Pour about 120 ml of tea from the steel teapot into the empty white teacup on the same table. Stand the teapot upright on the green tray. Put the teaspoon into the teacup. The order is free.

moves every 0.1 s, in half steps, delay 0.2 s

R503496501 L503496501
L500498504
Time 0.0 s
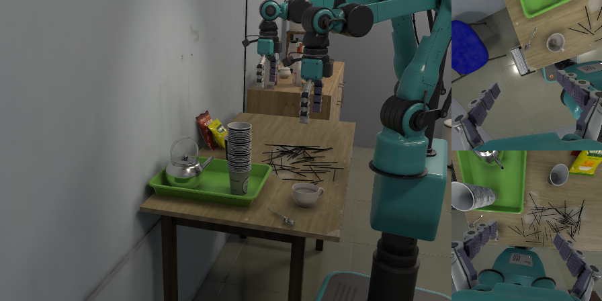C519 R536583666500600500541500591116e642504667 L558584561500600500541500591116e657504595

L493498508500502500500
L482502518500504500500
R503498501 L469504527503508501500
L451508540503510501500
L433510553503514501500
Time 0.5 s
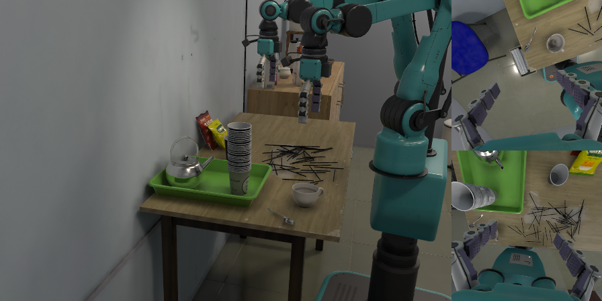C519 R536583666500600500541500591116e642504667 L555585563500600500543500590116e655503594

L415512567504518500500
L402516578505520502500
L395518586507522501500
L390520588505524502500
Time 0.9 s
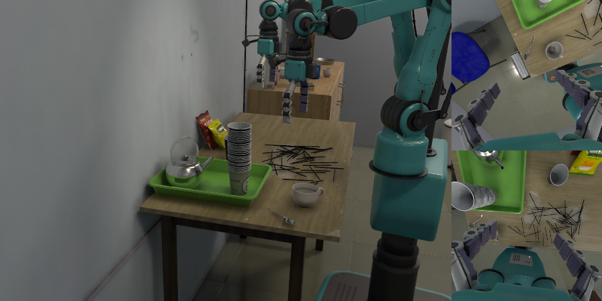C519 R536583666500600500541500591116e642504667 L544587570501600502549498587116e645501589

L389520591506524504500
L387522592506524504500
L387522592508524503500
L386522590508524503500
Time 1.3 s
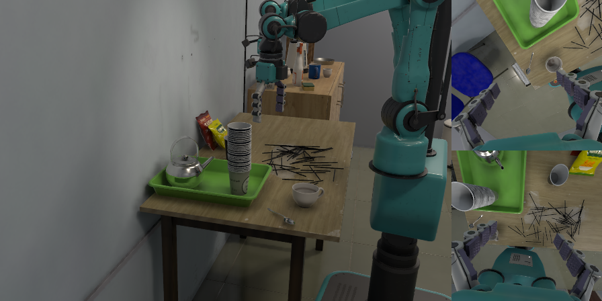C519 R536584666500600500541500591116e642504667 L526590584501600504560496580116e627500586

L386522590508522503500
L386524590508522503500
L386524590509524504500
L388526589507524505500
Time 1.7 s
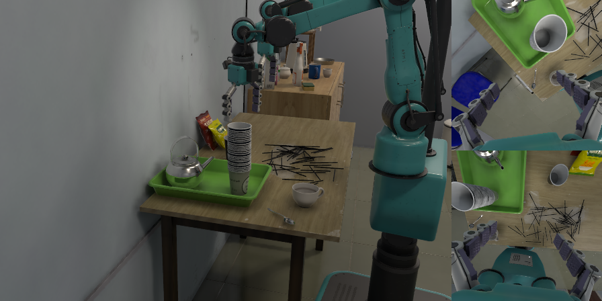C519 R536583666500600500541500591116e642504667 L506595600501600508571493570116e607504588

L388526589507524505500
L388528589509524504500
L388532589509524504500
L390538588509524504500
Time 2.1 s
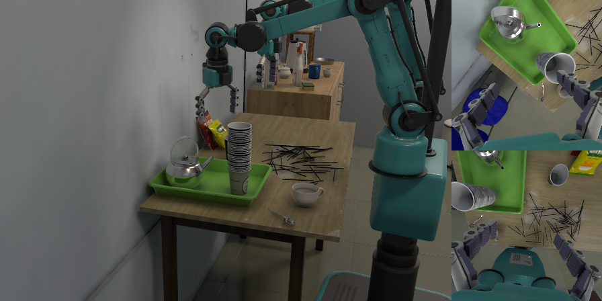C519 R536583666500600500541500591116e642504667 L489599613501599511579492561116e589512593

L399544584509522504500
L412550575508520507500
L432552561507518505500
L452554546507516505500
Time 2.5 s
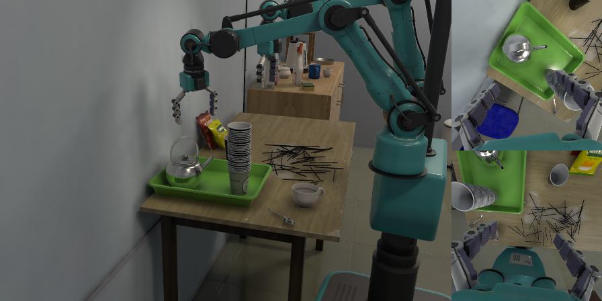C519 R536584666500600500541500591116e642504667 L472606627502599516586491550116e573525598

L471546532504512504500
L487536518
L496522509502504504500
hold
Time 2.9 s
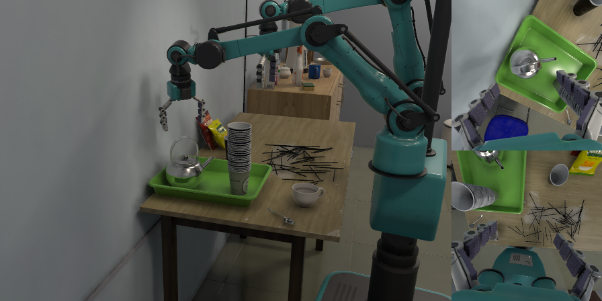C519 R536584666500600500541500591116e642504667 L464615634501598519590491542116e566532601

hold
hold
L503496501
hold
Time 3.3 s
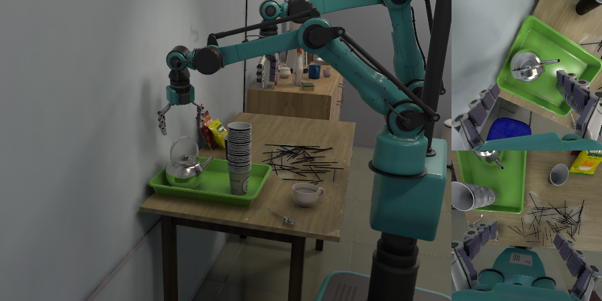C519 R536584666500600500541500591116e642504667 L463617635500598519591492541116e566533601

hold
hold
L504494503
L505492502
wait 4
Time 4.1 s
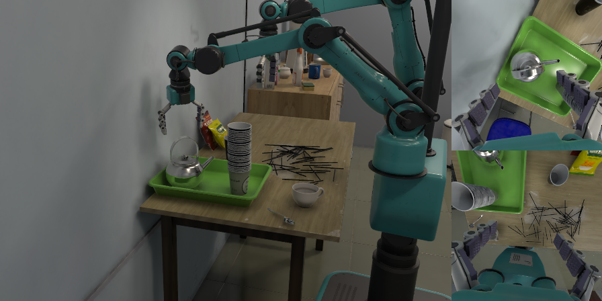C519 R536583666500600500541500591116e642504667 L463617635500598519591492541116e566532601

L504502503
L504512504
L504530507500498500500
L503548510
L503568514
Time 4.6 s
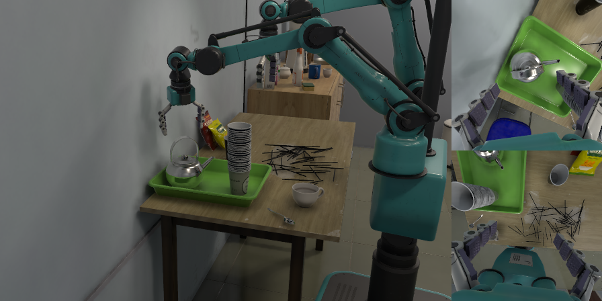C519 R536583666500600500541500591116e642504667 L464619635500598519591492541116e566533601

L504580516500498500500
L504580516
L504570516
L504552512
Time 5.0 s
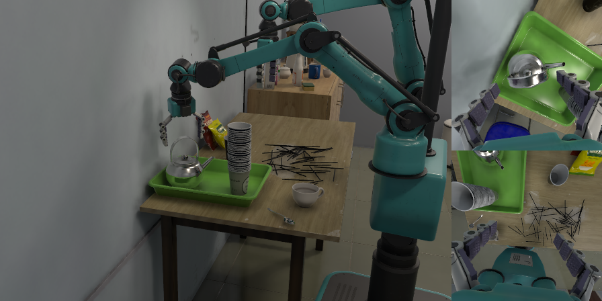C519 R536584666500600500541500591116e642504667 L464631637500598519590492542116e563537603

L503534510
L503518505
hold
hold
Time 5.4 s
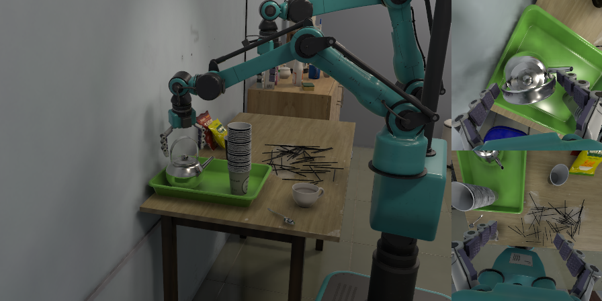C519 R536583666500600500541500591116e642504667 L464639639500598519590492542116e561540604

L503496501500500500470
hold
hold
hold
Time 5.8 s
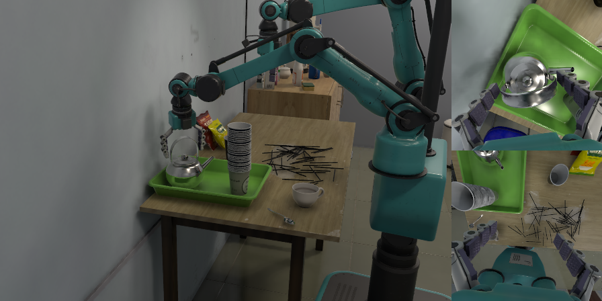C519 R536583666500600500541500591116e642504667 L464639639500598519590492542112e561540604

hold
hold
hold
hold
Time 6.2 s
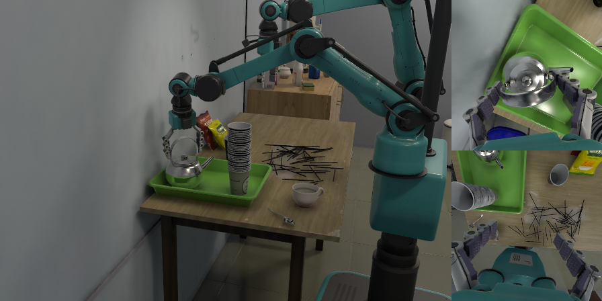C519 R536583666500600500541500591116e642504667 L464639639500598519590492542102e561540604

hold
L502492499
L502484499
L502468499500498500500
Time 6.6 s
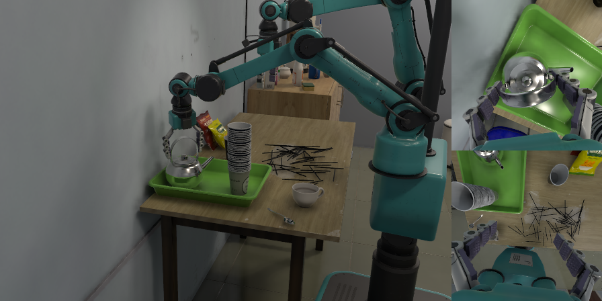C519 R536584666500600500541500591116e642504667 L464639639500598519590492542102e561540604

L505452497500496500500
L509434491500490500500
L513420482500484500500
L516420465500474500500
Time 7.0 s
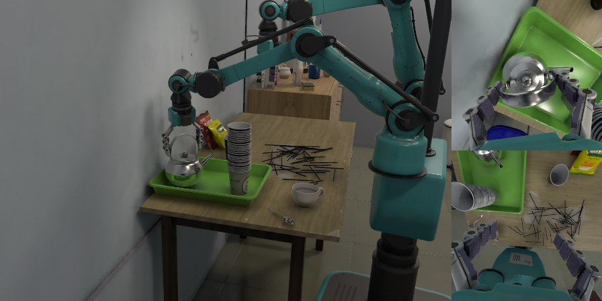C519 R536584666500600500541500591116e642504667 L464634638500598519589491544102e562538603

L520426450500466500500
L525442434500458500500
L528454421498454501500
L531466413498452501500
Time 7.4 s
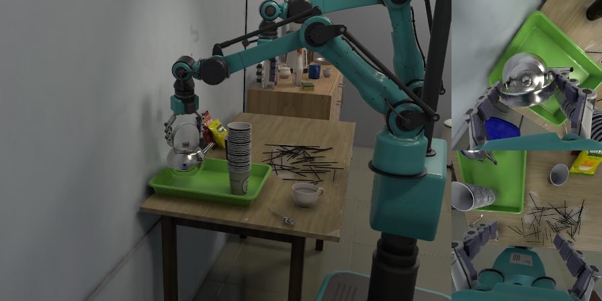C519 R536584666500600500541500591116e642504667 L466623631497598519581491559102e569529599

L533474410498452501500
L536480406498452501500
L538484405498452501500
L541488402498450501500
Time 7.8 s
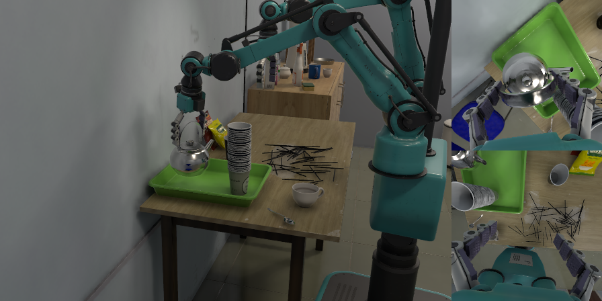C519 R536584666500600500541500591116e642504667 L471619617491598517562492578102e576521594

L545490397498450501500
L552492394498450501500
L559492390498452501500
L571494387497454499500
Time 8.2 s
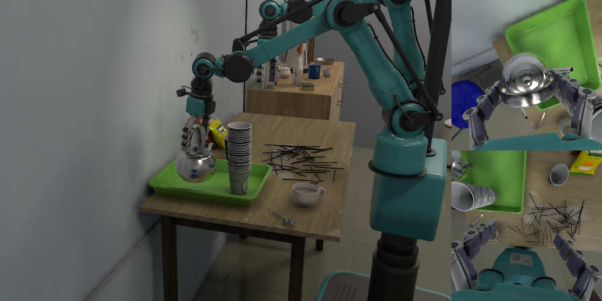C519 R536584666500600500541500591116e642504667 L479618599485598512535493593102e584515589

L582496386497458499500
L594498393497464499500
L606500403497472499500
L617502417497482499500
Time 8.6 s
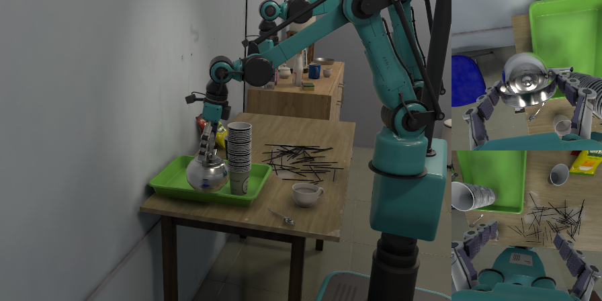C519 R536584666500600500541500591116e642504667 L492619581483598508513494599102e594509584

L626504431497490499500
L634508447497496499500
L639510460497500499500
L643512474497504499500
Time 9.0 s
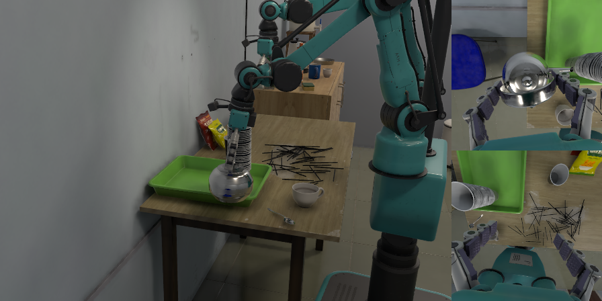C519 R536584666500600500541500591116e642504667 L509620570482598506506495600102e607504582

L644514484496506500500
L646516492496506500500
L645518500495506498500
L640518507493504499500
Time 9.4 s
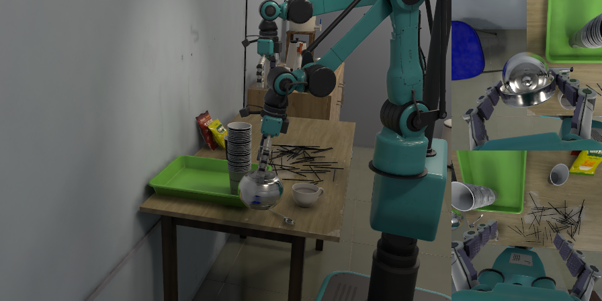C519 R536584666500600500541500591116e642504667 L534624567482598504509497600102e622501584

L632518510491504500500
L618516513488502499500
L601514515487500500500
L574510515484496499500
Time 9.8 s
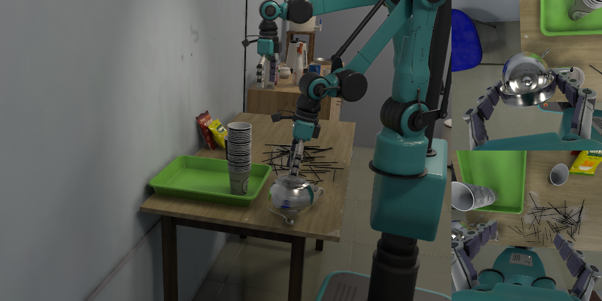C519 R536583666500600500541500591116e642504667 L553627568482598500511502599102e638500588

L548506512485496501500
L527500509487496502500
L513498505492496502500
L506496504
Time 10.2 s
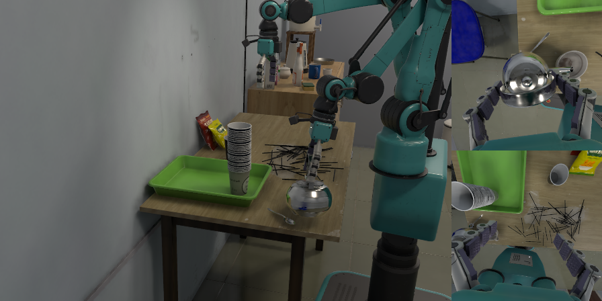C519 R536583666500600500541500591116e642504667 L562629570482598492509510599102e647501590

hold
hold
hold
L503492501496500500500
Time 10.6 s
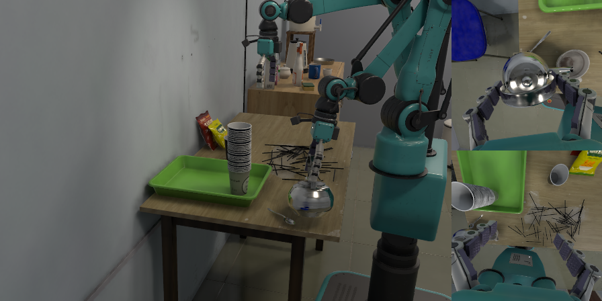C519 R536584666500600500541500591116e642504667 L562630570481598490507512599102e648501589

L504492503491500500500
L504490507484500499500
L504490512479500499500
L503488514472500498500
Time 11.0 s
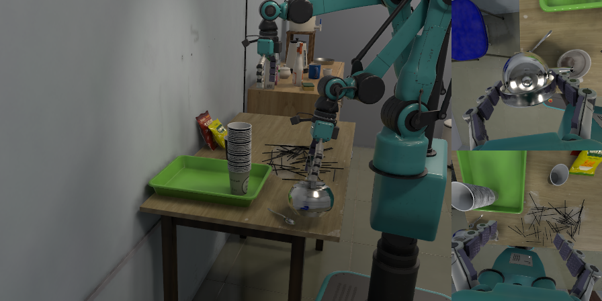C519 R536583666500600500541500591116e642504667 L563629570482597486507516598102e648501589

L502488517470498499500
L503486519469498500500
L502486521469498500500
L504484522470500502500
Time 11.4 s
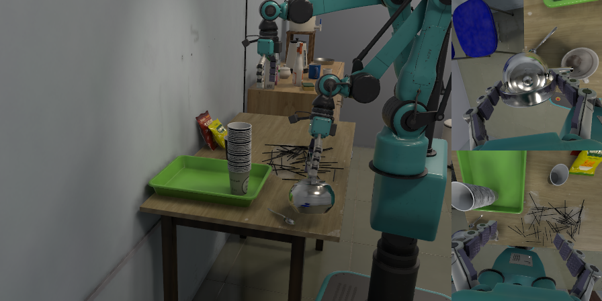C519 R536584666500600500541500591116e642504667 L563628572483594470507532595102e646501586

L503482523471500501500
L503484519477500503500
L503488514483500502500
hold
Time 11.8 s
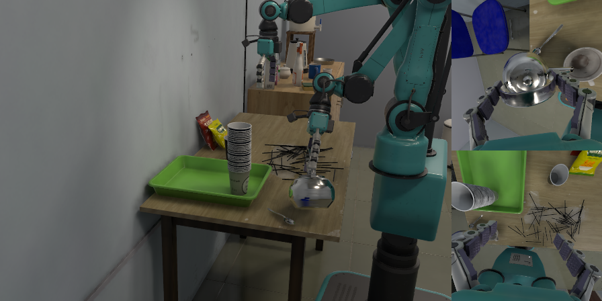C519 R536584666500600500541500591116e642504667 L563626576482587455506547588102e639500585

hold
hold
hold
L503494501497500499500
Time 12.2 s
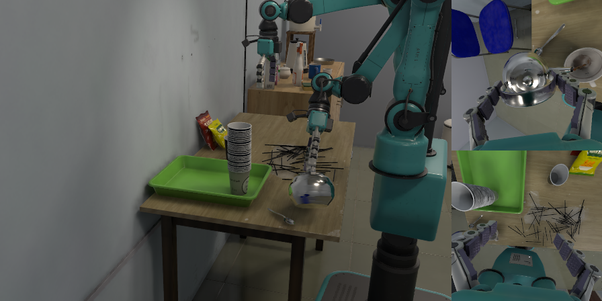C519 R536583666500600500541500591116e642504667 L563626577482586452506550586102e636500585

hold
hold
hold
L503494501498500501500
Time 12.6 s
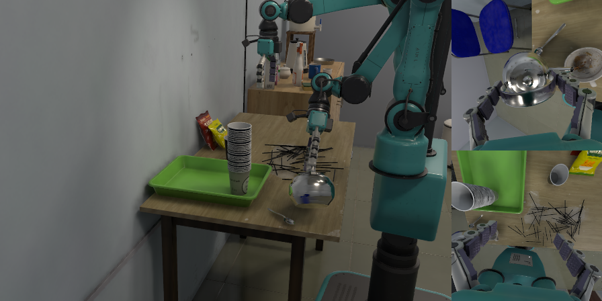C519 R536584666500600500541500591116e642504667 L563626577482585451506551586102e636500586

hold
L504492503
L504492504496500500500
L504492507494500501500
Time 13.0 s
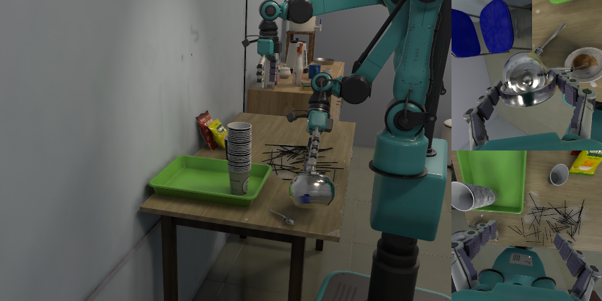C519 R536584666500600500541500591116e642504667 L563626577482585451506551586102e636500586

L504490509489500501500
L503490510489500501500
L504490507489500501500
L503492505
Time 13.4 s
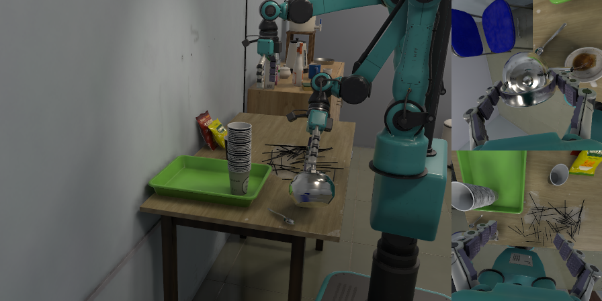C519 R536584666500600500541500591116e642504667 L563625578482583447506555584102e634500586

hold
hold
hold
hold
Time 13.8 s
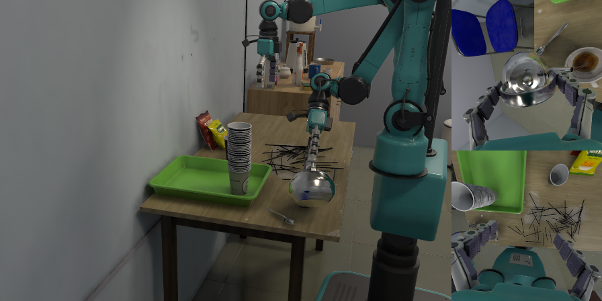C519 R536584666500600500541500591116e642504667 L563625578482582445506557582102e632500587

hold
hold
hold
hold
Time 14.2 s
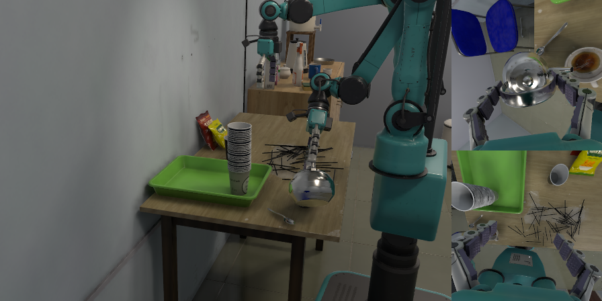C519 R536584666500600500541500591116e642504667 L563625578482582445506557582102e632500587

hold
hold
hold
hold
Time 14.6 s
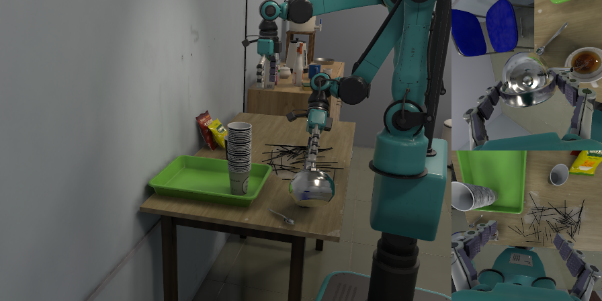C519 R536584666500600500541500591116e642504667 L563625578482582445506557582102e632500587

hold
hold
hold
hold
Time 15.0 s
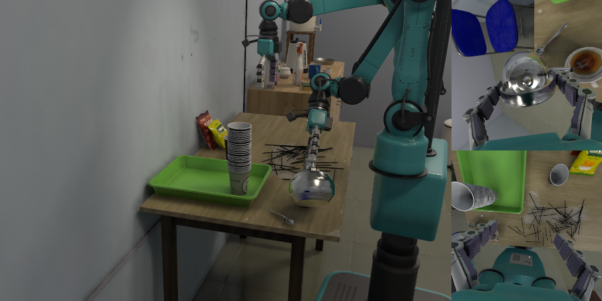C519 R536584666500600500541500591116e642504667 L563625578482582445506557582102e632500587

L504494503496500500500
hold
L502494504
hold
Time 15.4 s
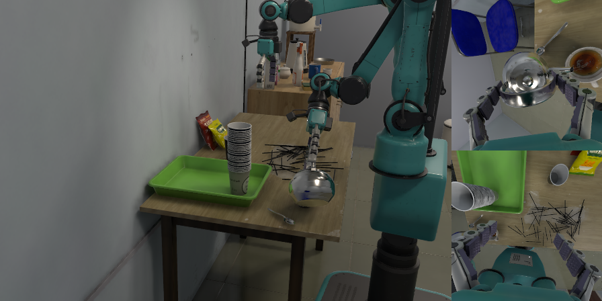C519 R536583666500600500541500591116e642504667 L563625578482581444506558582102e631500587

hold
hold
hold
hold
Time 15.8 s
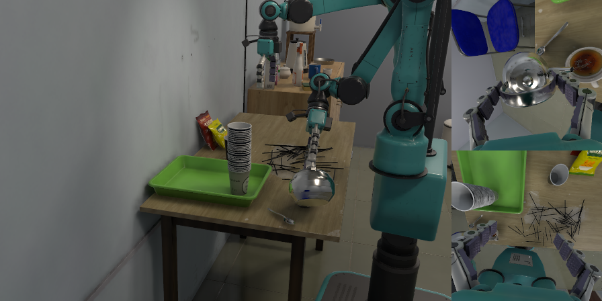C519 R536583666500600500541500591116e642504667 L563625579482581444506558581102e631500588

hold
hold
hold
L504494503498500501500
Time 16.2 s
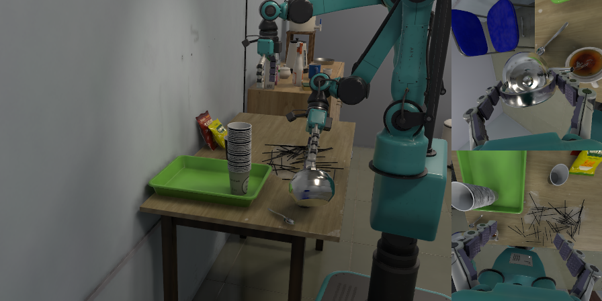C519 R536584666500600500541500591116e642504667 L563625579482581444506558581102e631500588

L504492503496500502500
L504492504494500501500
L503492505
hold
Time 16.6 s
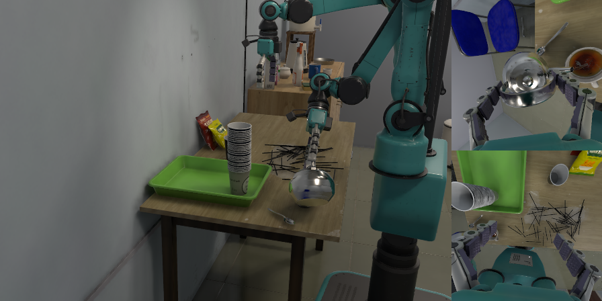C519 R536583666500600500541500591116e642504667 L563625579481580443505559581102e631500588

hold
hold
hold
hold
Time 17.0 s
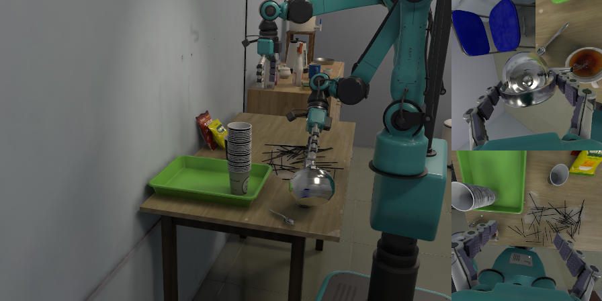C519 R536583666500600500541500591116e642504667 L563624579481579442505560580102e630500588

hold
hold
hold
hold
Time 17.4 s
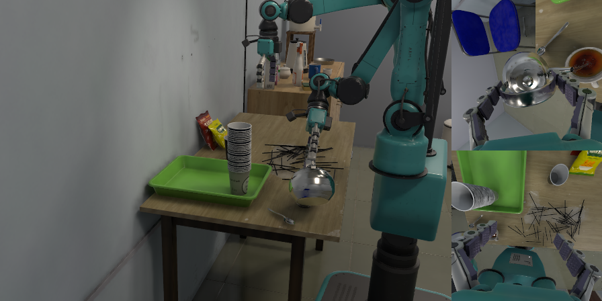C519 R536584666500600500541500591116e642504667 L563624579481579442506560580102e630500588

L503494501498500501500
L504494503496500500500
hold
L502494504496500500500
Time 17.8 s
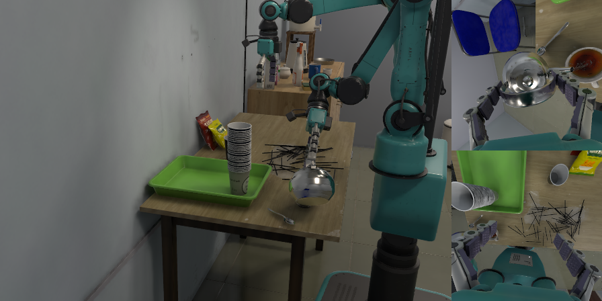C519 R536583666500600500541500591116e642504667 L563624579481579441505560579102e630500588

hold
hold
L503494501
hold
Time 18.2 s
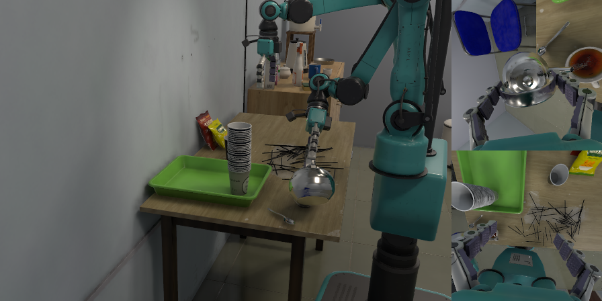C519 R536584666500600500541500591116e642504667 L563624580481578441506561579102e628500589

L503494501498500501500
hold
hold
hold
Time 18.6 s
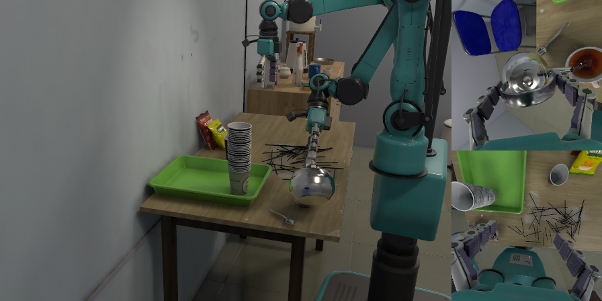C519 R536583666500600500541500591116e642504667 L563624580481578440505561579102e628500589

hold
hold
L504496498503500501500
L502500495506500499500
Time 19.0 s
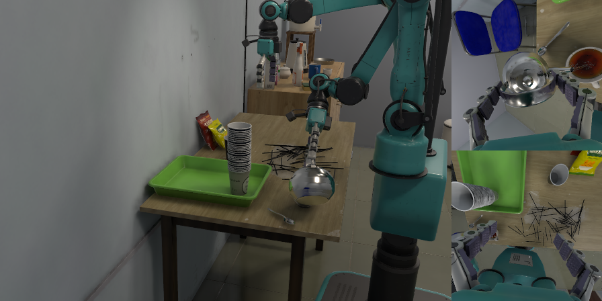C519 R536584666500600500541500591116e642504667 L563624580481578440505561579102e628500589

L503502487513500500500
L500506482520500499500
L502508477526500498500
L500508478526500498500
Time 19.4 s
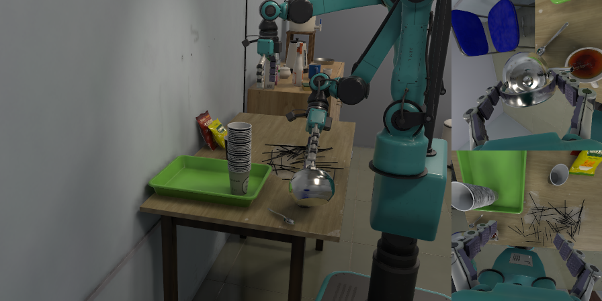C519 R536584666500600500541500591116e642504667 L563625578482583447506554584102e633500587

L502506481521500498500
L501502488515500499500
hold
L502496499503500501500
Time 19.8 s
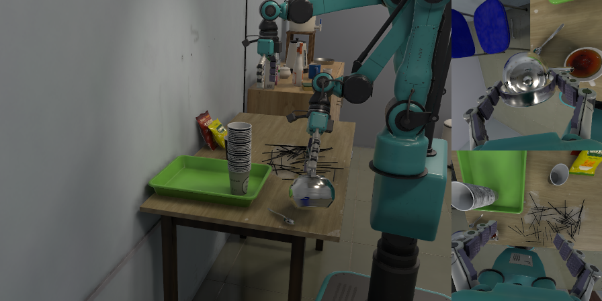C519 R536583666500600500541500591116e642504667 L563627575483589458506544590102e640500585

hold
hold
hold
hold
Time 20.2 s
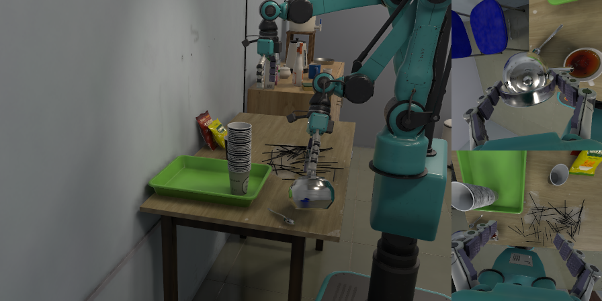C519 R536584666500600500541500591116e642504667 L562627575483590459506542590102e641500585

hold
L503496501
L503498501
hold
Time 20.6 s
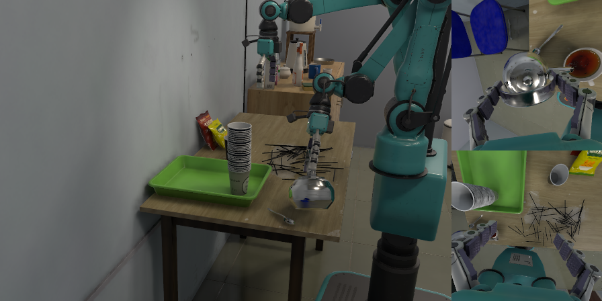C519 R536584666500600500541500591116e642504667 L563627575483590459506542590102e641500585

hold
hold
hold
hold
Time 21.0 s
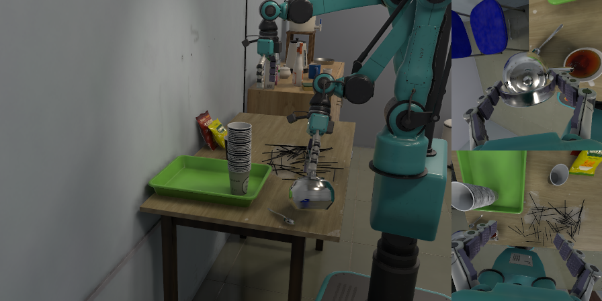C519 R536584666500600500541500591116e642504667 L563628575483590459506542590102e640500585

hold
L502494499502500499500
L501494497504500500500
L499494494511500499500
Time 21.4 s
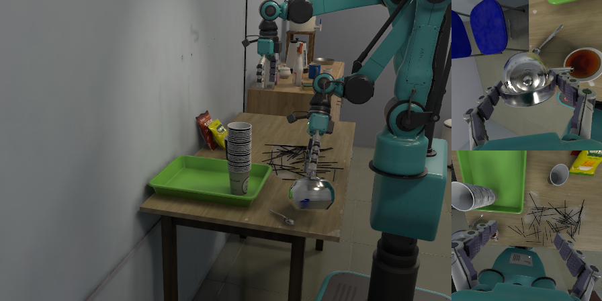C519 R536584666500600500541500591116e642504667 L562628575483590459506542590102e640500585

L497494490515500499500
L486494485521498498500
L469492482527496500500
L437486477530490501500
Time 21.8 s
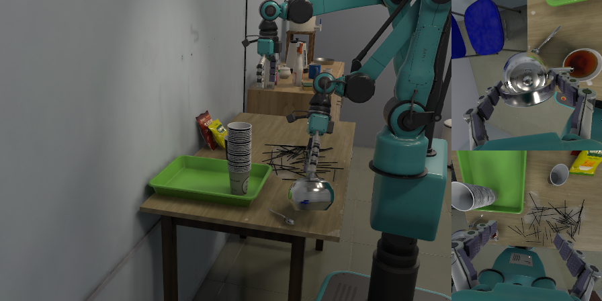C519 R536583666500600500541500591116e642504667 L562628573484593467506534594102e643501585

L406480477530488501500
L380474479527484500500
L366472486521484501500
L359470494515484504500
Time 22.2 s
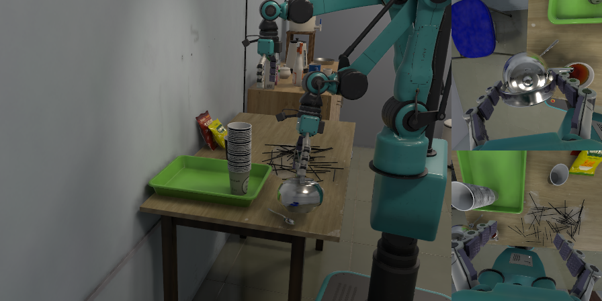C519 R536583666500600500541500591116e642504667 L549626570485597483501517598102e635500587

L359468503511486504500
L358468515511490504500
L360468525508494503500
L360472538508498503500
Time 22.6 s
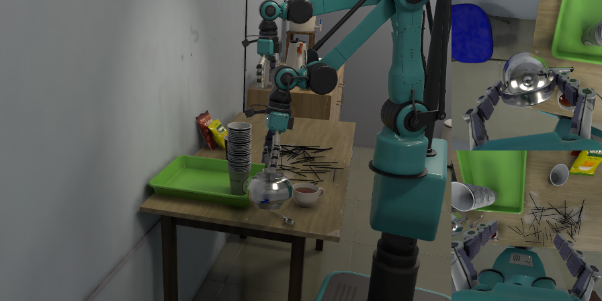C519 R536583666500600500541500591116e642504667 L525622569486598490492509599102e618501585

L367472551508504503500
L372476566508510503500
L380476582508516503500
L390480597508524503500
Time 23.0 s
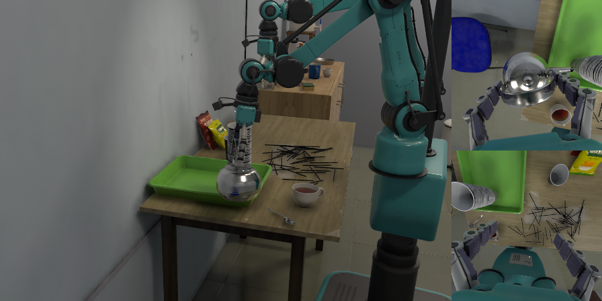C519 R536584666500600500541500591116e642504667 L503618576486599494493505600102e603505585

L402482609508530503500
L415484620508536503500
L424486627510542502500
L434490633510546502500
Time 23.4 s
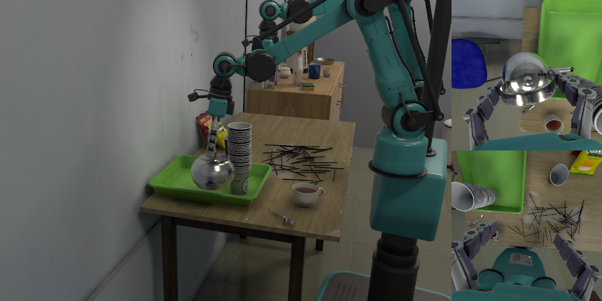C519 R536584666500600500541500591116e642504667 L486616592485599501508501600102e591510588

L441496637509548500500
L450506637507550501500
L457518633506550499500
L466540615506544499500
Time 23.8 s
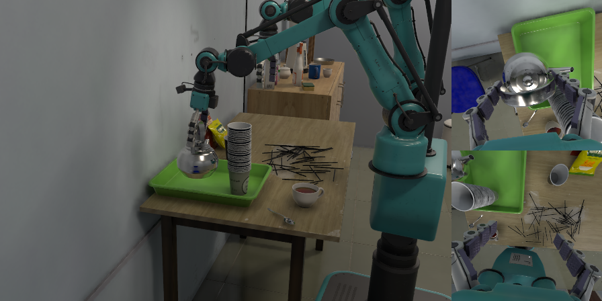C519 R536584666500600500541500591116e642504667 L474617615487599510536496593102e582517594

L474560591506538499500
L484572562504526500500
L491574536503518501500
L498562519
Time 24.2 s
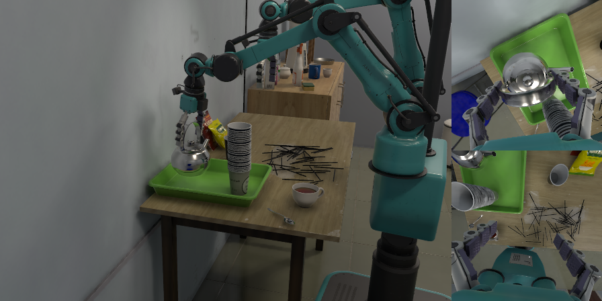C519 R536584666500600500541500591116e642504667 L469625629490598515553493585102e573525599

L502550508
L504538503
L503528501
L503520501
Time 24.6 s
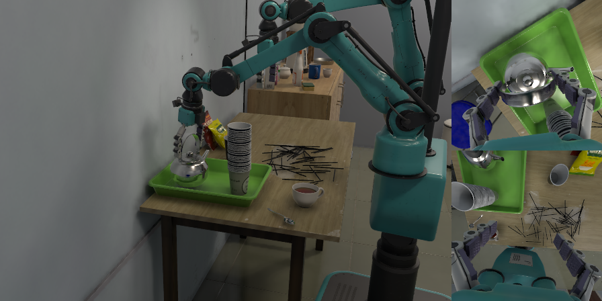C519 R536583666500600500541500591116e642504667 L469635631490598516556493582102e569529601

L503514501
hold
L503502501
hold
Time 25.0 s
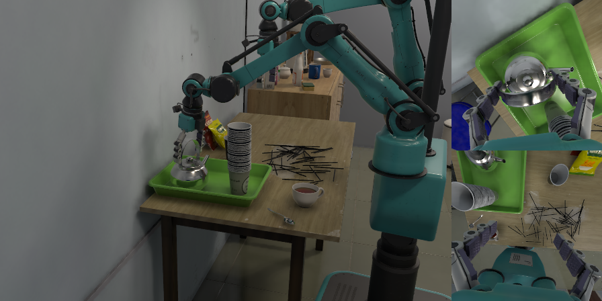C519 R536584666500600500541500591116e642504667 L469639631490598516556493582102e567531601

hold
L503500501502500499514
hold
hold
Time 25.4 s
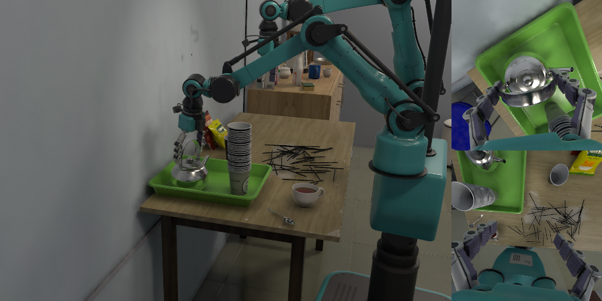C519 R536583666500600500541500591116e642504667 L469639631490598516556493582102e567531601

hold
L502494499
L502490499
L504484498
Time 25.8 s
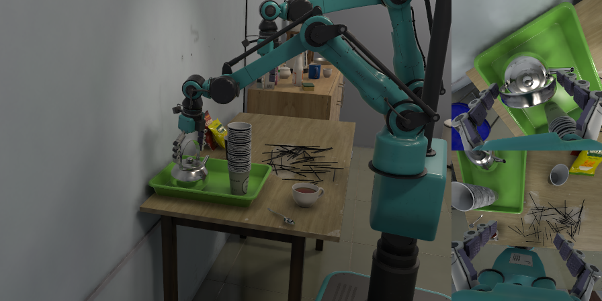C519 R536584666500600500541500591116e642504667 L469639631490598516556492582116e567531601

L504472496
L506458495
L509438491
L510424488
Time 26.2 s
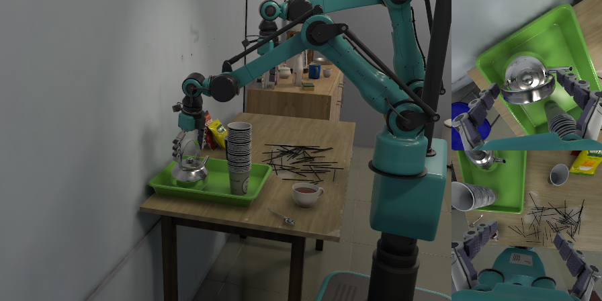C519 R536584666500600500541500591116e642504667 L469636631490598516556492582116e568530600

L512416488
L511416486
L510424488
L509434491
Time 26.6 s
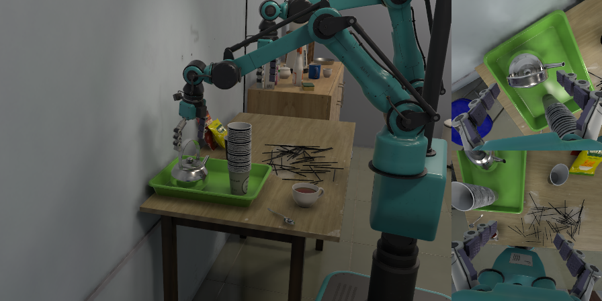C519 R536583666500600500541500591116e642504667 L470624628490598516556492582116e573524599

L506452495
L505466497
L504480498
hold
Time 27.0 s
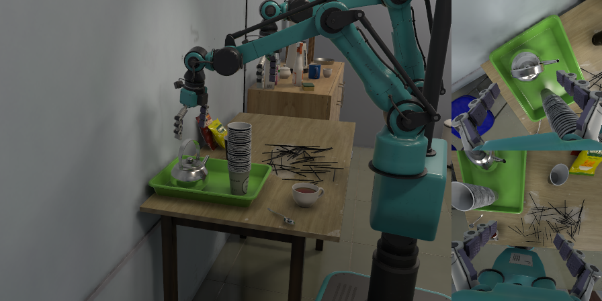C519 R536583666500600500541500591116e642504667 L471616627490598516556492582116e577521597

hold
hold
hold
hold
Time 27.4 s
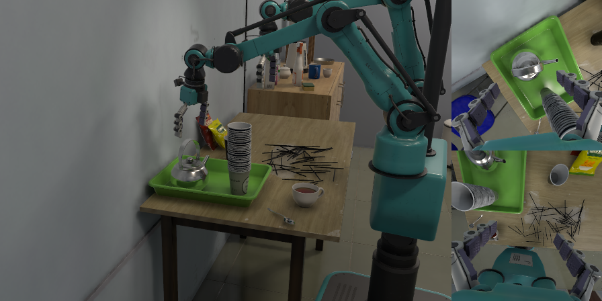C519 R536584666500600500541500591116e642504667 L471615627490598516556492582116e577521597

R504500494 L505496493
R505504487500502500493 L510496484500498500500
R506514472498506501500 L517496467500494500500
R507522456497510499484 L524496450500490500500
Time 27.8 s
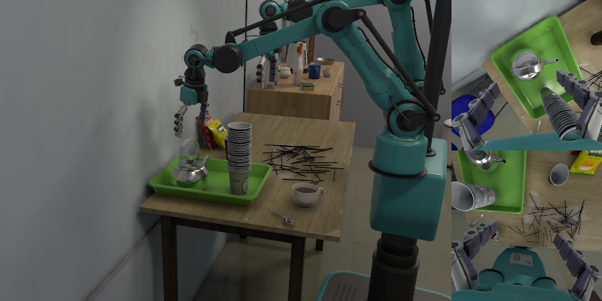C519 R536584665500600500541500591116e642504667 L471615626490598516556492582116e577520597

R509534437497514499500 L533496428499486498500
R511542419496518497489 L541496408499482498500
R512552403496520497500 L551496387499478498500
R514560388495522498488 L559496375499476498500
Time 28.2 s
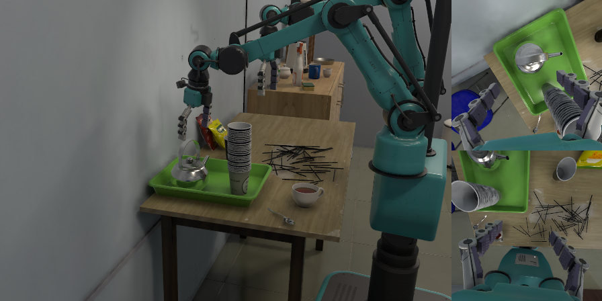C519 R537590654501600499549501587088e641505665 L477615614489598516549491587116e581517593

R515566381494522496500 L561496367498474496500
R516568378494524496488 L562496364498474496500
R513570378494522496500 L562496364498474496500
R513570378494522496488 L562496364498472496500
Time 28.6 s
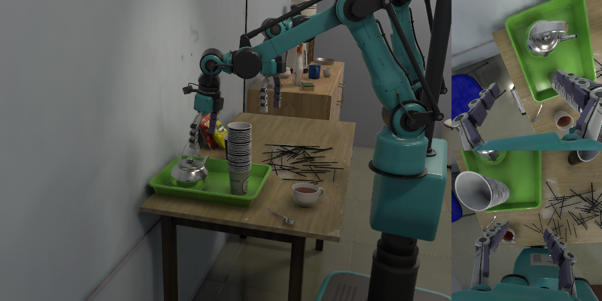C519 R539601635502600496560502580066e638506661 L486615592489598514536491593116e589512586

R513572378493522495500 L564496363499472498500
R511574378493520495495 L563496362499472498500
R509578379493520495500 L563496362499472498500
R505582384493520495500 L561496362498472496500
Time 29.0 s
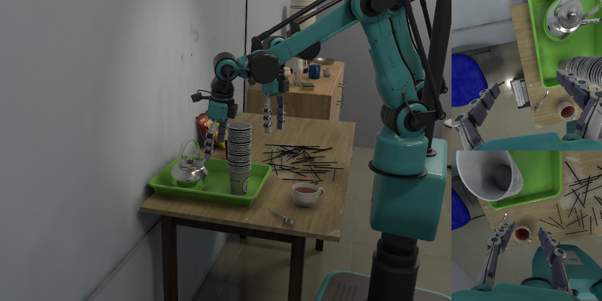C519 R541612618504600493568502573050e631510654 L495615573488598513523490597116e596508581

R499588391490522494500 L561496362498470496500
R495596400490524494500 L562496364498470496500
R491606415489526492500 L564498363499470498500
R490614427491528491500 L564498363497470499500
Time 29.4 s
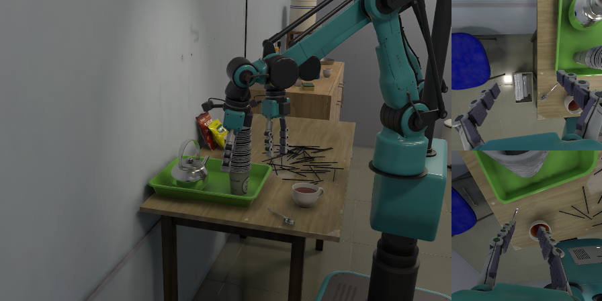C519 R540626600506599489576502565050e622517646 L504615551487599511507490599116e601507575

R490614445494526492500 L563498362497470499500
R492606457495522494500 L561496362497470499500
R497592472496516496500 L561496362499470498500
R502574481496512497500 L563496362499470498500
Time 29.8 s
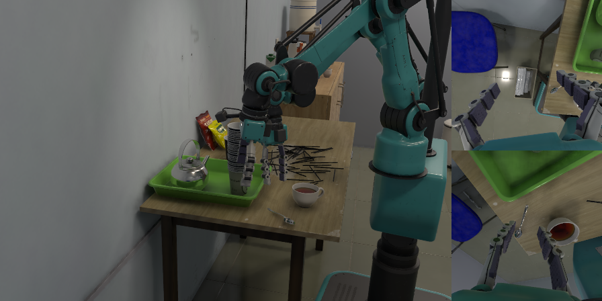C519 R538647589509598484585501552050e611529639 L515615526486599508488490599116e604506570

R504554489 L564496363497470499500
R504534494499504498500 L564496363497470499500
R503516496 L563496362498472501500
L563496362498472501500
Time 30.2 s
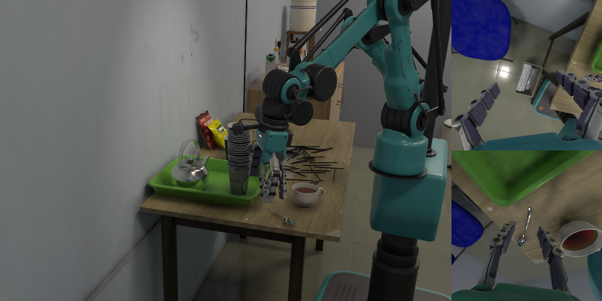C519 R539656587510598482587500548050e607535636 L524615506485599506474490596116e606508564

R503500501 L563496362498472501500
L561496362496474502500
L561496362496476502500
L563496362496476502500
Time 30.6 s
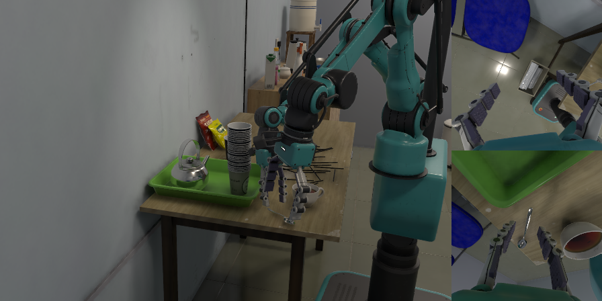C519 R539657586510598482588500548050e606536636 L535615481484599503458490590116e606510555

L564498363496476502500
L562498364496478502500
L559496372496480502500
L554496384496480502500
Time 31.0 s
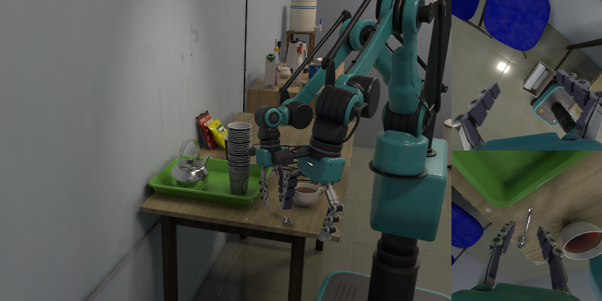C519 R539657586510598482588500548050e606536636 L543615462483598500448490585116e607515545

L546496404495480503500
L537496421495482503500
L525496447496484502500
L514496471498488501500
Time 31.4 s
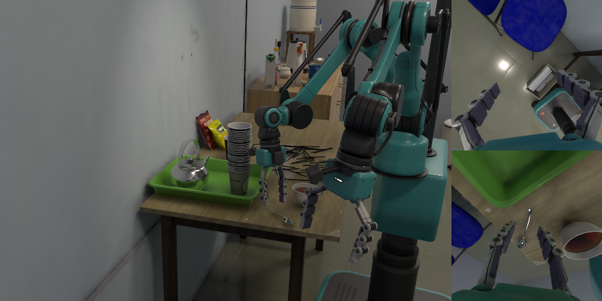C519 R539657586510598482588500548050e606536636 L551615443481598497439491578116e608520537

L507496487
hold
hold
hold
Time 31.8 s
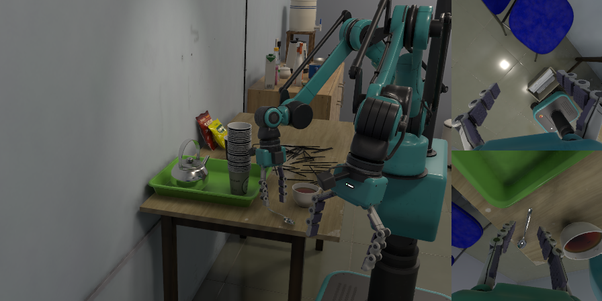C519 R539657586510598482588500548050e606536636 L552615441481598496435491576116e608521535

hold
hold
R503494501 L502496504
hold
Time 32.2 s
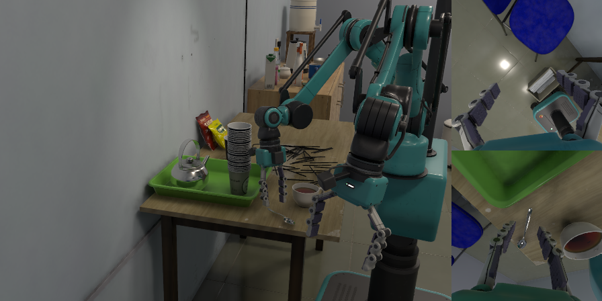C519 R539657586510598482588500548050e606536636 L552615441481598495435491576116e608521535

hold
hold
R503496501
hold
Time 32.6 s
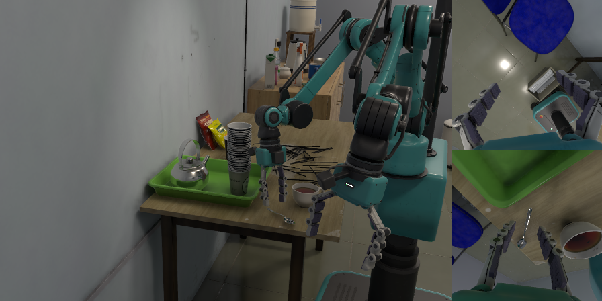C519 R539657586510598482588500548050e606535636 L552615441481598495435491576116e608521535

hold
R504500500500500500495
R504506498500500500483
R504518496
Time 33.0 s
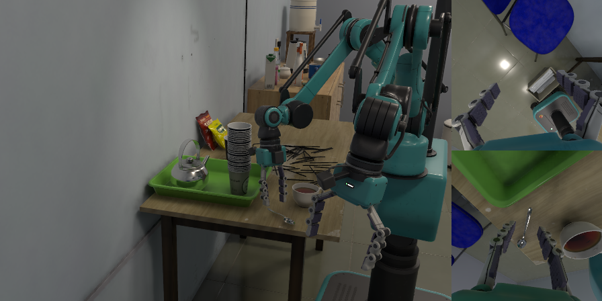C519 R539657586510598482588500548050e606535636 L552615441481598495435491576116e608521535

R505528493498500501482
R505532493
R506530495
R505524497
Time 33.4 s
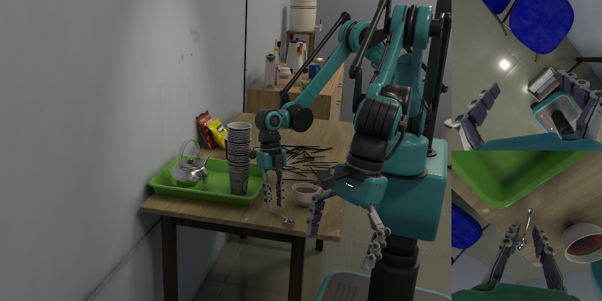C519 R539661585510598481588500548028e605538635 L552615441481598495435491576116e608521535

R504518498
hold
hold
hold
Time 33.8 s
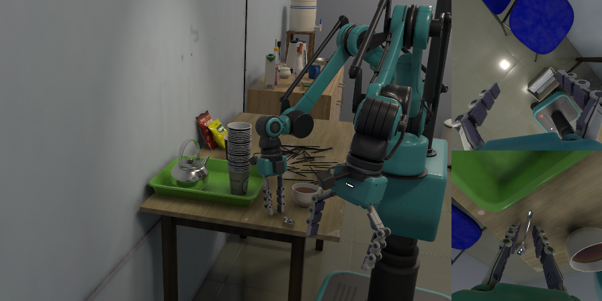C519 R540664585510598481588500548028e604540634 L552615441481598495435491576116e608521535

R503502501500498500490
R503502501500498500490
R503502501500500500490
R501500502501500502476
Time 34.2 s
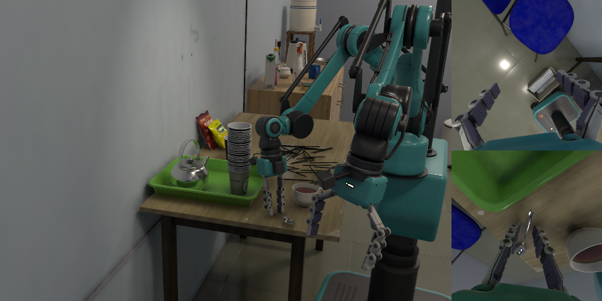C519 R540664585510598481587500549023e604540634 L552615441481598495435491576116e608521535

hold
hold
R503498501500500500500
hold
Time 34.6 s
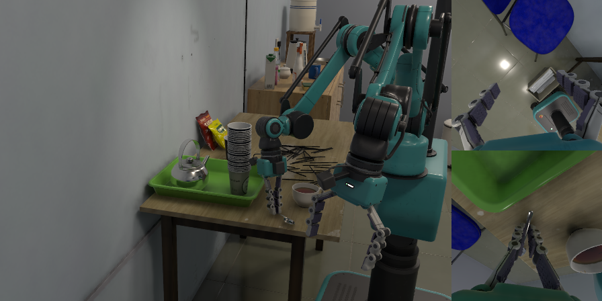C519 R540665585510598482587500549007e604540634 L552615441481598495435491576116e608521535

hold
hold
R503490501
R503480501
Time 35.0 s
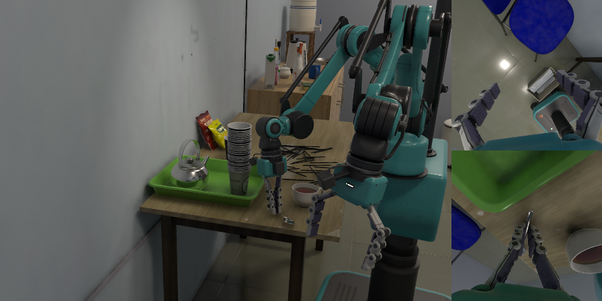C519 R540665585510598482587500549006e604540634 L552615441481598495435491576116e608521535

R504462504501502502500
R509444509504504503500
R517426521512508505500
R528416533518512509500
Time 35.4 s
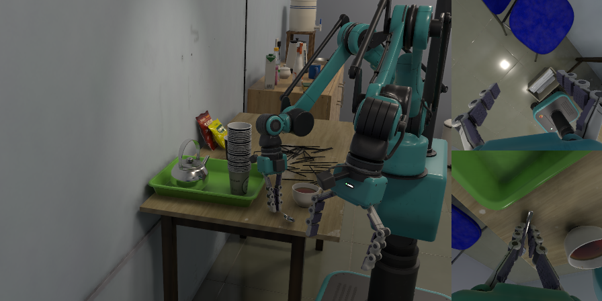C519 R540660586509598482588500548006e606537635 L552615441481598495435491576116e608521535

R539416548527518513500
R547424559535522516500
R552430568540522518500
R555434571544520516500
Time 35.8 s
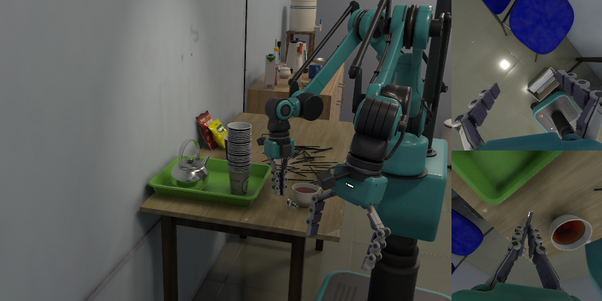C519 R546647593501600497592500539006e616525637 L552615441481598495435491576116e608521535

R555434575546518515500
R555434575547518514500
R554436574549518514500
R553440570548520512500
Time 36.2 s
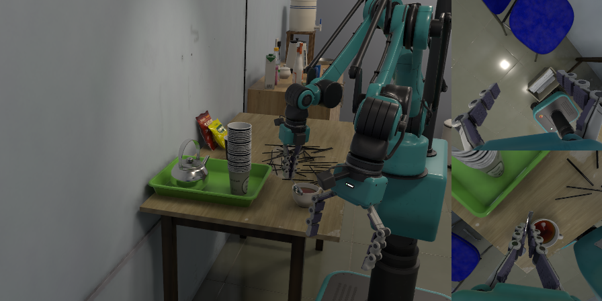C519 R553638604494598518595500530006e627517639 L552615441481598495435491576116e608521535

R548452556546518511500
R539464543540516509500
R531480527535514507500
R522494513529510505500
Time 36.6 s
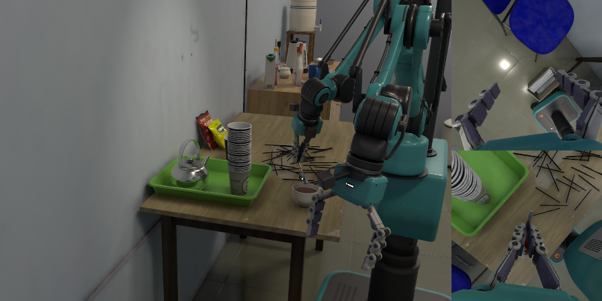C519 R561630613490590543598501521006e632514638 L552615441481598495435491576116e608521535

R515502504521508503500
R509504500514504502500
R506502499509502500500
hold
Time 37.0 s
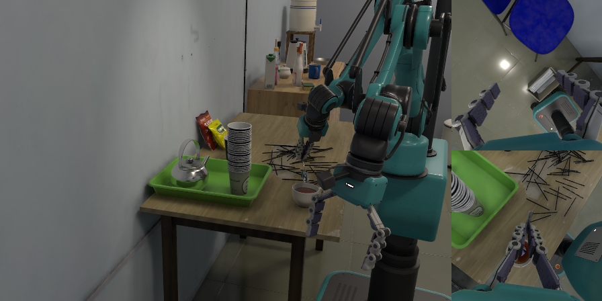C519 R563630615491583555599500516006e631517634 L552615441481598495435491576116e608521535

R503498501
hold
hold
R502504499
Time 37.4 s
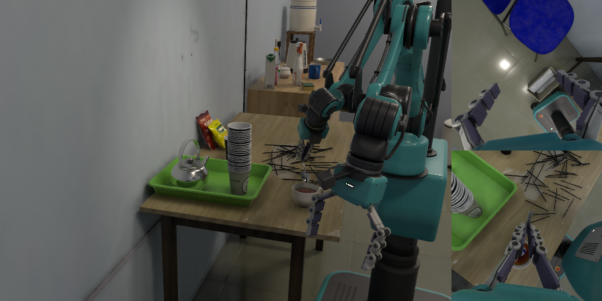C519 R564630615491582557599500516006e630517633 L552615441481598495435491576116e608521535

R502514499
R503532496
R504548494
R504558494
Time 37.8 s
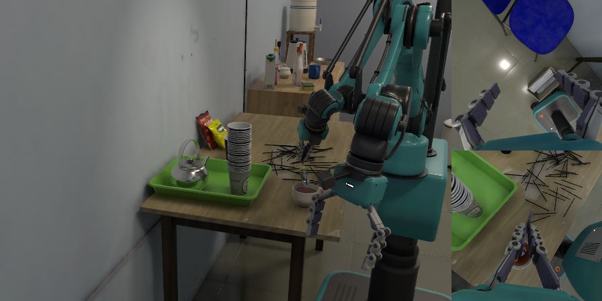C519 R563632615491582557599500516006e629519632 L552615441481598495435491576116e608521535

R504558494
R504552494
R502542495
R503534496
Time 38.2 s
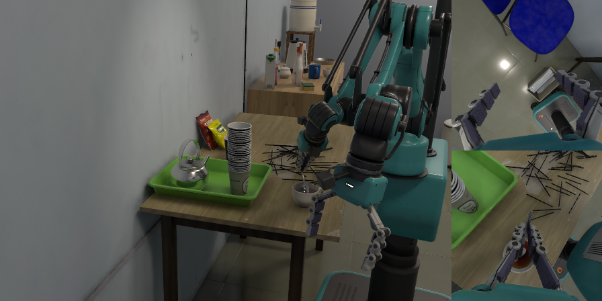C519 R564643613491582557599500516006e625524627 L552615441481598495435491576116e608521535

R503524496
R504514498
R502506499
hold
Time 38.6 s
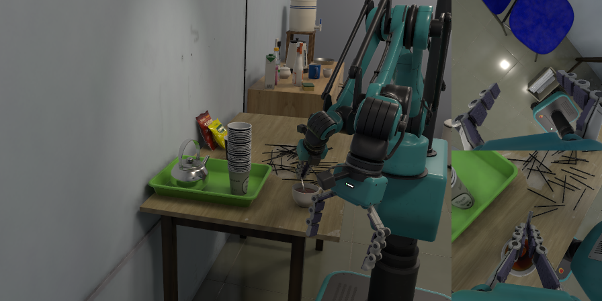C519 R564647613491582557599500516006e623527625 L552615441481598495435491576116e608521535

hold
hold
hold
hold
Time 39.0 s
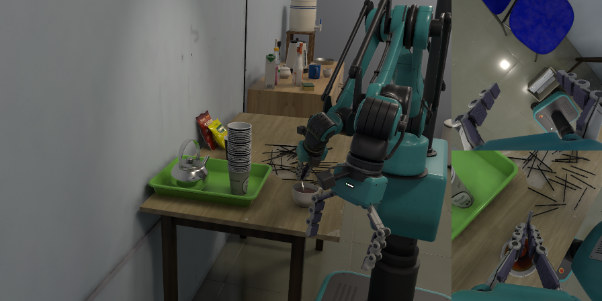C519 R564647613491582557599500516006e622527625 L552615441481598495435491576116e608521535

R503496501500500500521
hold
hold
hold
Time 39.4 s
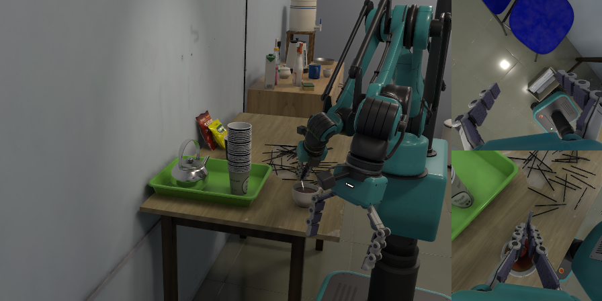C519 R564647613491582557599500516022e622527625 L552615441481598495435491576116e608521535

hold
R504492498
R504486494
R505474487
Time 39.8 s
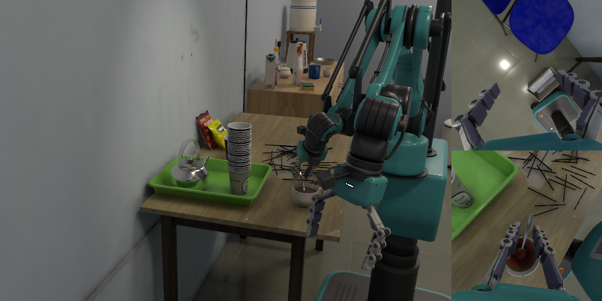C519 R564647613491582557599500516028e623527625 L552615441481598495435491576116e608521535

R505460482
R505440479
R505424482
R505412487
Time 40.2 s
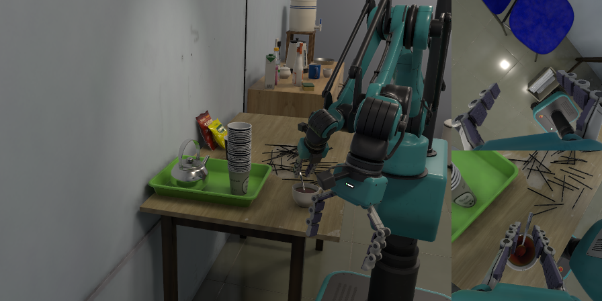C519 R564642610491582557599500516027e625525626 L552615441481598495435491576116e608521535

R504410491
R505418493
R504430494
R504448496
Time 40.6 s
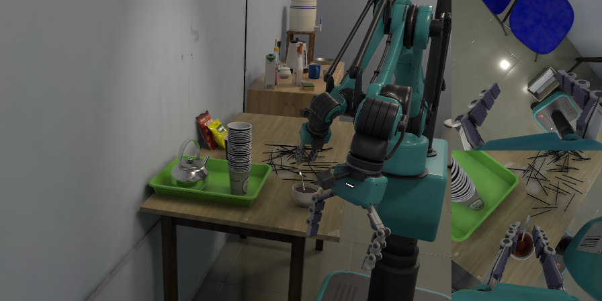C519 R565627608491582557599500516028e631519630 L552615441481598495435491576116e608521535

R504464498
hold
R503488501
hold
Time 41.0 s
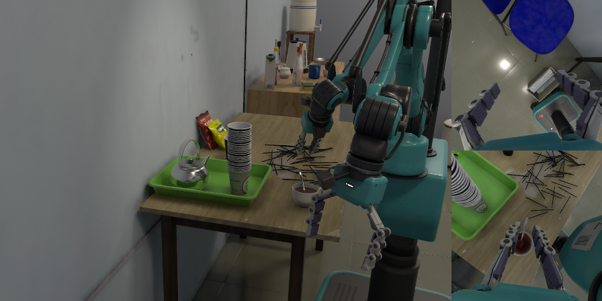C519 R565622607491582557599500516028e633516632 L552615441481598495435491576116e608521535

hold
hold
hold
hold
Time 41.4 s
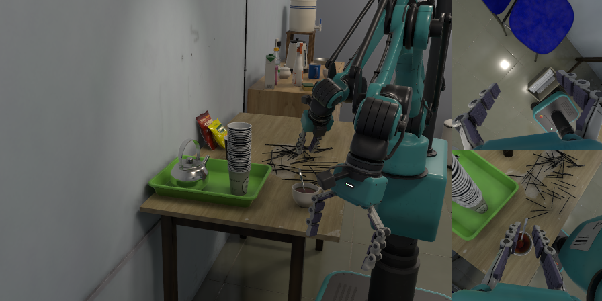C519 R565621607491582557599500516028e633516633 L552615441481598495435491576116e608521535

hold
hold
hold
hold
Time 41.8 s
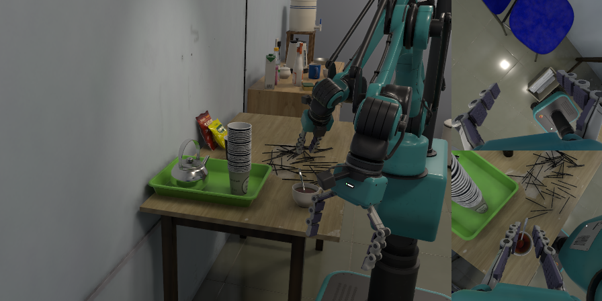C519 R565622607491582557599500516028e633516633 L552615441481598495435491576116e608521535

hold
hold
hold
hold
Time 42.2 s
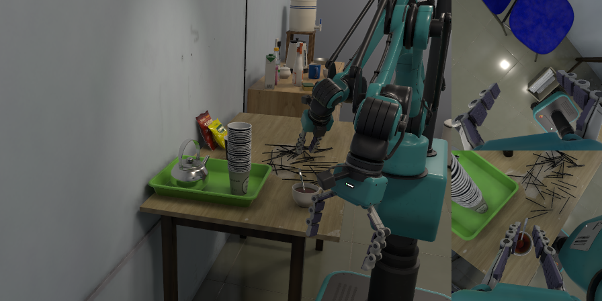C519 R565622607491582557599500516028e633516633 L552615441481598495435491576116e608521535

hold
hold
hold
hold
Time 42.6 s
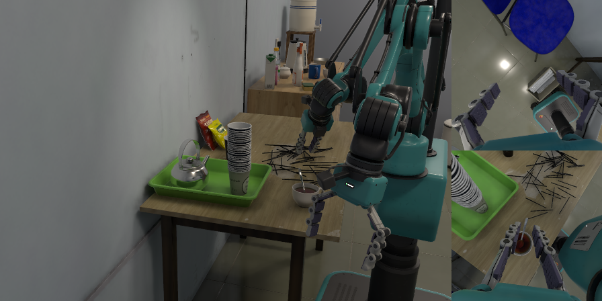C519 R565622607491582557599500516028e633516633 L552615441481598495435491576116e608521535

done
